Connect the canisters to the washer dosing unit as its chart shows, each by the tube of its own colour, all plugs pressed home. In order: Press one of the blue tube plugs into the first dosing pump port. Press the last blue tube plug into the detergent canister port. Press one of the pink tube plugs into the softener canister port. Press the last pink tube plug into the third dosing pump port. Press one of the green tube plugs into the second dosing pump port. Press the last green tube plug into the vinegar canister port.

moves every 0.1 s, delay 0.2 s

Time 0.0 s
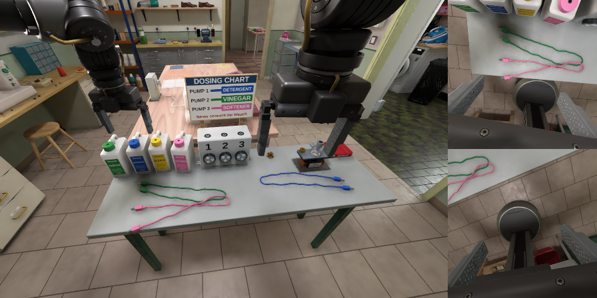C540 R529550308500600500600500499110e583467266 L427573359500600500600500499110e399496302

hold
R500498500 L500498500
R500494500e500494500 L500494500e500494500
R500488500e500487500 L500488500e500488500
R500482499e500481501 L500482499e499481500
R500477499e500478500 L500477499e500478500
R500472499e500476498 L500471500e502475499
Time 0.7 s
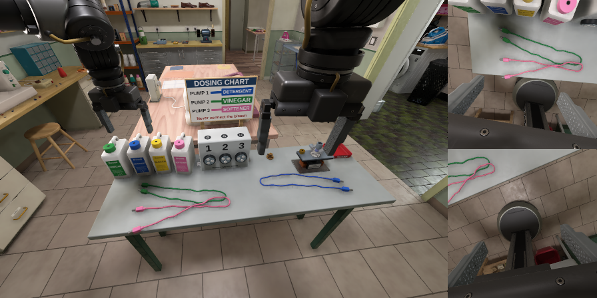C540 R529549309500600500600500499110e583468266 L427572359500600500600500499110e399497302

R500473500e499476497 L501472500e502475499
R500476500e500477499 L501476500e501477499
R500478500e500478500 L500478500e500478500
R500478500e500478500 L499478500e500478500
R500478500e500478500 L500478500e500478500
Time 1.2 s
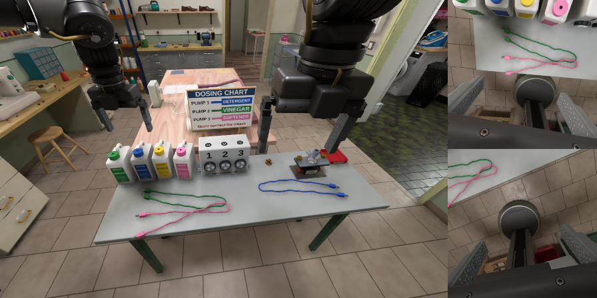C540 R529548308500600500600500499110e583466265 L427571359500600500600500499110e399495302

R500478500e500478501 L500479500e500478500
R500478500e500478501 L500478500e500478500
R500478500e500478500 L500478500e500478500
R500478500e500478500 L500478500e500478500
R500479500e500478500 L500479500e499479500
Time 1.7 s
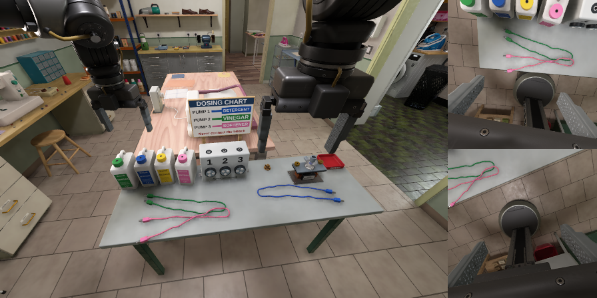C540 R529548308500600500600500499110e583468266 L427571359500600500600500499110e399496302

R500479500e500478500 L500478499e499479500
R500479500e500478500 L500479499e499479500
R500477499e501478500 L500478500e500478500
R500478499e501478500 L500478500e500478500
R501481500e501479502 L501480500e500479501
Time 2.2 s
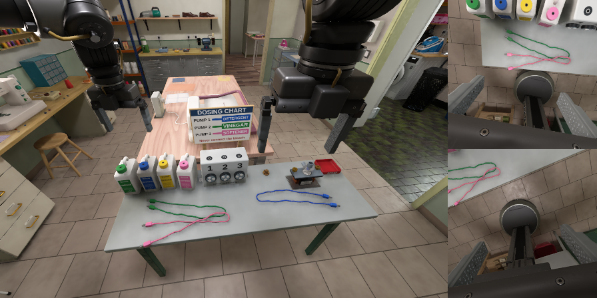C540 R529548309500600500600500499110e583467265 L427571359500600500600500499110e399496302

R501486500e501481504 L501485500e498482502
R500493500e500488503 L500493500e498490501
hold
hold
hold
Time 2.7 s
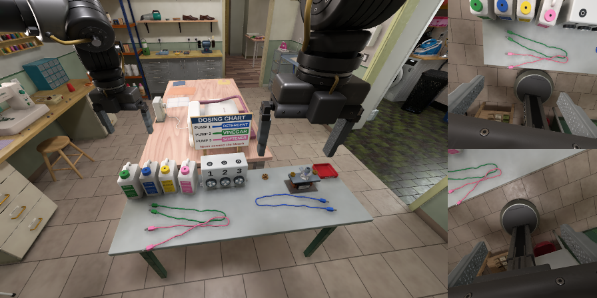C540 R529550308500600500600500499110e583467267 L427573359500600500600500499110e398496303

hold
hold
B505500504
R500499500 B516500516
B531501531
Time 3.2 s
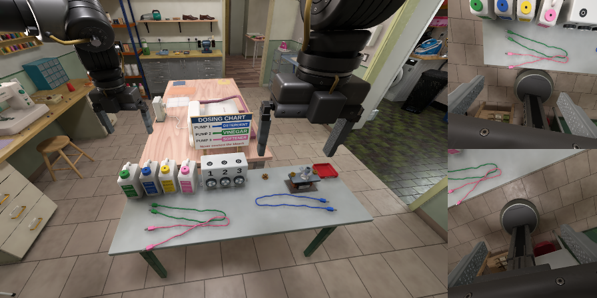C540 R529550308500600500600500499110e583467266 L427573359500600500600500499110e398496303

L497503506 B544502544
B552502551
R496502509 B554503552
L498501502 B551502550
B544502543
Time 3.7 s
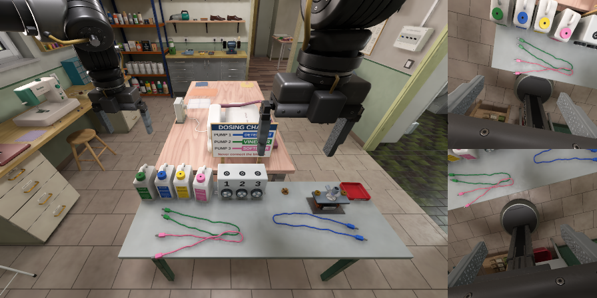C540 R529550308500600500600500499110e583467261 L426573358500600500600500499110e400496301

B531501531
B516501517
R503498493 L504496494
hold
hold
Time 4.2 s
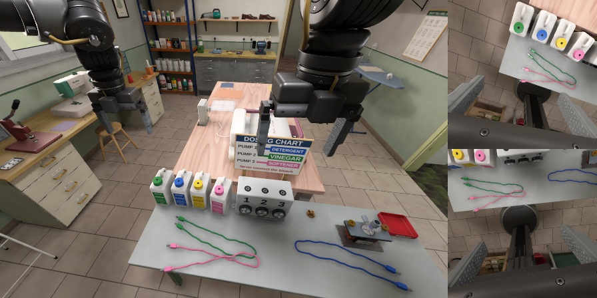C540 R529550308500600499600500499110e583467265 L427573358500600500600500499110e399496301

L500500500
hold
hold
hold
hold
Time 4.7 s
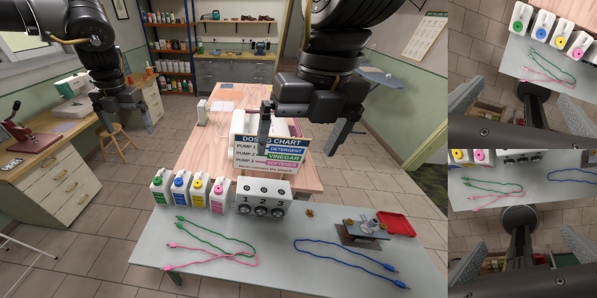C540 R529550308500600500600500499110e583467266 L427573359500600500600500499110e399496302

hold
hold
R500500500500502500460 B500500500
R499500501500511500460e505505509
R499500501500523500460e510510519
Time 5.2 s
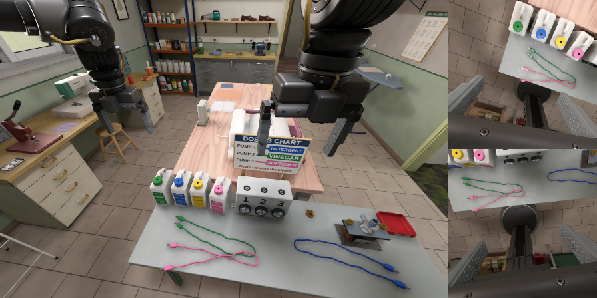C540 R529550308500600500600500499110e583467267 L427573359500600500600500499110e398496303

R500500501500538500460
R501500500500550500460
R501500499500556500461
R500500499500557500500
R499500500500557500500
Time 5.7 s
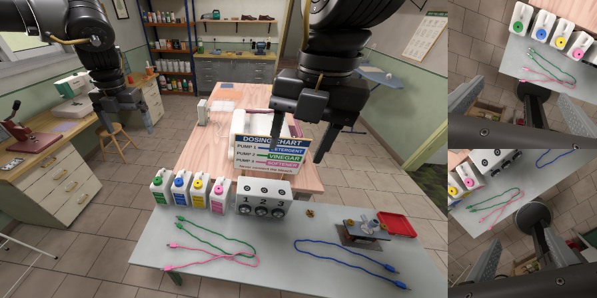C540 R529550308500600500582500443057e586470272 L427573359500600500600500499110e398496302

R500500500500557500500
R500500500500557500500
R501500500500557500500e502503505
R501500500500557500500
R500499499500557500500
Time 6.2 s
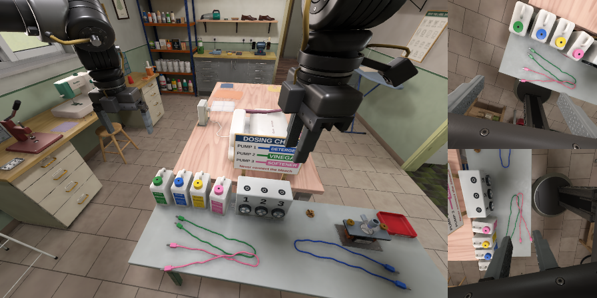C540 R530550308500600500507500400031e588473277 L427573359500600500600500499110e399496303

R499499499500557500500
R499500500500555500500e501503504
R500501501500546500500
R502501501500534500500
R510508504500523500500
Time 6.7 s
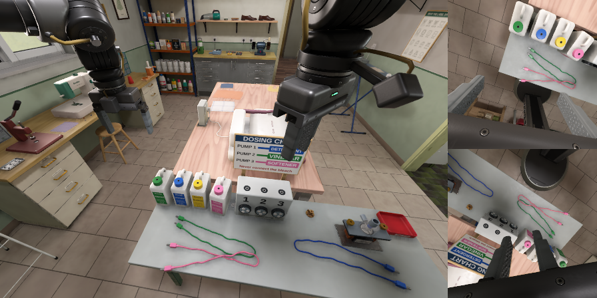C540 R529550308500600500415500447031e589475280 L427573359500600500600500499110e399496303

R518516508499515501500
R526526516499513501500
R530532522500513500500e520517512
R533536525502515499500e518516510
R535537525503517498500e519517509
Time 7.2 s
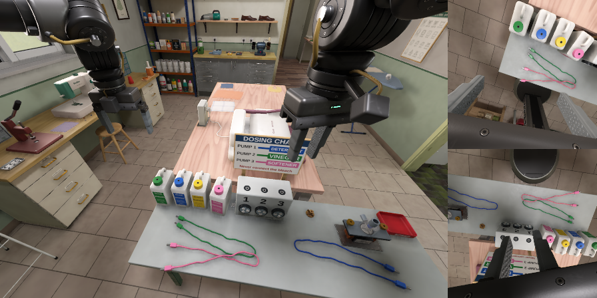C540 R536556312499600499403499478031e595479284 L427573359500600500600500499110e399496303

R538536521503517498500e521519510
R542535518503518497500
R545535514504518497500
R546536511504517496500
R547536508505517496500
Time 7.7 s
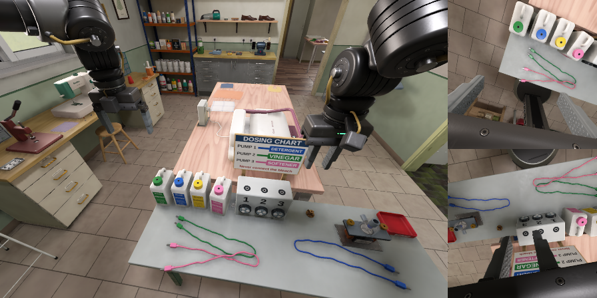C540 R556576324503600503401502510031e605489289 L427573359500600500600500499110e399496303

R546535505505517495500e523521500
R546535502505518495500
R546535500504517495500
R546535498505516496500
R546537496505516496500
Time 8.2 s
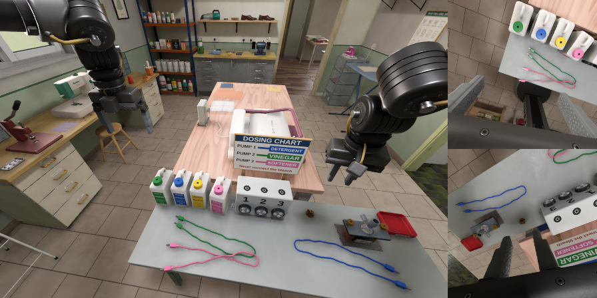C540 R580594327512599509409507540031e618501290 L427573359500600500600500499110e399496303

R545538494505517495500
R544538493505517495500
R543538493505516495500
R542538492505516495500
R541539491505516495500
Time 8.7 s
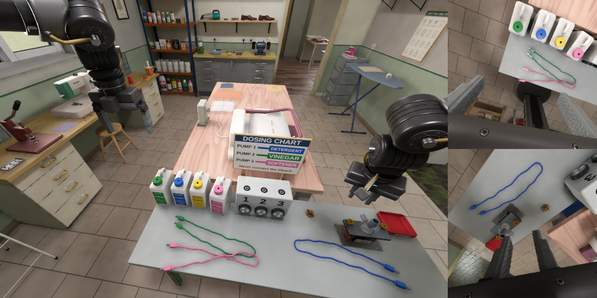C540 R603613325522597512425509565031e630516288 L427573359500600500600500499110e398496302

R541540490505516496500
R540541490505516496500e519537489
R540541489506516495500e517538489
R539542489506516495500e516539487
R538542489506517495500e514540486
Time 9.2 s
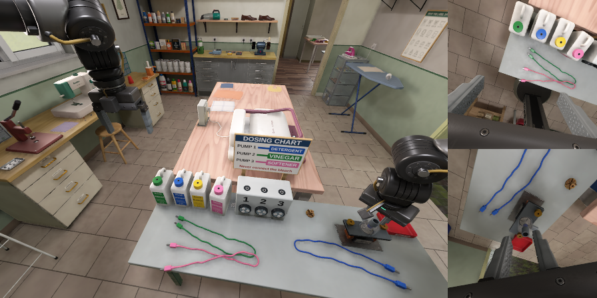C540 R624634320533594512447508585031e640533284 L427573359500600500600500499110e399496303

R537542488506517495500e513543485
R536543488506517495500e509539486
R534543488507518495500e507536488
R533543489507518495500e505535489
R531542489507518495500
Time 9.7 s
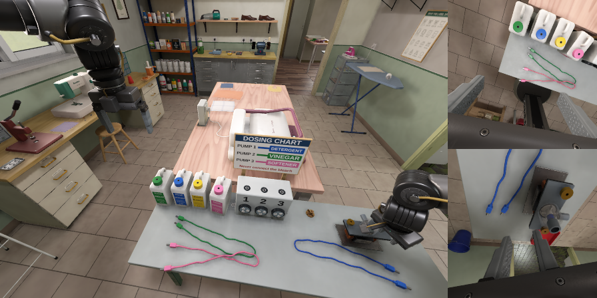C540 R643656314544589509475502597031e647553277 L427572359500600500600500499110e399496303

R528540490507518496500
R525538492508518496500
R523536492508518495500
R520534492507518495500
R518531493507518496500
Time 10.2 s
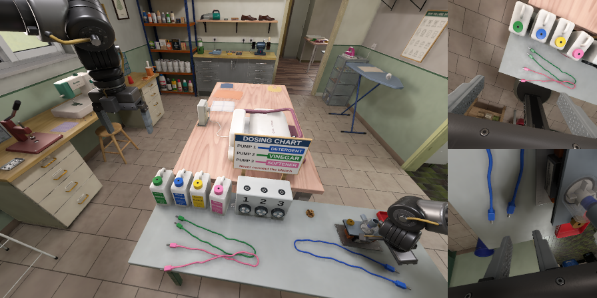C540 R658677309554584504507491599031e647568276 L427573359500600500600500499110e398496303

R515528494508518496500
R513525495508517496500
R509520496507516496500
R506515497506514497500
R504511498505512497500
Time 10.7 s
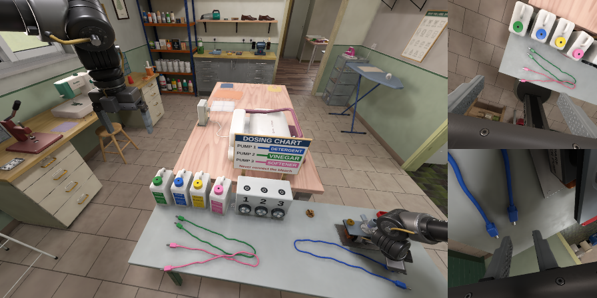C540 R666691306560580497534478592031e641581280 L427573359500600500600500499110e398496303

R502508500504510498500
R501504500
hold
hold
hold
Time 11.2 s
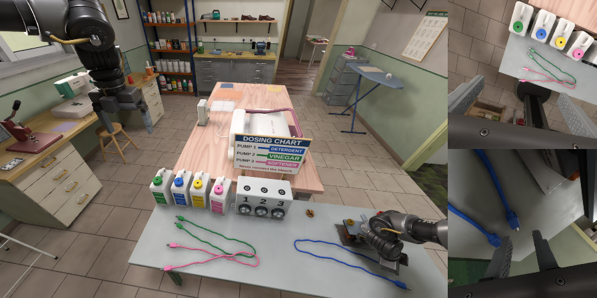C540 R668696305562578492549469581031e637587283 L427573359500600500600500499110e399496302

R500506499
R501513500
R501516500e490511507
R500515500e490511506
R500513500
R500511500
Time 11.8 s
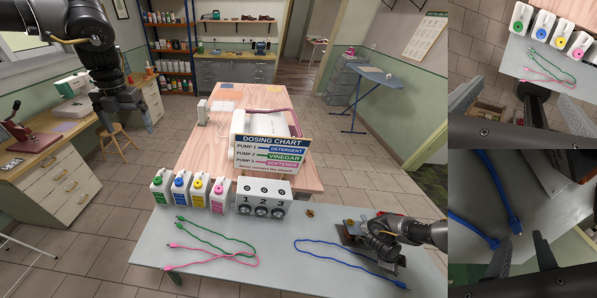C540 R669700305562578492549470581031e635590284 L427573359500600500600500499110e399496303

R500506500
hold
hold
hold
R500499500500500500469
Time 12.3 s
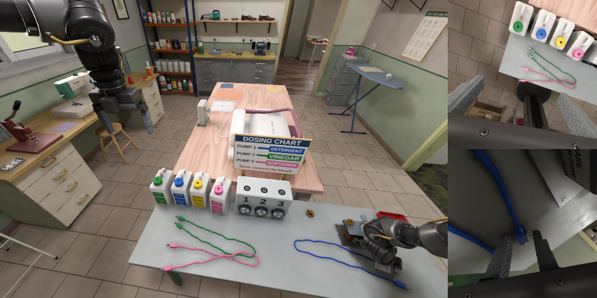C540 R669705305562578492549470581031e632594285 L427573359500600500600500499110e398496303

hold
R500500500
hold
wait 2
R497490499502499504500
R491479498503498508500
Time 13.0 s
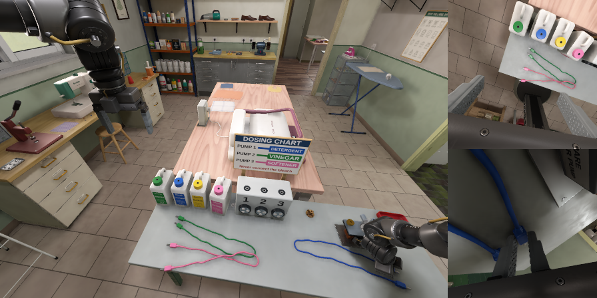C540 R669705305562578492549469581018e632594285 L427573359500600500600500499110e398496303

R481470495505498512500
R470467492506498514500
R461466490506498515500
R455468490506499515500
R450470491506500514500
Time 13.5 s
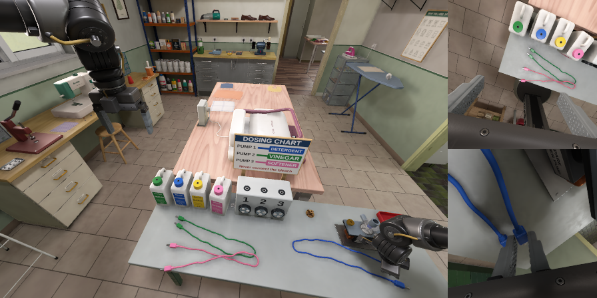C540 R661695303550586499551472581018e643581276 L427573359500600500600500499110e398496303

R448472492506500514500e511480481
R446475493506500513500
R445476493506501513500
R444477494506502513500
R445479496506502513500
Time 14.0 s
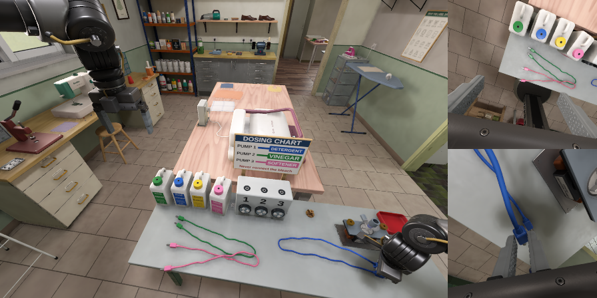C540 R637679299529595509557476579017e652569264 L427573359500600500600500499110e399496303

R444480498506502513500
R444481500506502513500
R443482503506502513500
R442482505506502513500e494502517
R443482508506503513500e492503521
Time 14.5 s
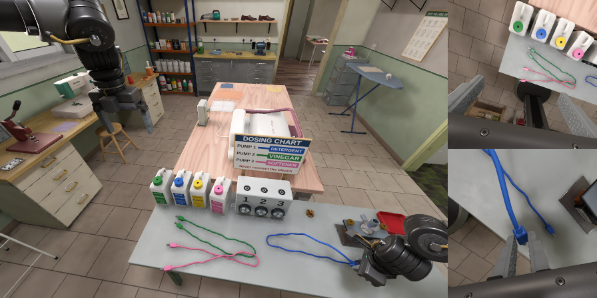C540 R609669297508598519564480574017e652567262 L427573359500600500600500499110e399496303

R443483511507504513500e491505524
R444484515507504513500
R444484518507504513500
R445484522507504513500
R448485525508504513500
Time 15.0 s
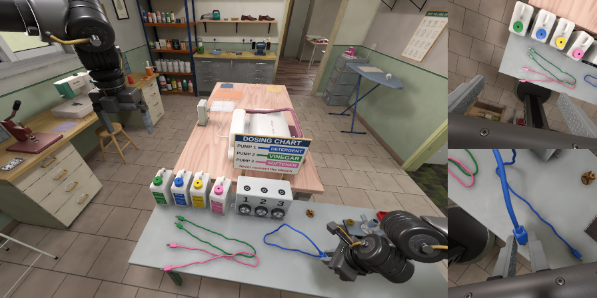C540 R580660302488594530572487568017e648570273 L427573359500600500600500499110e399496303

R450486531508505512500
R453487534508505512500
R455487538508505511500e479512525
R459488541508505511500e480511520
R463489544508505510500
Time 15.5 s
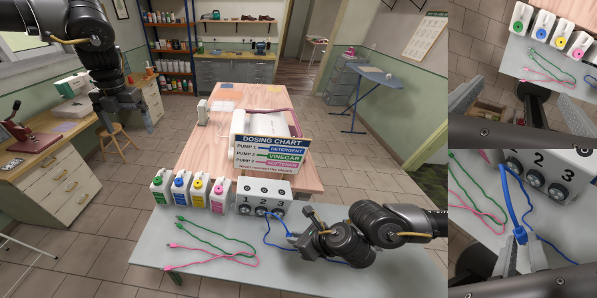C540 R554653316471585544579495561017e637576288 L427573359500600500600500499110e399496303

R467490547508506509500
R471491549508506508500
R474492552508506508500
R478493554509506507500e482513511
R482495554509507506500
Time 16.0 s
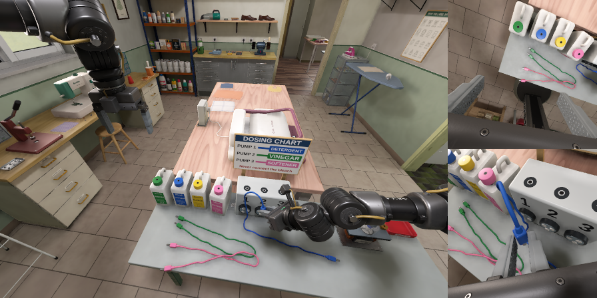C540 R535647339463573558585501553017e626582298 L427573359500600500600500499110e399496303

R487497551508507504500
R490501545507507502500
R494505536507507500500e481511509
R496507527506507499500
R499505514
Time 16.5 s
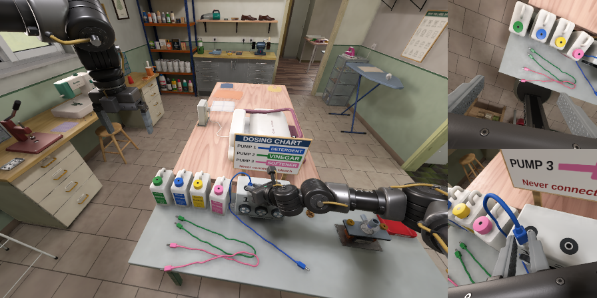C540 R526646364464561571590503543017e616589304 L427573359500600500600500499110e399496302

hold
hold
hold
hold
R501504498
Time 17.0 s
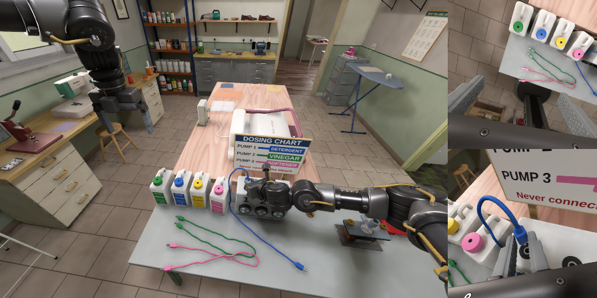C540 R525647372469558576593500537017e612592306 L427573359500600500600500499110e399496303

R502508497501500500500
R502511497
R502511497
R501511498
R500511499
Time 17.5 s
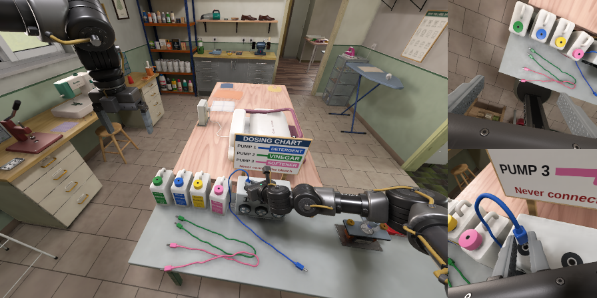C540 R526650371469557576593500537017e612593305 L427573359500600500600500499110e399496302

R499511500
R500514499
R501518499498500499500
R501520499496500498500e494503502
R501523499494500497500e493502504
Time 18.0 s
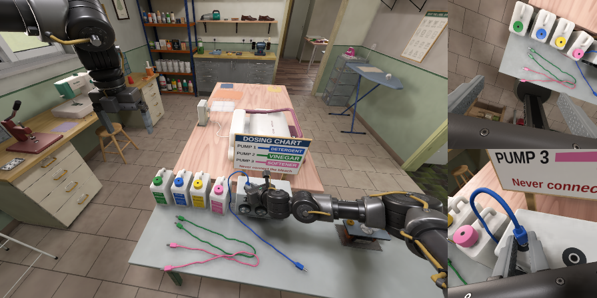C540 R526655371469556577593500537017e611597304 L427573359500600500600500499110e399496303

R501527499493500497500
R501524500
R501523499494499497500
R501516499495499498500
R501509499497499499500
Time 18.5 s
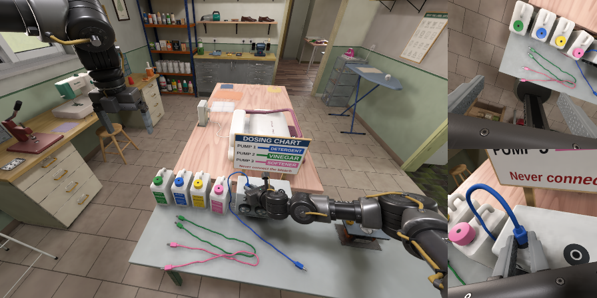C540 R526657372470556577593500537017e610598306 L427572359500600501600500499110e399496304

R501503500498499499500
R501499500499499500500
R501498500
R500498500500500500500
hold
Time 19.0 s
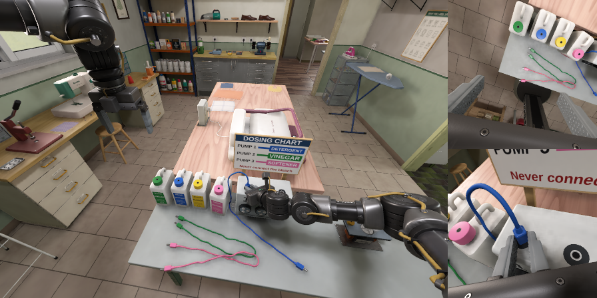C540 R526657370469557576593500538017e611597303 L427573359500600500600500499110e399496302

hold
R500498500500500500514
hold
hold
R501498499
hold
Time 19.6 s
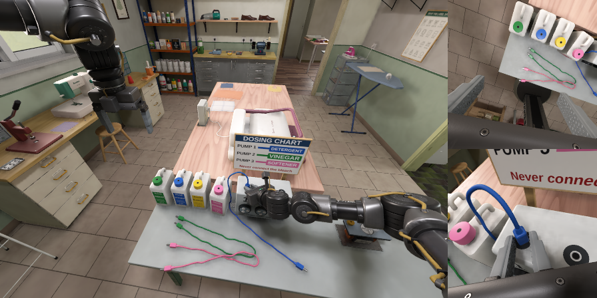C540 R525656371469557576593500538028e611597303 L427573359500600500600500499110e399496302

hold
hold
R504494490500496499500e510492498
R508488478500491498500e521484494
R515487466498488496500
R519491457496487494500
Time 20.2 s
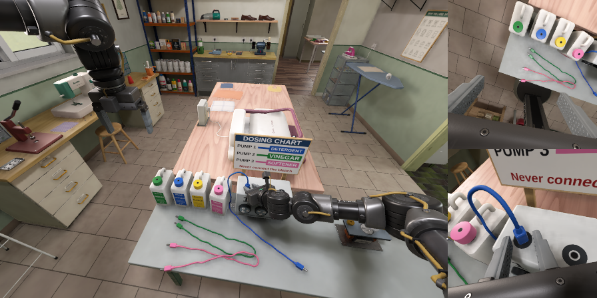C540 R526656370469557576592500538031e612596303 L427573359500600500600500499110e399496302

R522496451493487491500
R524500449491488488500e524473491
R526505450489490486500e517471497
R527509453488492485500e509473502
R527512457488494485500e500475508
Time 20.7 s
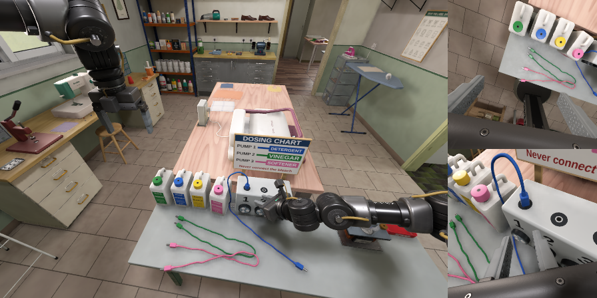C540 R535651348461567563581493558031e626585297 L427573359500600500600500499110e398496303

R527515461488495484500e495479514
R528518466487496484500
R527520470487496484500
R526523474487497484500
R526524477486497484500
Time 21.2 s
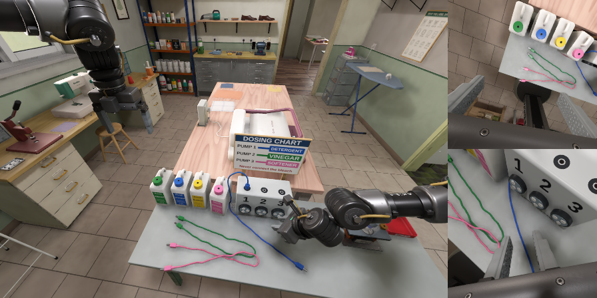C540 R549658327475587543571486569031e628574300 L427573359500600500600500499110e398496303

R525525480486498484500
R524526482486498484500
R522528485486498485500
R520528487486498485500e471509517
R518528489486498485500e469511517
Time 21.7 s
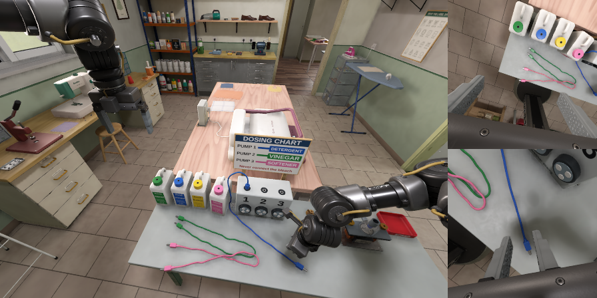C540 R562670315498598521564485576031e618573309 L427573359500600500600500499110e399496303

R516527491486499486500e468514514
R515527492486499486500e468517512
R514526493486499486500
R512525494485499486500
R510523496485499487500
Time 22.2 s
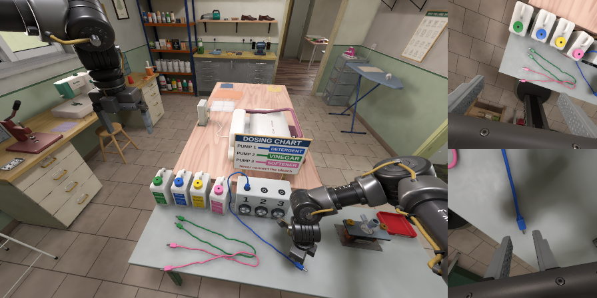C540 R571684310522597497558489581031e604579316 L427573359500600500600500499110e399496303

R507520497487499488500
R506517497488499490500
R504513498490499492500
R502510499492499493500
hold
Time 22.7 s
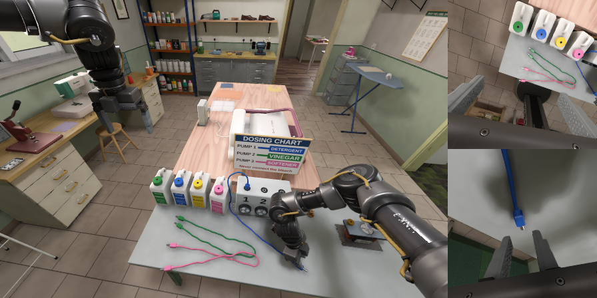C540 R576695307543587474555497583031e585590318 L427573359500600500600500499110e399496302

R500502499
hold
hold
R500507500
R500513500500501500500
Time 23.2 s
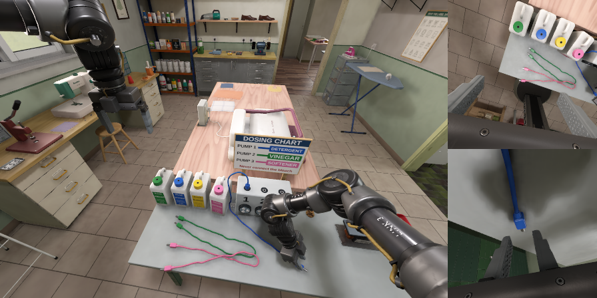C540 R576698307548582469555500584031e579594318 L427573359500600500600500499110e399496302

R500516499
R500515500
R500513500
R500511500
R500506500
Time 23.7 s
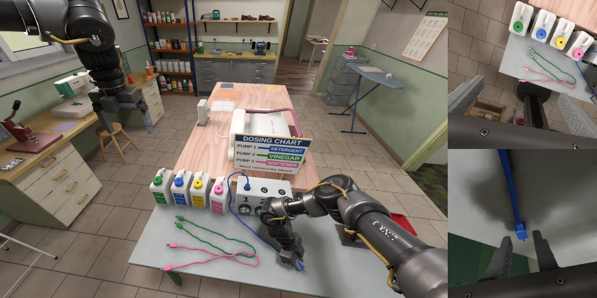C540 R576703307548582468555500583031e576598316 L427573359500600500600500499110e399496302

hold
hold
R500500500500500500469
hold
hold
hold
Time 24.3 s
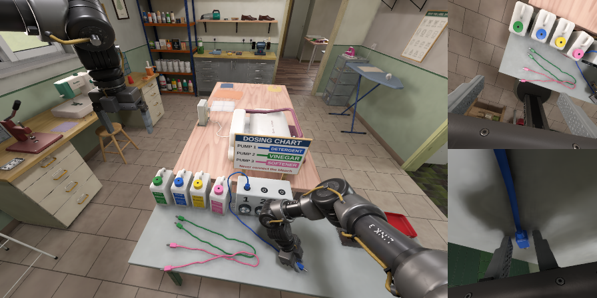C540 R576706307548582468555500583031e575600315 L427573359500600500600500499110e399496303

hold
hold
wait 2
R497495501502498503500
R492490503504496507500
R482485508506495511500
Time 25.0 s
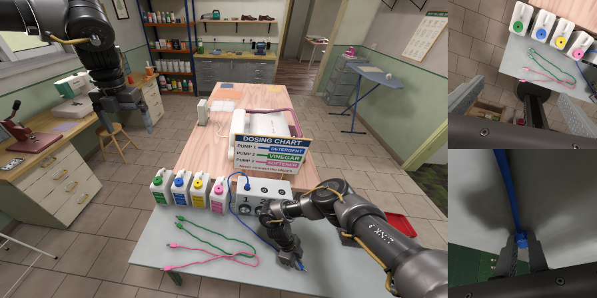C540 R576706307548582469555500583016e575600315 L427573359500600500600500499110e399496303

R472482513508495514500e517475509
R462479519509496515500
R454478522510498516500
R450478524510499515500
R449478524510500515500
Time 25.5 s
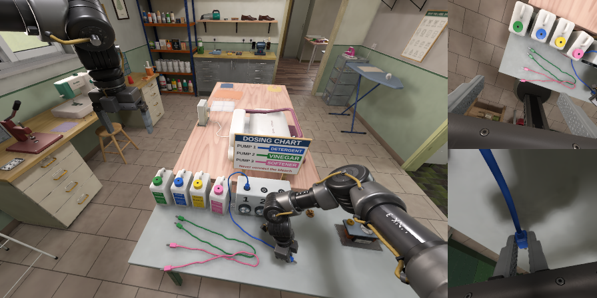C540 R563698313531594483548500588016e583590319 L427573359500600500600500499110e398496303

R448478525510501516500e500485505
R450479525509502516500e500488504
R449479525509503515500e498490504
R450479524509503515500e497493503
R449478525510504516500e497495502
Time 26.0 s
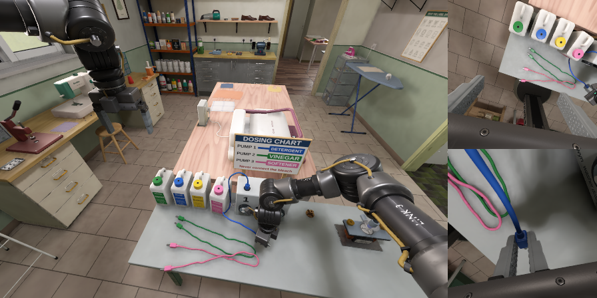C540 R537687326505600500550498587016e584582322 L427573359500600500600500499110e399496303

R449478527510504516500e497496502
R449478526510505516500
R450477526510505515500
R451477526509506516500
R451476526509507516500e492504500
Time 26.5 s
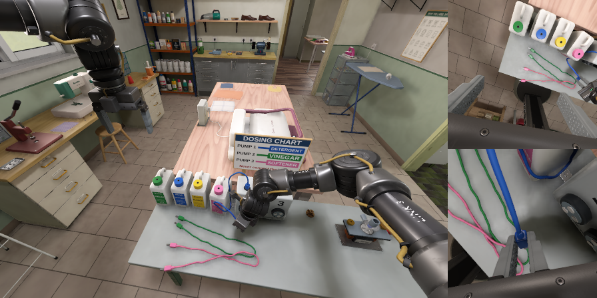C540 R514677338481597515556498583016e581580323 L427573359500600500600500499110e399496303

R451476527510507516500e487503501
R451476527510508515500
R452476527510508515500
R453476527510509515500
R453475528510510515500e477510499
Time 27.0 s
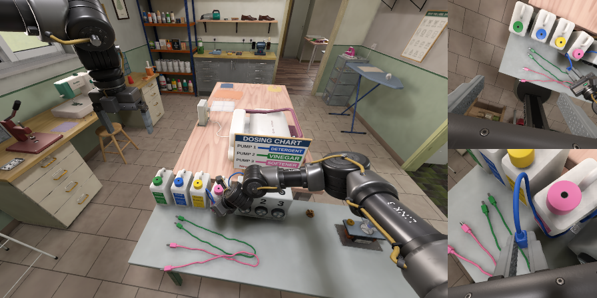C540 R486664353458583536567502574016e575582324 L427573359500600500600500499110e399496303

R453476529510511514500e472508499
R454476530510511513500e466508498
R455478530510512511500e461508496
R456481530509514508500e453506494
R458484530508515505500e445505491
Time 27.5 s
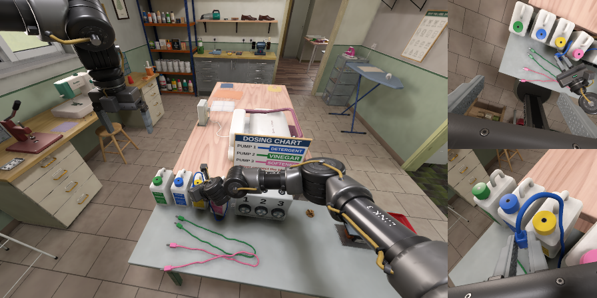C540 R463651367449564557578507562016e562586323 L427573359500600500600500499110e399496302

R464490529506515501500e442503488
R472496524504514497500
R482502516501511494500
R491505509499507493500
R498505504499504495500
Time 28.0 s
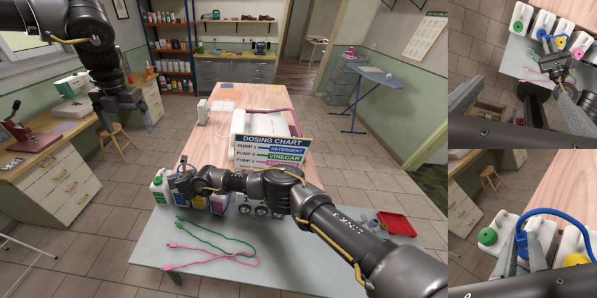C540 R445646381463556574591505542016e536588318 L427573359500600500600500499110e399496302

R500502501
hold
hold
hold
hold
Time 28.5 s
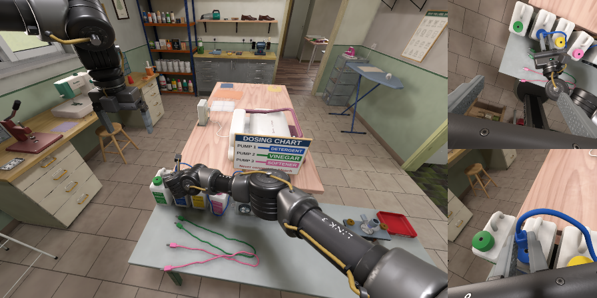C540 R443647383470559575593500537016e526588314 L427573359500600500600500499110e399496303

hold
hold
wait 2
R500501499500496500500
R499503499501491500500
R499504500501489500500
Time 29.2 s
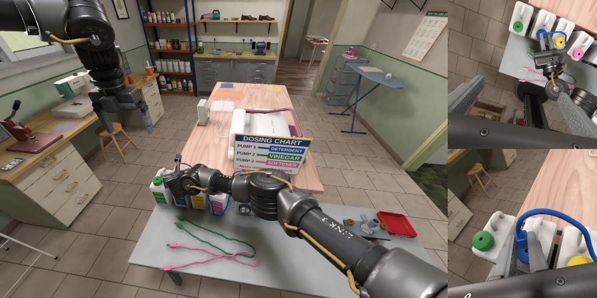C540 R443647383470559575593500537016e526588314 L427573359500600500600500499110e399496302

R500505501500490500500
R500507500500494500500
R500509499
R499510499
R499510500
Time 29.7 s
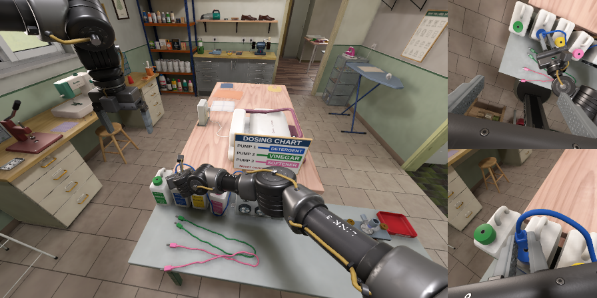C540 R443650383459558570587500550016e531589316 L427573359500600500600500499110e398496302

R500512500
R501513500
R501516499498499499500e493504495
R500518500497499498500e490503494
R500520500496500497500
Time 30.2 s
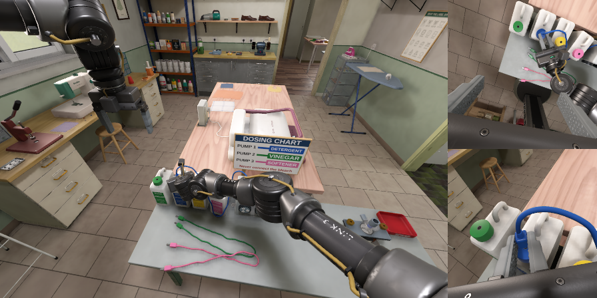C540 R443654383459557571587500550016e529592314 L427573359500600500600500499110e399496303

R501524500495500497500
R501522500
R501520500
R501514500496499497500
R501508500497499498500
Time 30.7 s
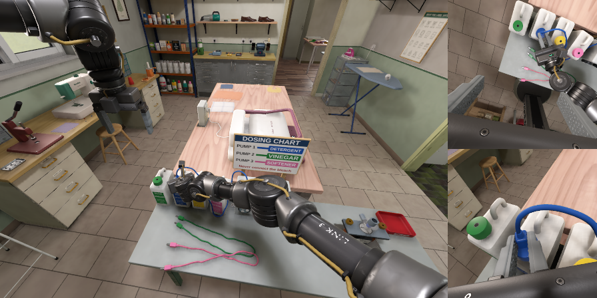C540 R442657385459557571587500550016e526593314 L427572359500600501600500499110e398496305

R501503500498499499500
R501499500499500499500
R500498499
R500497499500500500500
R500497499500500500500
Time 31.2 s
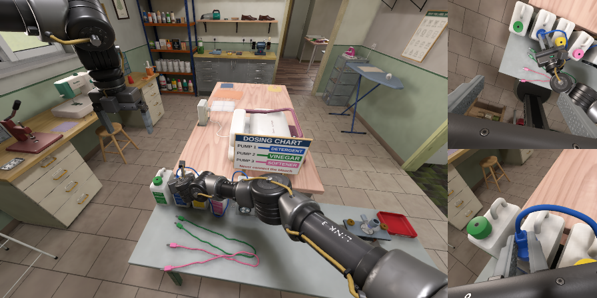C540 R443657383459558571586500550016e529592313 L427573359500600500600500499110e399496302

hold
hold
R501498499500500500515
hold
hold
hold
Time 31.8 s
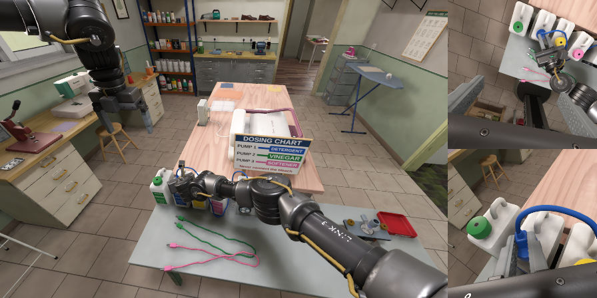C540 R443657383459558570586500550016e529592313 L427573359500600500600500499110e399496302

hold
hold
R500500500
R501498498 L501501498500500500460
R505492490 L502506493499502500460
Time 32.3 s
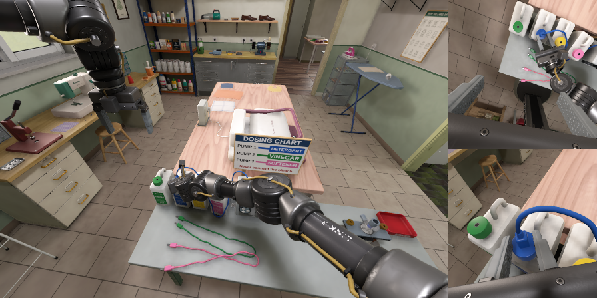C540 R443656383459558570586500550031e529592313 L427573359500600500600500499110e399496302

R511486480e527493513 L504512488498504500460
R517480470e536492516 L506519485497506500460
R522479463e540494514 L507524484497507500460
R528479460e542497511 L508530483496508500465
R534481460e544500507 L509535483496510500500
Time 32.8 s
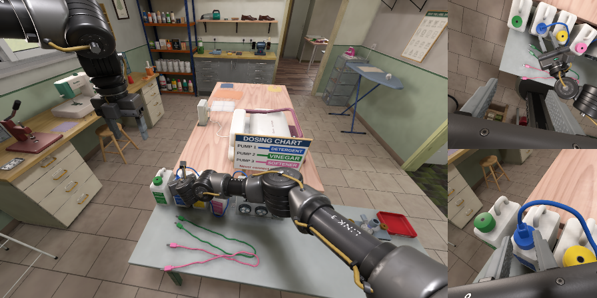C540 R447651376459558570586500550031e538590318 L428577355500600498600500494066e397498303

R540484463e546503504 L508539483495511501500
R544488467e547504502 L508541484495512501500
R549491471500500500500e549504499 L508542484495513502500
R552492474e551502497 L507542484496513502500
R553494477e552498495 L506542484496514502500e504528516
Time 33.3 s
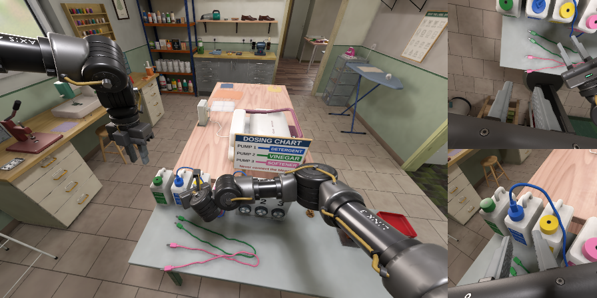C540 R464642357459558570586500550031e561590321 L432596346498599490597500476031e395506308

R554495480e552493494 L505542483496514503500e505531518
R555496482e554487493 L504542482496515503500e509528517
R556497483e555482491 L504541481496515504500
R557498484e556481487 L504540480496515504500
R557499485e559491477 L504540480496515504500
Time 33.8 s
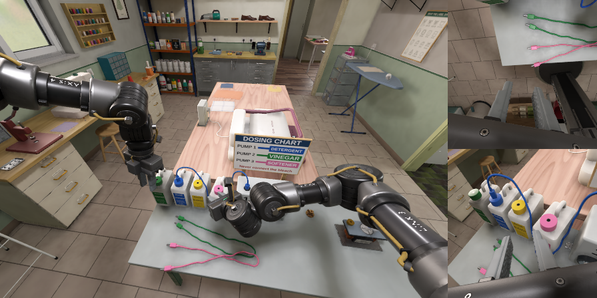C540 R491639345459558570586500550031e587588319 L435617338490598484588502453031e399519317

R557499486e561504465 L504539480496514504500
R557499487e561510456 L504540479497514504500e517533514
R557499488e559506451 L504540479497514504500e516539513
R556500487e555500449 L504540479497513504500
R556500487e552491448 L503540480497513505500
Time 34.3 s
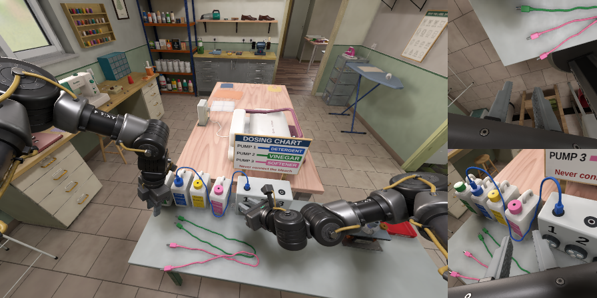C540 R520638338459558570586500550031e616585306 L436638328478596482573504432031e407532324

R555501486e547485448 L504540481497513505500
R556501485 L505540481497513505500
R556502484 L504540481497512504500
R554502483 L504540482497512504500
R554502483 L503541483497513505500
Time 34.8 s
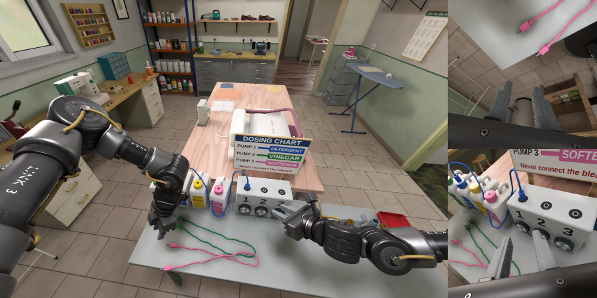C540 R548638331459558570586500550031e642579279 L439658318466592483555505417031e420551329

R553502481 L503541484497513505500
R553503479 L503541485497513505500
R552504477 L503540487497513505500e527544490
R551504475 L502538489497512506500e524544487
R547503473 L501533491497511505500
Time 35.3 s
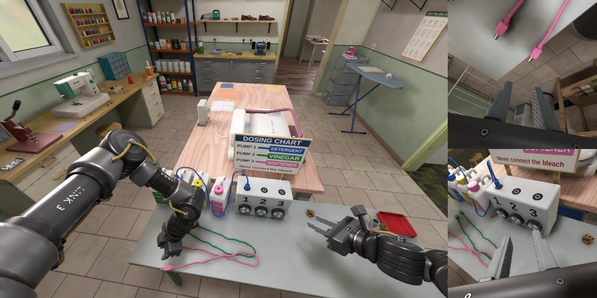C540 R576639321459558570586500550031e655566250 L440679309455588486535503406031e435572329

R542503472 L500528494498510505500
R536502474e499482464 L499522497499509504500
R528501479e498488470 L498515498499507503500e509511494
R517500488 L499508499499504502500
hold
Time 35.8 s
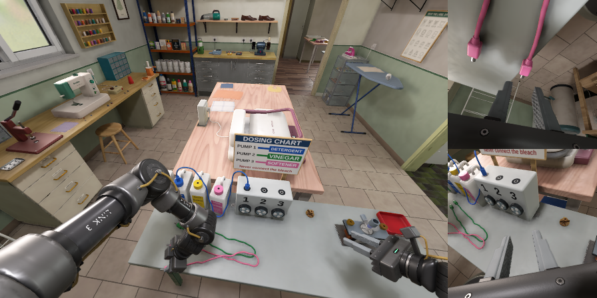C540 R599641308459558570586500550031e657555227 L441696306445583492516501401031e446589322

R500500500 L500501500
hold
hold
hold
L499507500
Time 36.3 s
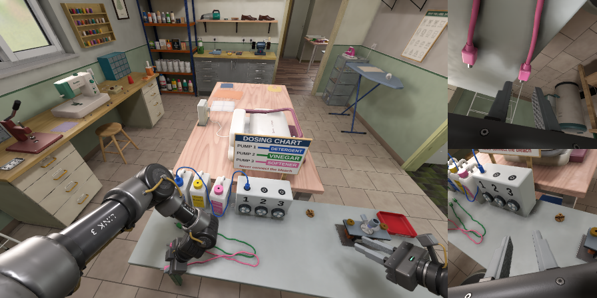C540 R603640305459558570586500550031e657553222 L441698305443582493513500401031e448591321

L499513500e497513494
L499516500500499500500e495518492
L499515500e495515493
L499514500
L500511500
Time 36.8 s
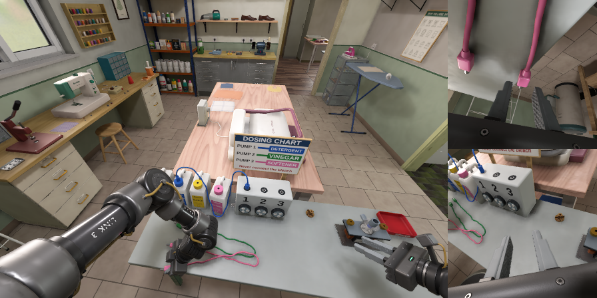C540 R603641305459558570586500550031e657553223 L440702305443582492513500401031e447596319

hold
hold
L500500500
hold
hold
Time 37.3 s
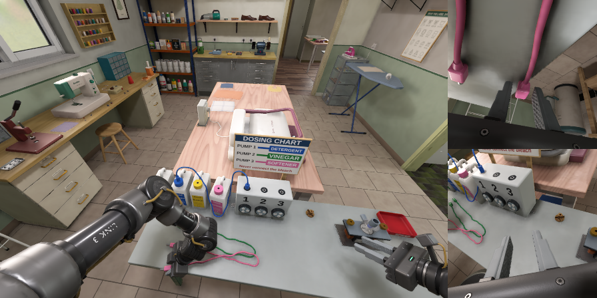C540 R603640305459558570586500550031e657553222 L440706305443582492514500401031e447599317

L500500500500500500469
hold
hold
hold
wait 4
L500494501502498496500
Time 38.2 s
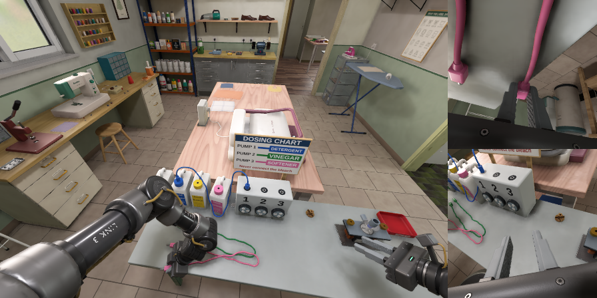C540 R603640305459558570586500550031e657553222 L440706305443582492514500401016e447600317

L502488503504497491500
L506482507506495487500e464477515
L510478511506494486500e459479512
L515474518507494484500
L520471524508493483500
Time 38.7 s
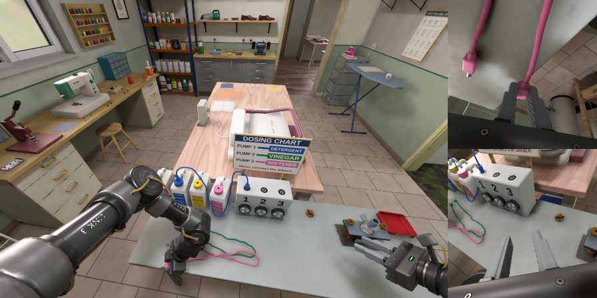C540 R603641305459558570586500550031e657553222 L442701307454589495519504402016e439594321

L524468530509493483500
L527467533508493483500
L529466536508493483500
L530466538508493483500
L530465539508493482500e478475501
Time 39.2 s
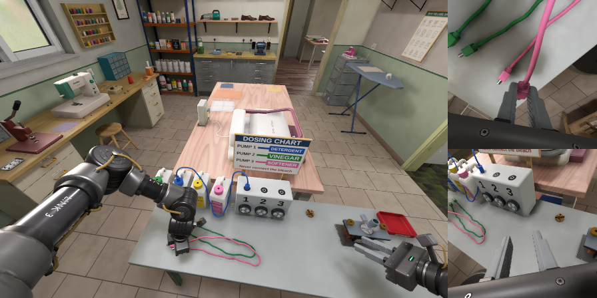C540 R603641305459558570586500550031e657553223 L452687319479598504531510405016e421580326

L531465540509492482500e480478500
L530466539509492483500e481482499
L529467538509492483500e482486498
L527467536509492483500
L525468535509492483500
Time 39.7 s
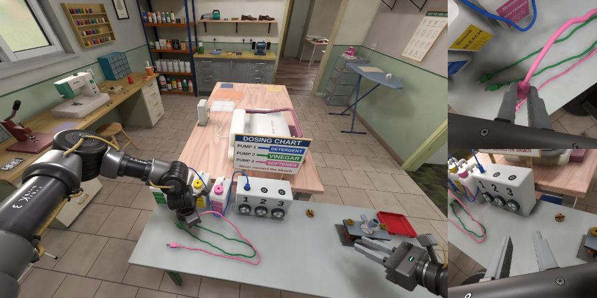C540 R603641305459558570586500550031e657553223 L469668341509598519548512413016e411568327

L523470532509492483500
L520473530509492483500
L519476527509492484500
L518478526510492484500e487508494
L518483524510491484500e489512494
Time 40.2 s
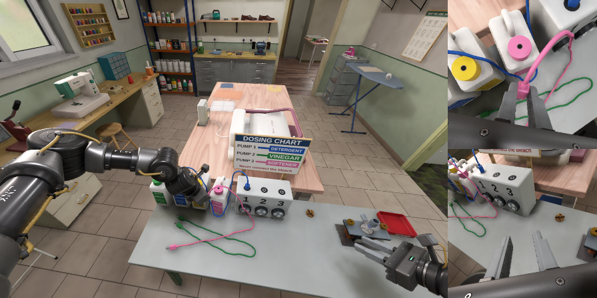C540 R603640305459558570586500550031e657553222 L481652358533587536563508423016e402565325

L518487522510491484500
L515493518510492486500
L512498515510493487500
L509503511508494489500
L506506508506495492500
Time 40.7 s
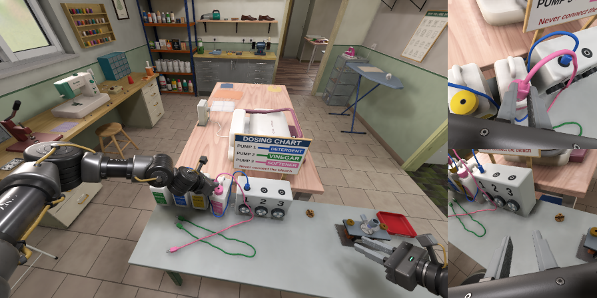C540 R603641305459558570586500550031e657553223 L489646368546571553574503433016e398572322

L503505504504497495500
L502502501502499498500
hold
L500500499
hold
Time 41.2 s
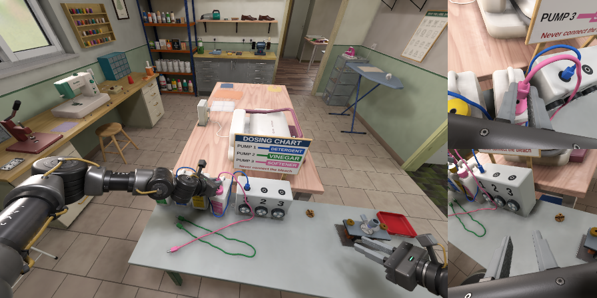C540 R603641305459558570586500550031e657553223 L492648372549560563579500438016e397581319

hold
L499504500500500499500
L499508500
L499511499501500498500
L499510499e501507498
L499510499
L500509500
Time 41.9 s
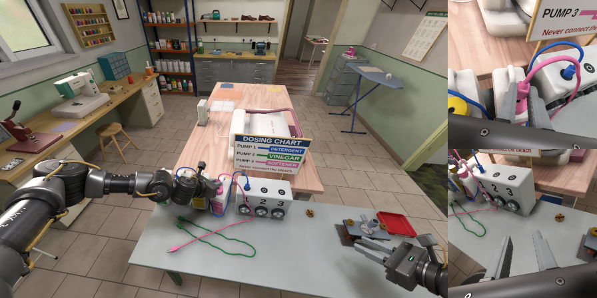C540 R603641305459558570586500550031e657553223 L492650372550559563579499438016e397584318

L500510500
L500512500
L499514499499500501500
L499517499498500502500
L499517499496500502500
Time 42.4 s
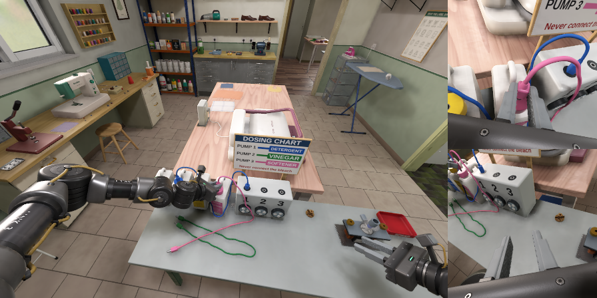C540 R603641305459558570586500550031e657553223 L492654372551558564579499438016e397587317

L499521499495500503500
L499525499495501504500
L499525499494501504500
L499525499e509502503
L499524499
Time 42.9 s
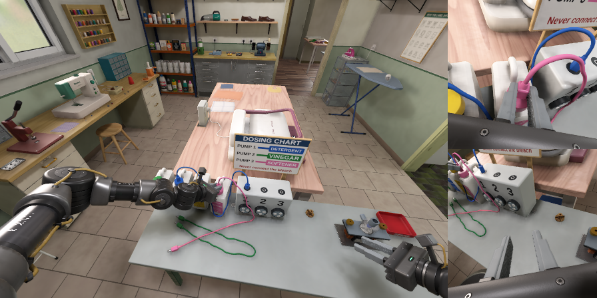C540 R603641305459558571586500550031e657553224 L492657373550558564579499439016e399589318

L499517499496501503500
L499510499497501502500
L499503499498501501500
L499498499499500500500
L499497499
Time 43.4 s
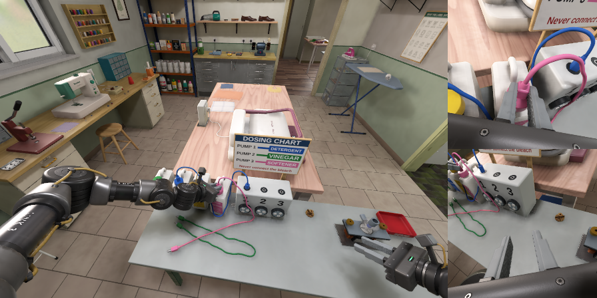C540 R603641305459558570586500550031e657553223 L492657372551558564579499439016e398588317

hold
L499497499500500500500
hold
hold
L499497499500500500515
hold
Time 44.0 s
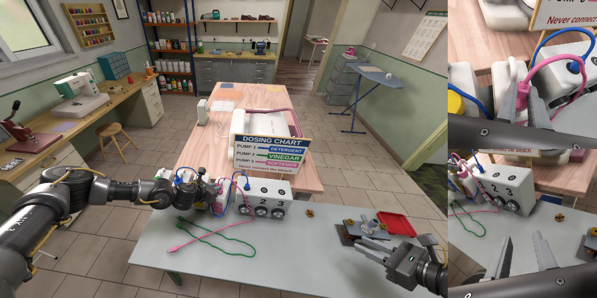C540 R603641305459558570586500550031e657553222 L491657371551558563579499438016e398588316

hold
hold
hold
hold
hold
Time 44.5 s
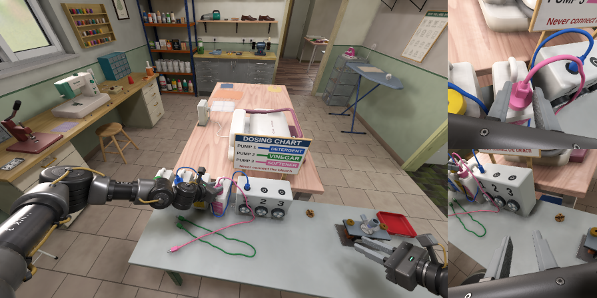C540 R603641305459558570586500550031e657553223 L491656371551558564579499438031e398588317

hold
hold
L497499497498502503500
L494499493495503507500
L488501489493504510500e499477508
L482505485491505512500
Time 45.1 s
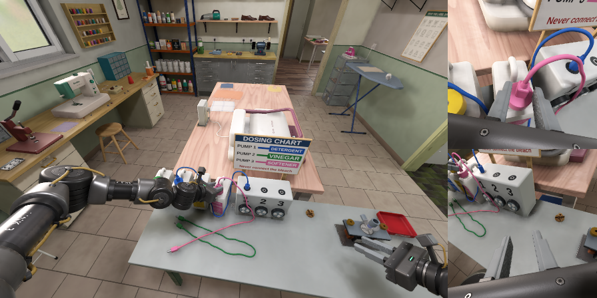C540 R603641305459558570586500550031e657553223 L491656371550560562578499438031e397587317

L475511481490505514500
L471516477489506515500
L469519474489506515500
L468521474489506515500
L468522472489506516500e503490504
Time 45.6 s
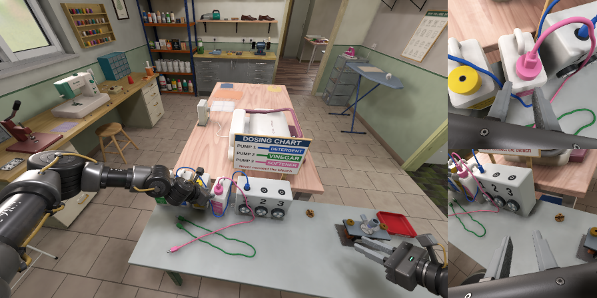C540 R603641305459558570586500550031e657553223 L481660363540578548572505431031e396577320

L469523471489506516500e507492505
L471523471489506516500e510494506
L472523471488506515500e511498505
L473523471488507515500e515502505
L474523471489506515500e517504505
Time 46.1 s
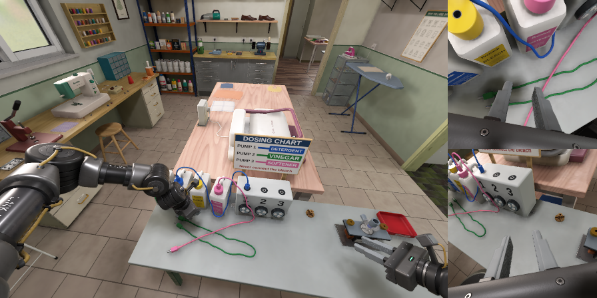C540 R603640305459558570586500550031e657553222 L466670349522593529562510422031e397573321

L476524472489506515500e521506506
L477523474489506515500
L480523475489507515500
L481523477489507515500
L483523480489506515500
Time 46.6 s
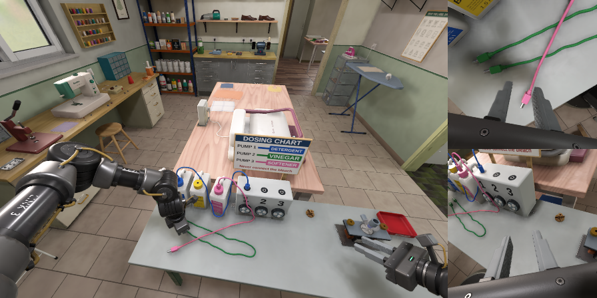C540 R603641305459558570586500550031e657553223 L454681336501599510552508415031e406575324

L485523483490506515500
L489520488491506514500
L492517491492505512500e529524495
L495513495493504510500e525522494
L497510496494503508500
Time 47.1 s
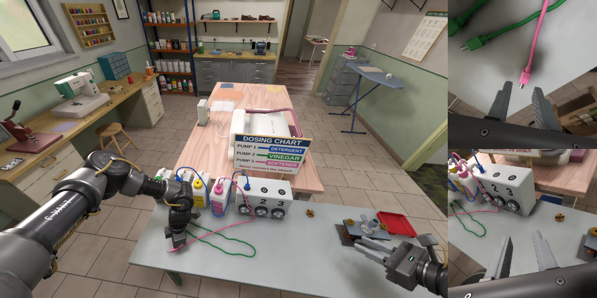C540 R603640305459558570586500550031e657553222 L445693325475597493540504408031e421584325

L499506499497502505500
hold
hold
hold
L500506500
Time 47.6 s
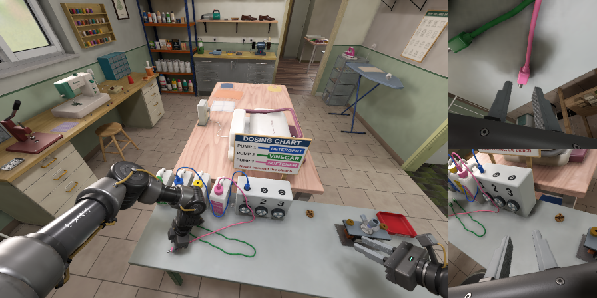C540 R603641305459558570586500550031e657553223 L443698323461591486535500406031e430591323

L499513500
L500516500500499500500
L500515500
L499513500
L499511499
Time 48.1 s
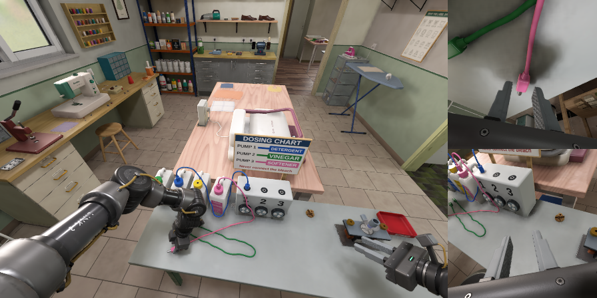C540 R603641305459558570586500550031e657553223 L443703323462591485535500406031e432594321

L500507500
hold
L500500500
hold
hold
L500500500500500500469
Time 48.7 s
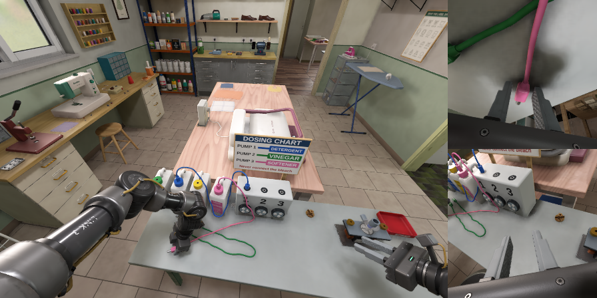C540 R603641305459558570586500550031e657553223 L443707323462591485535500406031e433597320

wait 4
L499500500
hold
hold
hold
L503490499500502496500
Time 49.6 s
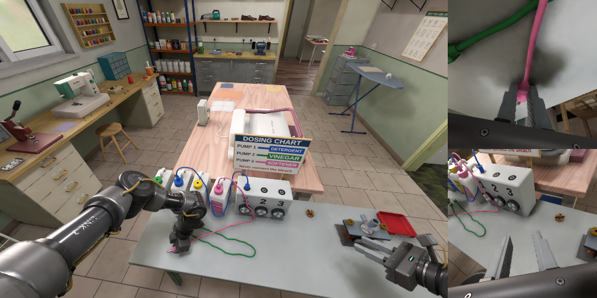C540 R603641305459558570586500550031e657553223 L443707323462591485535500406016e433597320

L508479497500504491500
L516469494501505488500
L524464489501504486500e472471510
L533460487502503485500e478471509
L538459485502502485500
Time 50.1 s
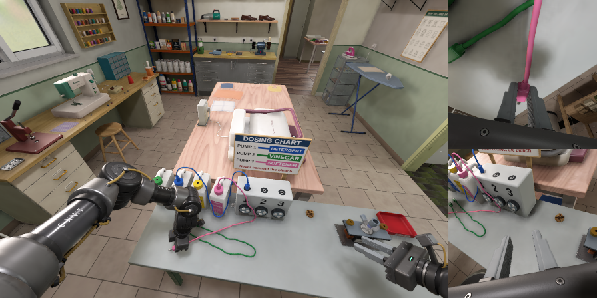C540 R603641305459558570586500550031e657553222 L448698322472595488530497405016e425591322

L543461485502501486500
L544463485502500486500
L545464486502499486500
L546466487502499486500e504486504
L549467488503498486500
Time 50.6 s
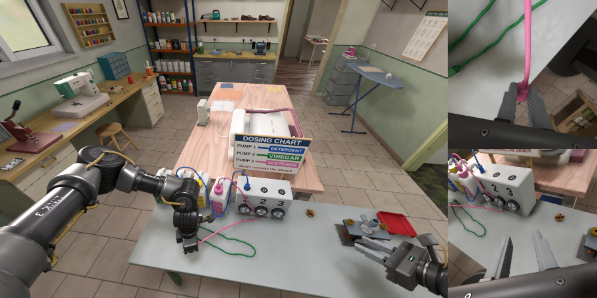C540 R603640305459558570586500550031e657553222 L468678314497600493527494404016e418579326

L550468489503497485500
L552470491503496485500
L552471493503496485500
L554473496504495484500e517498502
L555474499504494484500
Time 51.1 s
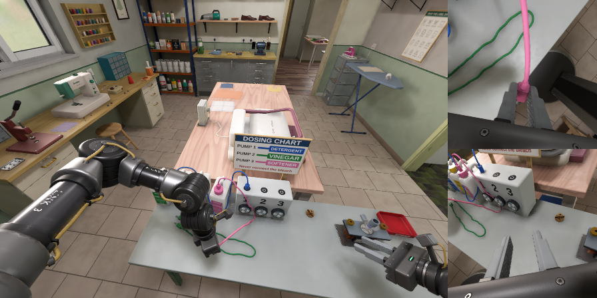C540 R603641305459558570586500550031e657553223 L493662309522598499530492405016e422574327

L556475505504492483500
L556477510505491483500
L554479516506491483500
L552482522506490484500e515512497
L550485530506489484500e514513496
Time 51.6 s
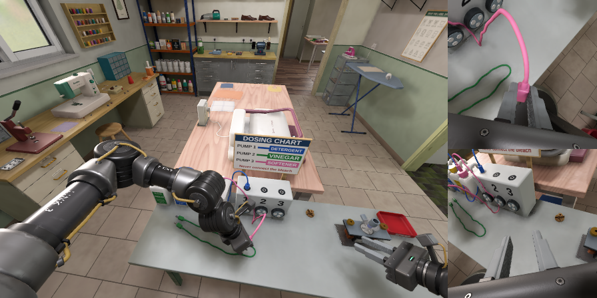C540 R603640305459558570586500550031e657553222 L521649311547587511539490408016e431575328

L547487536506488485500
L542490542507488487500
L537492546507488488500
L532495550508488490500e516512494
L528497553508487492500e520507495
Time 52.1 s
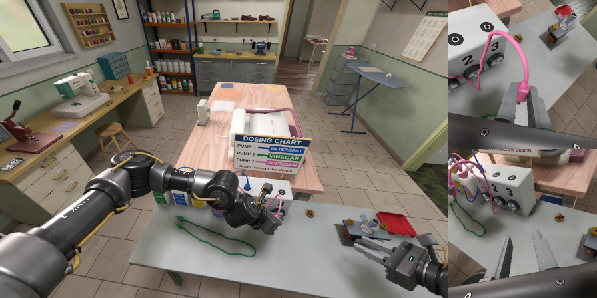C540 R603640305459558570586500550031e657553222 L545642328563571530553487416016e439582326

L525500555508487495500e524504495
L522503555508487497500e528503494
L518508550508488499500e531504492
L514512543508488501500e533505490
L510515532507490504500
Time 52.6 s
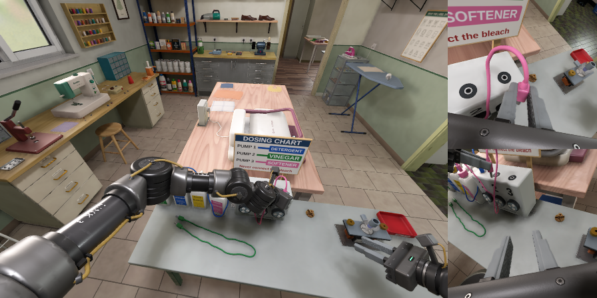C540 R603641305459558570586500550031e657553223 L558641352562560550568490427016e451586323

L507514521505492505500
L503510510503495503500
L500505504
hold
hold
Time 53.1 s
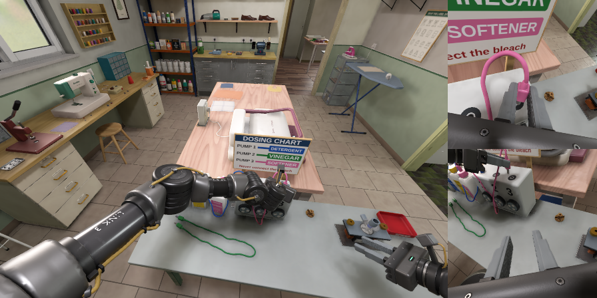C540 R603640305459558570586500550031e657553222 L564647366551557564579500438016e464588318

hold
L500500500
hold
L501501501502500499500
L500502501505500496500
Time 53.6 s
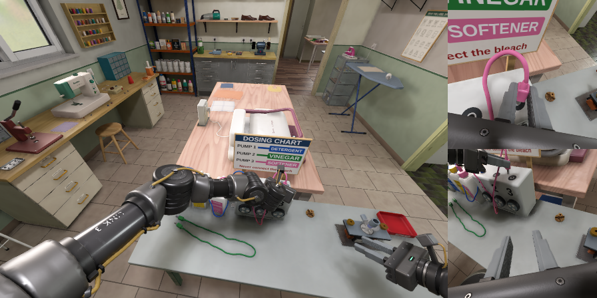C540 R603640305459558570586500550031e657553222 L564647366551557564579500438016e464588318

L500503501507500495500
L499503501507500494500
L500503501507500494500
L500503501506500495500
L500506500
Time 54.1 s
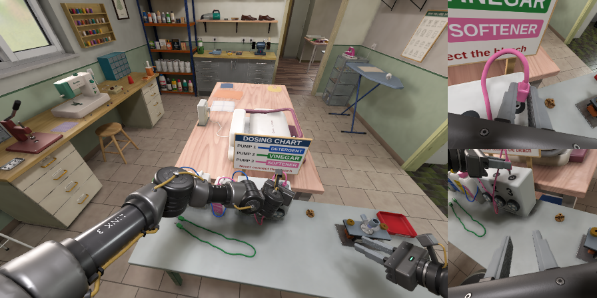C540 R603640305459558570586500550031e657553222 L564648367554547569579500438016e464590317

L500509500
L500511500
L500510500
L499512500
L499514500e505505495
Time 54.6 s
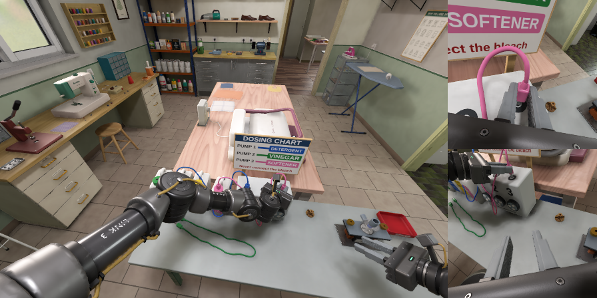C540 R603640305459558570586500550031e657553222 L564652367556543571579500438016e465594315

L500517500499500501500
L500517500497500502500
L500521500496501503500
L500524500495501504500
L500522500
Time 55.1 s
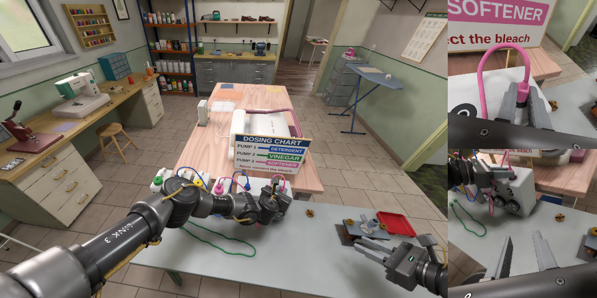C540 R604640305459558570586500550031e658553224 L564656368556542572579499439016e467596314

hold
L500516500495500504500
L500509500497501502500
L500504500
L500499500498501501500
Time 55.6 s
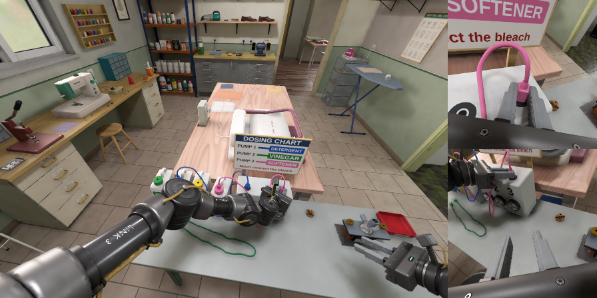C540 R603641305459558570586500550031e657553224 L564656368556541572579500439016e468597314

L500498500
L500498500499500500500
hold
hold
L500498500500500499515
Le501496501
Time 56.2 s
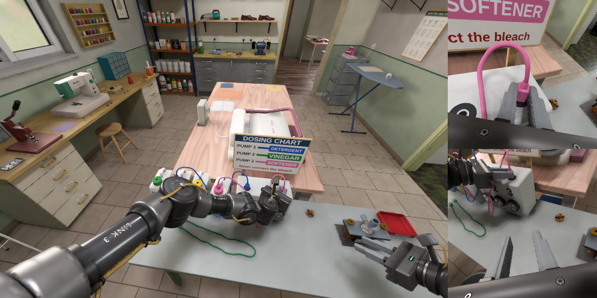C540 R603640305459558570586500550031e657553222 L564656367556543571579500438016e466596313

hold
L500498500500500500500
L499501499
hold
hold
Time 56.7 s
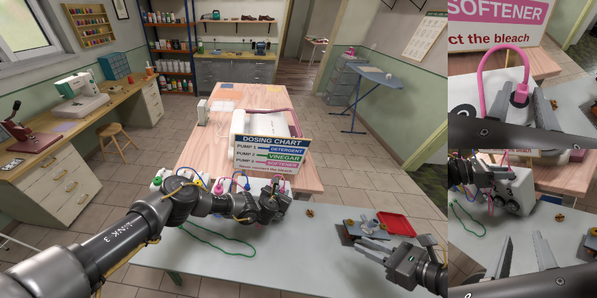C540 R603641305459558570586500550031e657553223 L564656367556542571579500438031e466595314

hold
L495493494502502504500
L489487488505503508500
L484483484507505511500
L479485483507506513500
L474488482506506516500e480476516
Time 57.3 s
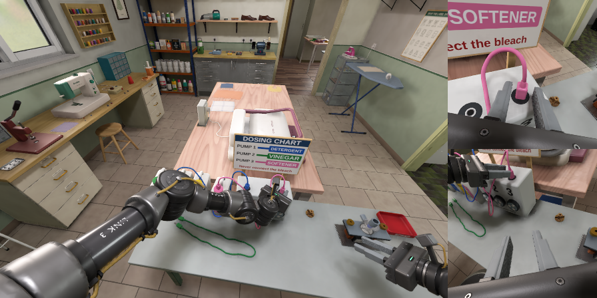C540 R603641305459558570586500550031e657553223 L561653364555543571576508436031e463593316

L469492482505506518500
L464497483504506519500
L458501484503505519500
L452506485502504519500e471495507
L448509486501504520500e471500504
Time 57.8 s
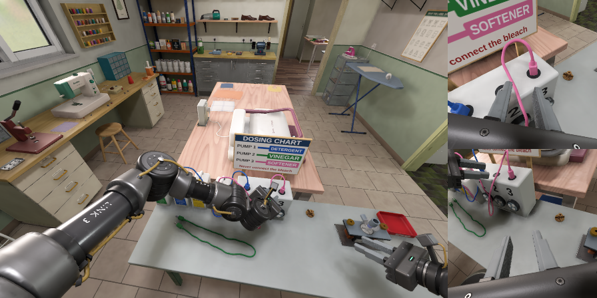C540 R603640305459558570586500550031e657553222 L548648356550551570565532431031e453583323

L444512488500504520500e468505502
L442515489499504520500e467510499
L441517491498503519500e469512497
L441519493497503519500e473511495
L441521495496502519500e476508497
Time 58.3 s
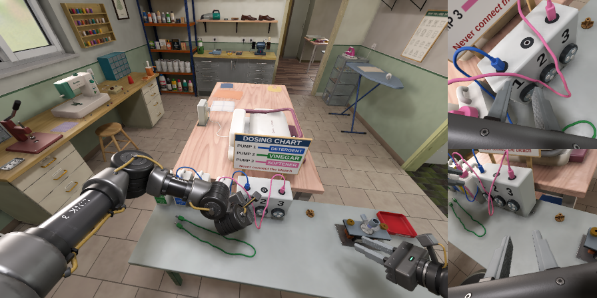C540 R603640305459558570586500550031e657553222 L519653348535565567542553427031e437583326

L441522496495502519500e480504497
L442523499494502519500e481501498
L442525501494503519500e481497499
L443526503493503519500
L446527504493503519500
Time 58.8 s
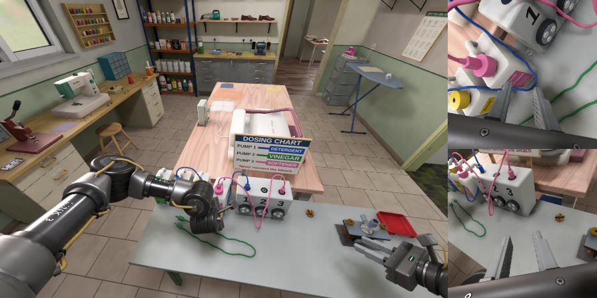C540 R603641305459558570586500550031e657553223 L490663347515578561521558421031e424586324

L450527506492503519500
L454527507492503519500
L458526509491503518500
L462526510491503517500e506502500
L467524511491504517500
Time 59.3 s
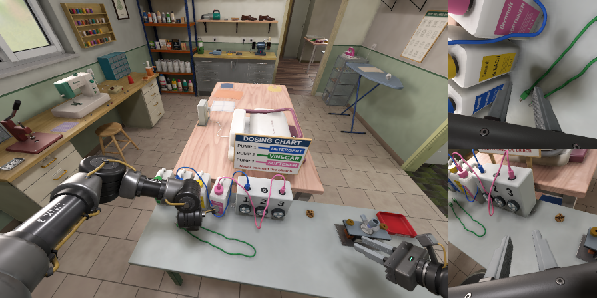C540 R603641305459558570586500550031e657553223 L465677349491586550497550413031e417586323

L472523512490505517500
L476523512489505516500
L480521512489505516500
L484520510489505516500
L488517509489506515500
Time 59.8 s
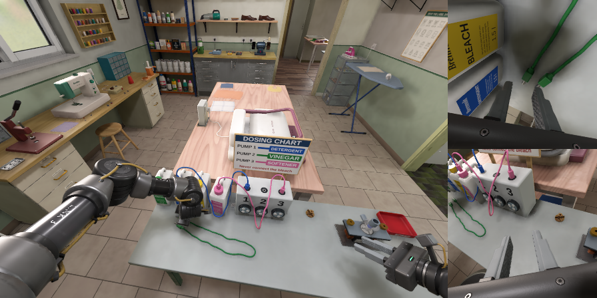C540 R603641305459558570586500550031e657553223 L449690356468588536478530407031e424588323

L492513508490506513500
L494510505491505512500
L496507503492504510500
L498505502494503507500
L499502501497502504500
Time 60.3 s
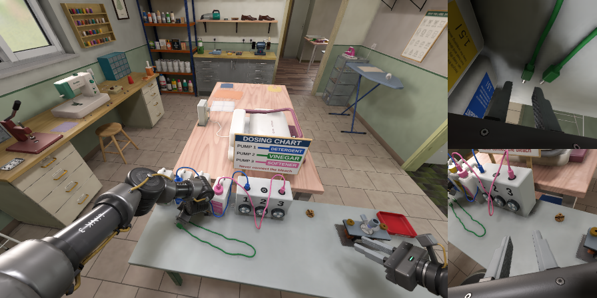C540 R603641305459558570586500550031e657553223 L444697359450583524465506407031e441595320

L500501500
hold
hold
hold
L500506500
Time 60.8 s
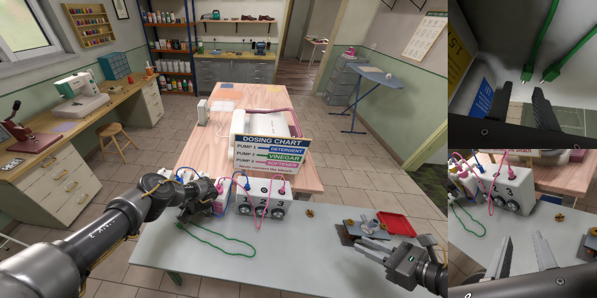C540 R603641305459558570586500550031e657553223 L444698360447582522463500407031e448598318

L499513500
L499517500
L499517500e509518487
L499513499e505515490
L498510497500499500500e501511493
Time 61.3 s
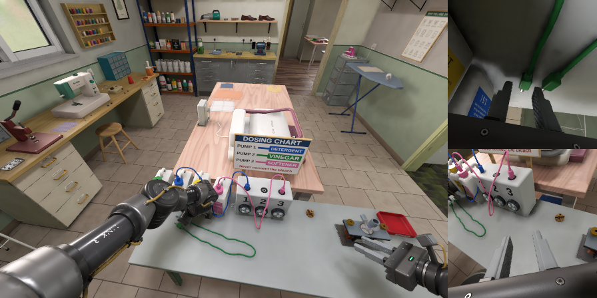C540 R603641305459558570586500550031e657553223 L444703360447582522463500407031e451602315

L499505498e500505497
L499502499
hold
hold
L500500500500500500469
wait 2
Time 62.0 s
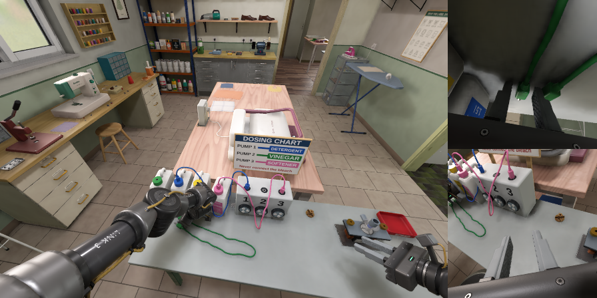C540 R603641305459558570586500550031e657553223 L443706359447582521463500407031e452606312

hold
hold
hold
L501497498501500496494
L504494494502500491500
L510490488502499486494
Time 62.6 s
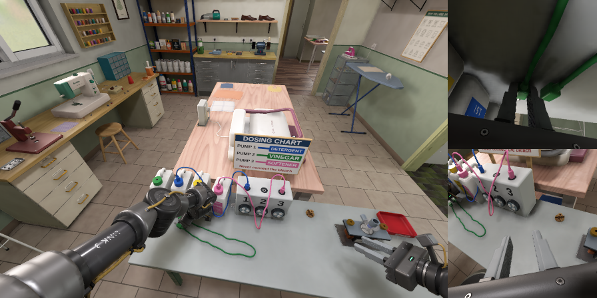C540 R603641305459558570586500550031e657553223 L443706359446582521463500407016e452606312

L518489481502498483500
L528485473503497482500
L536483467503496481500
L542483464502496481500
L545483464501495482500
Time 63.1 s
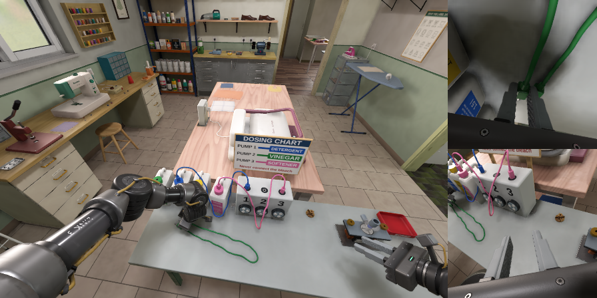C540 R603640305459558570586500550031e657553222 L451702351466591524467512406016e431598319

L546483464501495483500e492501499
L546484466501495484500e498503498
L547483467500495484500e502505497
L549483469500494484500e505508496
L550482471500494484500e509508497
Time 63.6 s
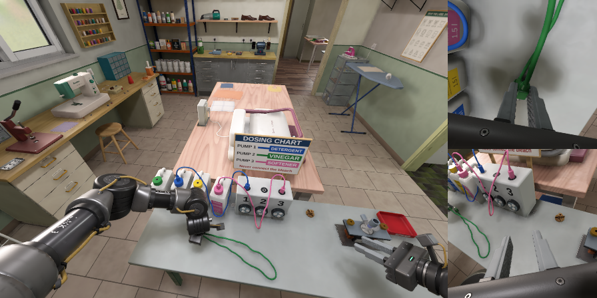C540 R603640305459558570586500550031e657553222 L473693334493596526480524405016e423598319

L551481473500493484500e512508497
L552480476500493484500e515508496
L552479479500492484500e516508496
L552477483500492483500e516508496
L552475486500491482500
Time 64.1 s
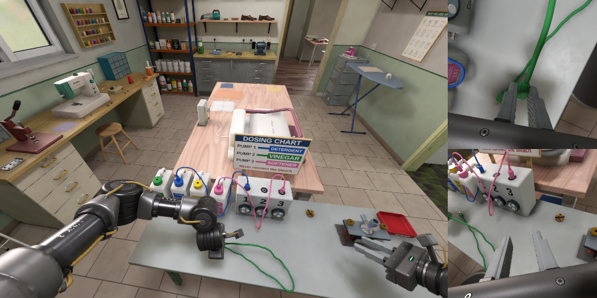C540 R603641305459558570586500550031e657553223 L498684320517595527499527404016e428602317

L550473493500491483500
L548472498499490483500
L545471506499490483500
L540471513500489483500e508500499
L536469521500488483500
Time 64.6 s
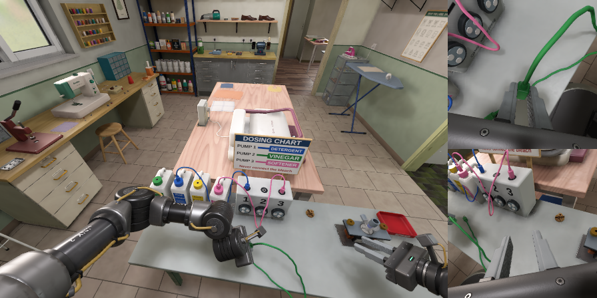C540 R603641305459558570586500550031e657553223 L524671314539587531522523405016e437606314

L530469528500488484500
L524469537500488484500
L518469543501487485500e496492505
L511471550501487487500e495490507
L506474554501487488500e495490507
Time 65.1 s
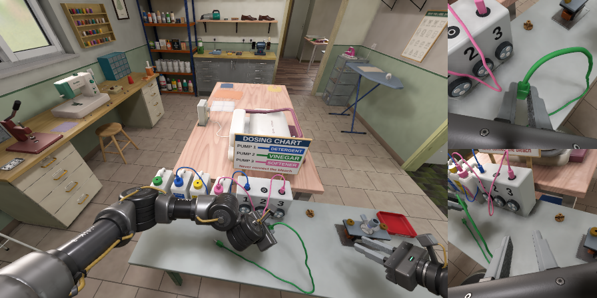C540 R603641305459558570586500550031e657553223 L542656326555574540546513412016e439606315

L501480556501487489500e494491506
L498485556501487490500e497493504
L495492553501487493500e501495503
L495500547501488495500e505498501
L498508535502489497500e510501498
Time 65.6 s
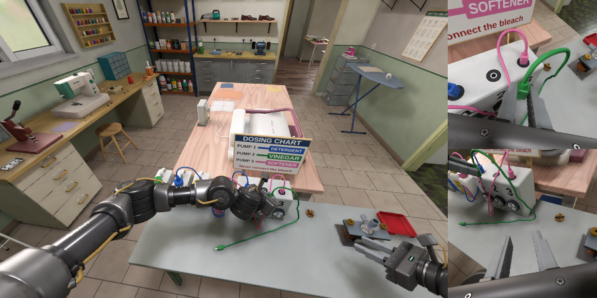C540 R603641305459558570586500550031e657553222 L545644353557562554567503426016e438601318

L501514524502491498500e513504496
L501512512501494499500
hold
hold
hold
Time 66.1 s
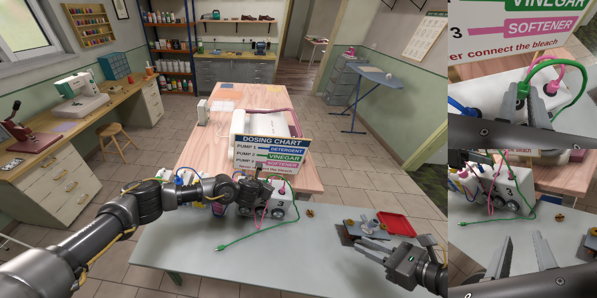C540 R603641305459558570586500550031e657553223 L544647369551558564579500438016e442601317

hold
L500505500
L500509501
L500511500
L500510500499500499500
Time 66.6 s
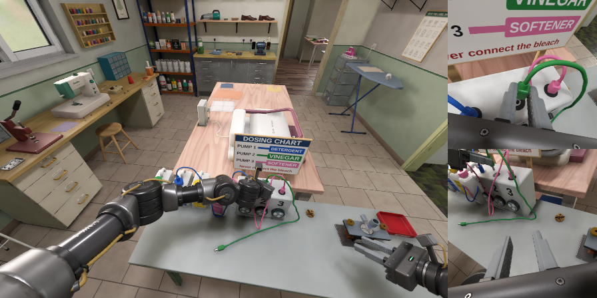C540 R603641305459558570586500550031e657553223 L544648369550558564579500439016e442602317

L499510500
L499509500
L500511500
L500514500
L500518500499500501500
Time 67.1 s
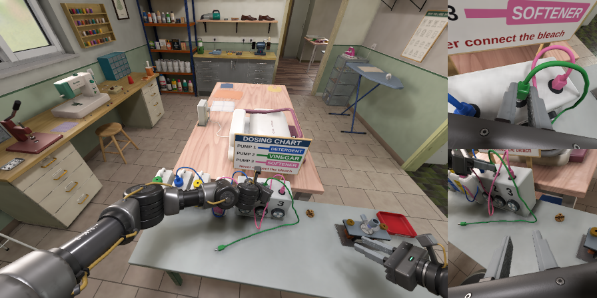C540 R603641305459558570586500550031e657553223 L544653369551558564579499438016e443604315

L500519500497500503500e507502498
L500523500495500504500e509502498
L500527500494501505500
L499524500
L499523500495501504500
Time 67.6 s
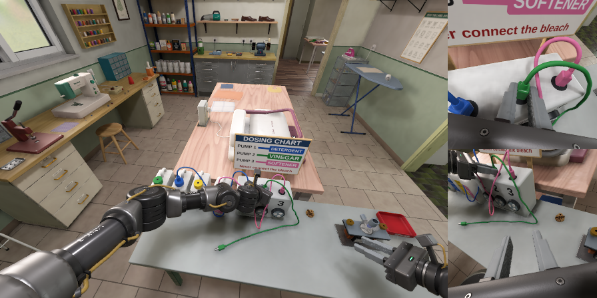C540 R604640305459558570586500550031e658553224 L545657370551557564579499439016e445605316

L499517500496501503500
L499510500498501502500
L499504500499501501500
L500499500
L500498500500500501500
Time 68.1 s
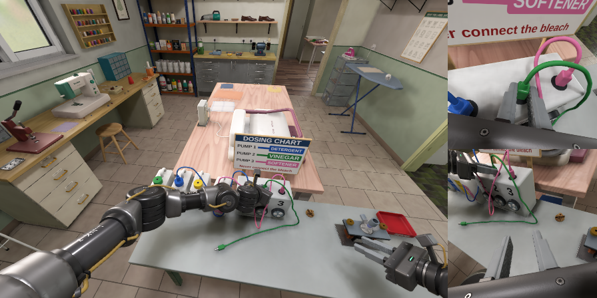C540 R603641305459558570586500550031e657553223 L544657370551557564579499439016e444605315

L500498500500500500500
hold
hold
L500498500500500500515
hold
hold
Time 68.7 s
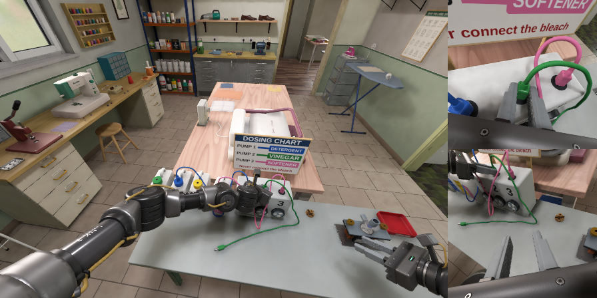C540 R603640305459558570586500550031e657553222 L544657369551558564579499438016e444605314

hold
hold
hold
hold
hold
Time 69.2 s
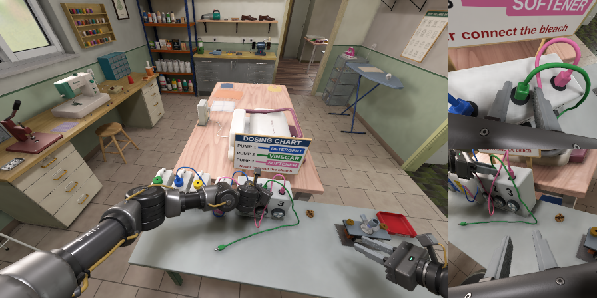C540 R603640305459558570586500550031e657553223 L544656370551558564579499438031e444605315

hold
L493492491499502501500
L487485482498505503500e478493506
L481484473496509505500e472491507
L478491466494512506500e472493505
L476502463493513508500e475496503
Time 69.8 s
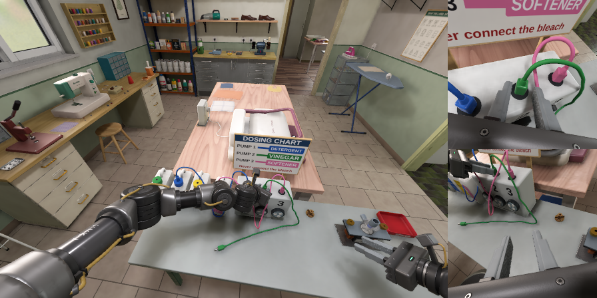C540 R603641305459558570586500550031e657553222 L542653366552560561577499436031e439604316

L476513463493514511500
L476522465492514513500
L474527468492513513500
L471530471492511514500
L467532473492511515500
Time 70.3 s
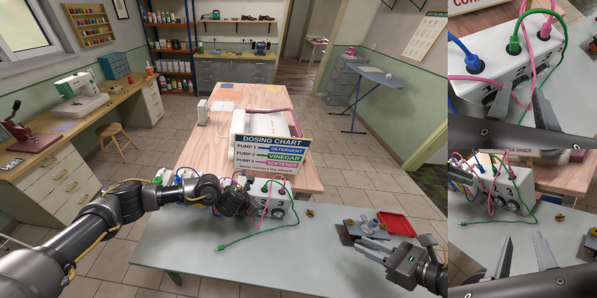C540 R603641305459558570586500550031e657553223 L531656349553574542561502421031e429602317

L465533475492510516500
L463535477492509516500e498497502
L463538478492508516500
L463540480492507517500
L465542481492506517500
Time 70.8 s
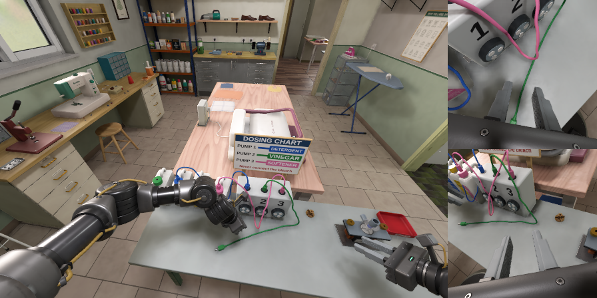C540 R603640305459558570586500550031e657553223 L514672335538590523544504410031e426602317

L469541483492505517500
L477537487492504515500
L484531491493504514500
L491522494494503511500
L496515497495502509500
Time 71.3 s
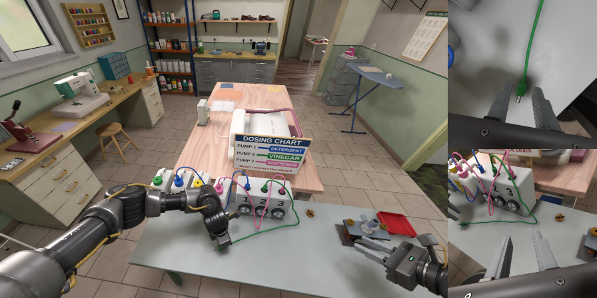C540 R603640305459558570586500550031e657553222 L498692326513599507534502406031e431605315

L498507499
hold
L499500500500500501500
hold
hold
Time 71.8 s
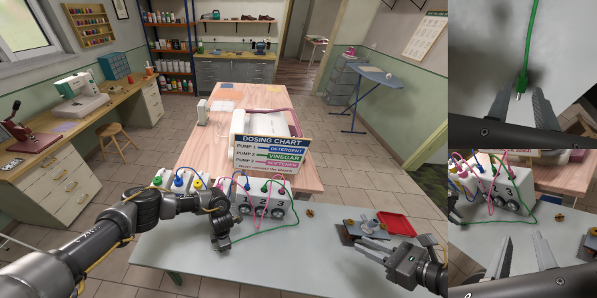C540 R603640305459558570586500550031e657553222 L495699325500600500531500405031e440606314

hold
L500506500500499500500
L499513500500498500500
L499516499
L499514499500498499500
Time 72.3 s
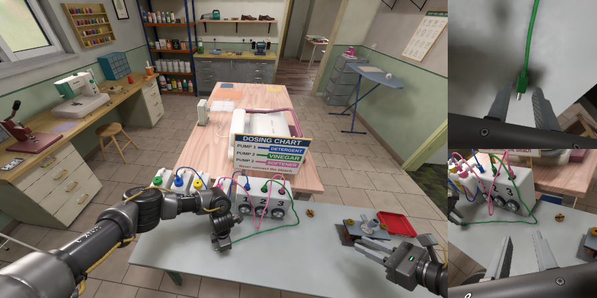C540 R603640305459558570586500550031e657553222 L495699325500600500531500405031e441606314

L500512500
L499510500
L500506500
hold
hold
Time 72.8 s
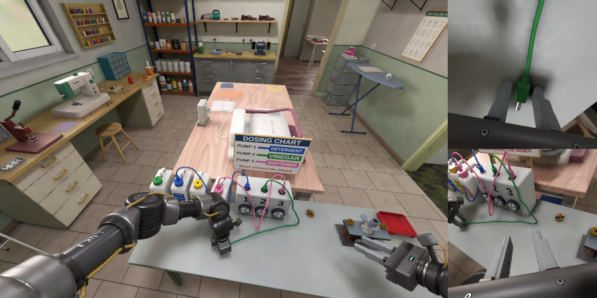C540 R603640305459558570586500550031e657553222 L495707325500600500534500406031e442610312

L500500500500500500469
hold
hold
hold
hold
hold
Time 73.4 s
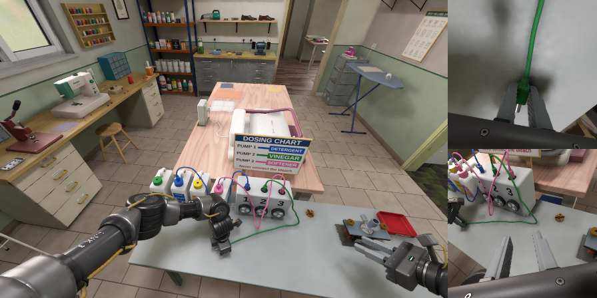C540 R603640305459558570586500550031e657553222 L495707325500600500534500406016e442610311

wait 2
L498488496498500497500e487494505
L495476491496501493500e471490509
L491466483495500490500
L486463476495498490500
L482460470495497490500
L479460468496496490500
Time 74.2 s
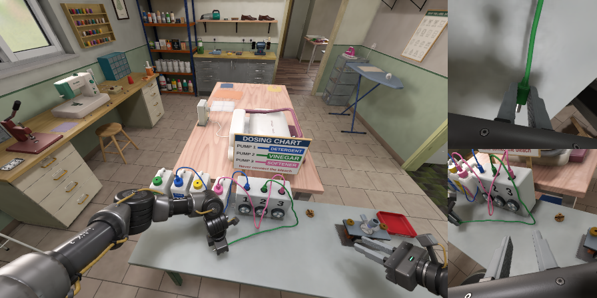C540 R603641305459558570586500550031e657553222 L493699321508600496533493406016e432607314

L476461467497494490500
L473461468497492490500
L469462472498491490500
L466463477499489490500
L462464485501487491500e438482475
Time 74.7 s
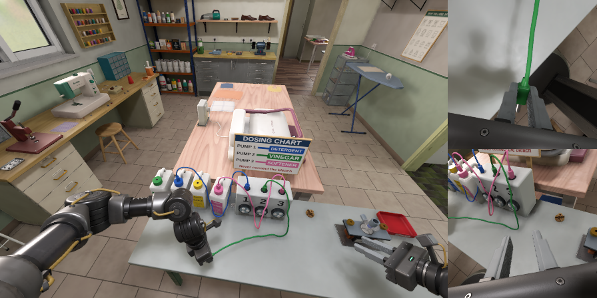C540 R603641305459558570586500550031e657553223 L482679306526596492539482410016e404605310

L459465495502485491500e436477470
L458469508503483491500
L459473519504482492500
L460478531505482494500
L462482539505483495500
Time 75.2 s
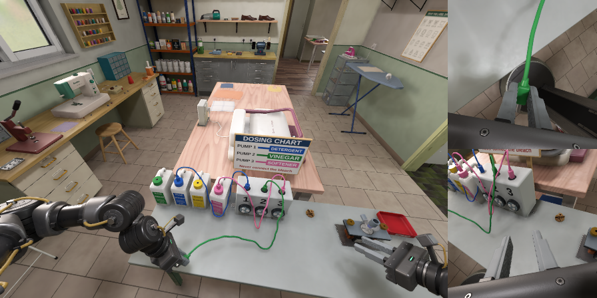C540 R603640305459558570586500550031e657553222 L463661301542591503556477421016e373595297

L465485546506484495500
L468487550507484496500
L470490552507485497500
L472492553507485498500
L473493553508486499500
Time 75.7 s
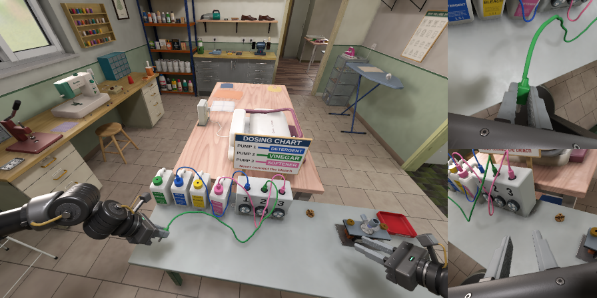C540 R603640305459558570586500550031e657553222 L445652321546586524575477438016e356585281

L474493554509486499500e498496499
L475494555509486499500e501497503
L476494555509487500500
L477494556510487500500
L479494556512487501500
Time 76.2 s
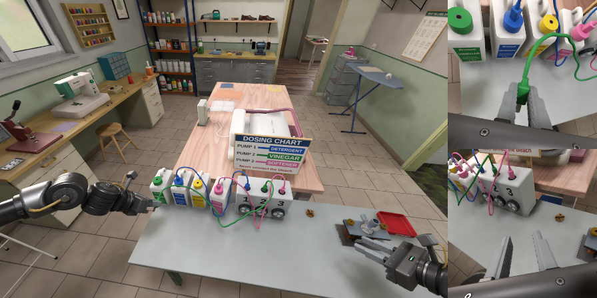C540 R603640305459558570586500550031e657553222 L432649345541580544587481454016e354582279

L479496555513486502500
L481497550514486503500
L485498541513488503500
L490500530513490504500
L495502518511492504500
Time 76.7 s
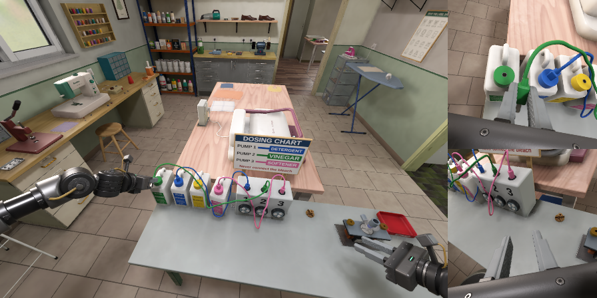C540 R603641305459558570586500550031e657553222 L421646373527570566595490472016e358587283

L498503509509493503500e506510501
L500502503505496502500e503505500
hold
hold
hold
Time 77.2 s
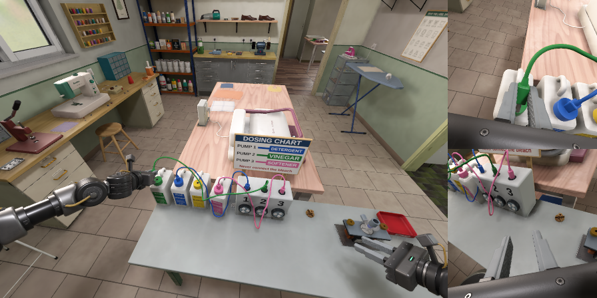C540 R603641305459558570586500550031e657553223 L416647385512558581599500486016e361593284

hold
L501500500504500499500
L501501501509500498500
L500502501514500498500
L499501501516500497500
L499502501518500497500
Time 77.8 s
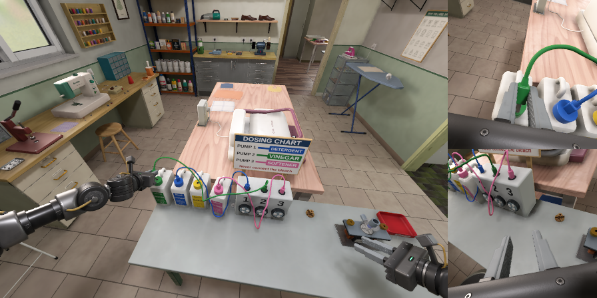C540 R603641305459558570586500550031e657553223 L417647385512553584599500486016e361595282

L499502502519500497500
L500502502520499497500
L500501501520499497500
L500501501519499497500
L499501501517499498500e519521500
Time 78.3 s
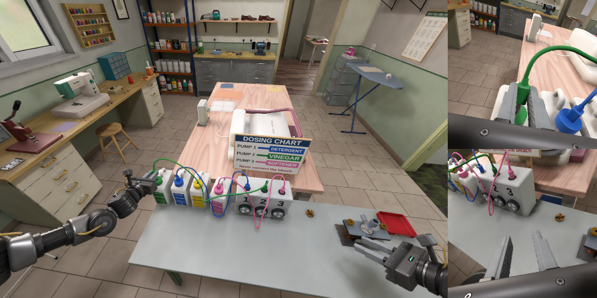C540 R603641305459558570586500550031e657553223 L417648386514525596599499486016e366607277

L499501500514500498500
L500501500511500498500
L500505500507500499500
L500509500
L500511500
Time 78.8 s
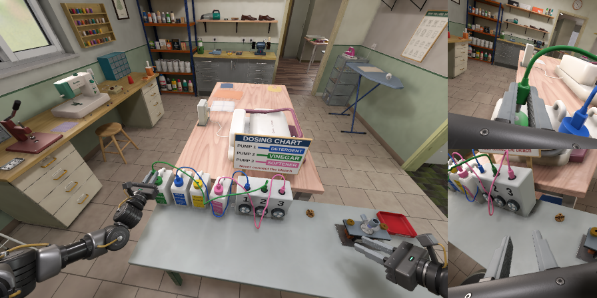C540 R603640305459558570586500550031e657553222 L416649386514498599599499486016e375617276

L500511500
L500511500
L500512500
L500516501498500500500
L500519501495500500500
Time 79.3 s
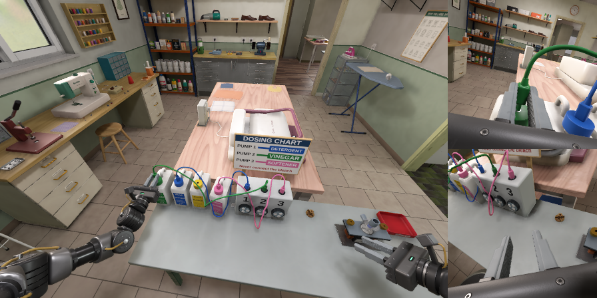C540 R603640305459558570586500550031e657553223 L416653386514494599599500486016e379621276

L500519501494500500500
L500523501494500501500
L500528501493500501500
L500528501492500501500
L500529501
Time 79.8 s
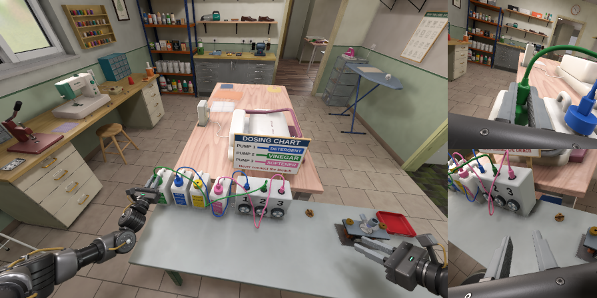C540 R603641306459558571586500550031e656553224 L416656387514495599599499486016e381622278

L500527501
L500520501494500500500
L500511501497500500500
L500504501498501500500
L500498501499501500500
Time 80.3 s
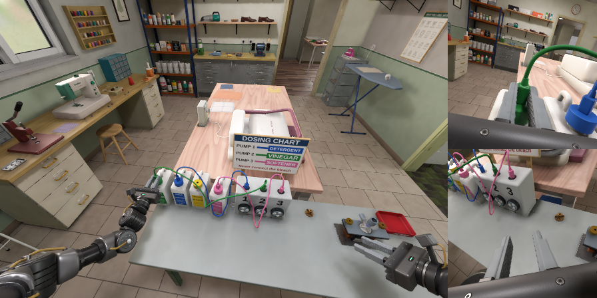C540 R603641306459558571586500550031e656553225 L416656388513495599599500487016e381623278

L500497501
L500497501500500500500
hold
hold
hold
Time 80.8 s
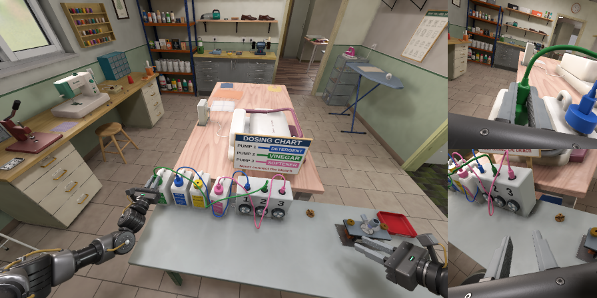C540 R603640305459558570586500550031e657553222 L417656386514496599599500486016e380622275

L500497501501500500515
L500497500
hold
hold
hold
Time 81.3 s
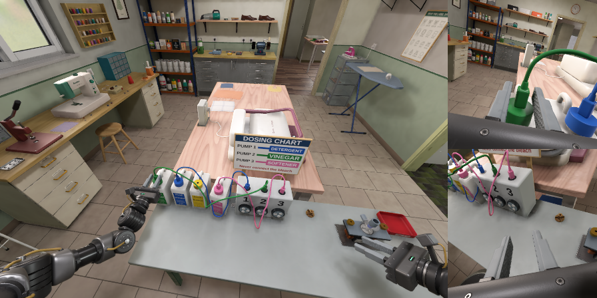C540 R603640305459558570586500550031e657553222 L416655386514495599599500486031e380622276

hold
hold
hold
L499501488e494497495
L496501476e487496487
L492499465e481495479
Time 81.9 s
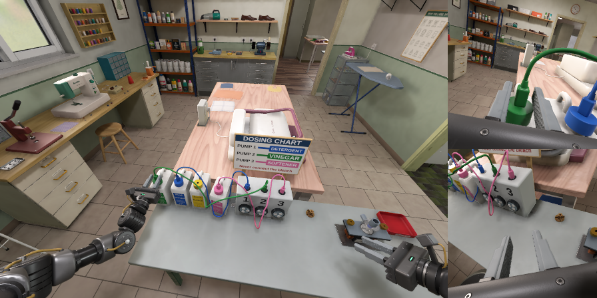C540 R603640305459558570586500550031e657553222 L416655386514495599599500486031e380622275

L490495460e477493475
L485486459e471486474
L481478461e468480475
L477470466e466473477
L476467471
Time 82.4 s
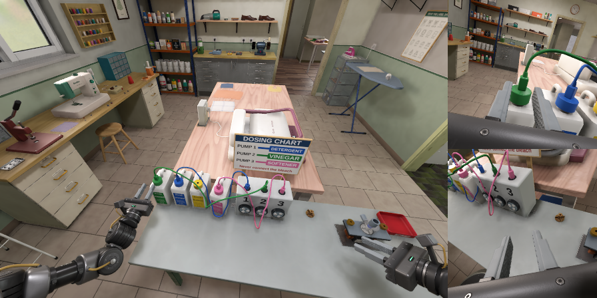C540 R603641305459558570586500550031e657553223 L412653370514496599599500486031e370618266

L476465476
L478467479
L481470483
L485476487
L491486493
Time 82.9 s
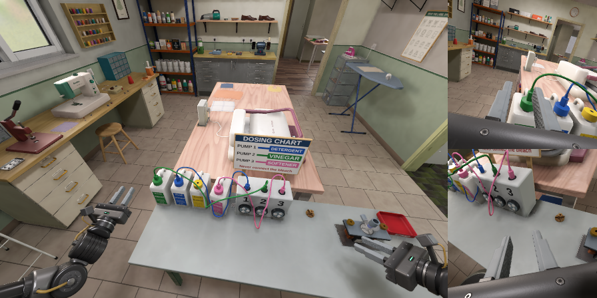C540 R603641305459558570586500550031e657553223 L402639356514496599599500486031e354603255

hold
hold
L500500500
hold
hold
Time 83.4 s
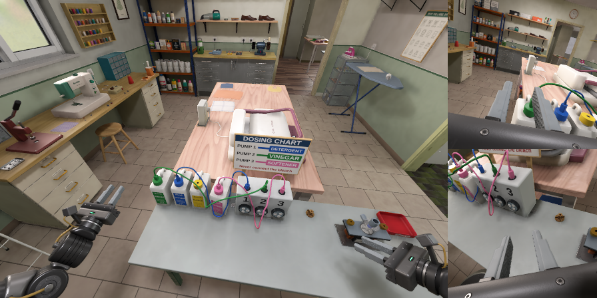C540 R603641305459558570586500550031e657553223 L396631351514496599599500486031e350596252

hold
hold
hold
hold
hold
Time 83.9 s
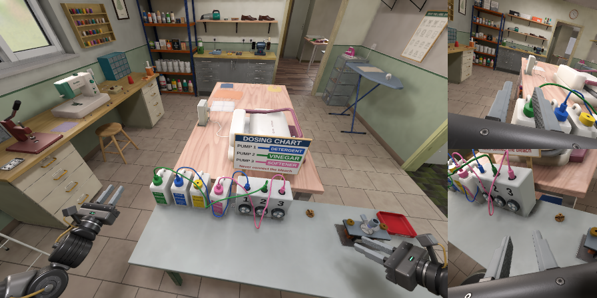C540 R603641305459558570586500550031e657553223 L396631351514495599599500486031e350596252

R500500500 L500500500
hold
hold
hold
hold
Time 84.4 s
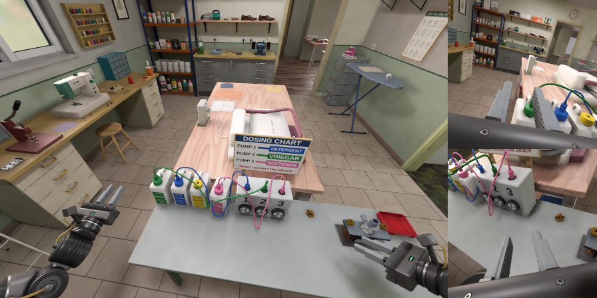C540 R603641305459558570586500550031e657553222 L396631351514495599599500486031e350596252

done
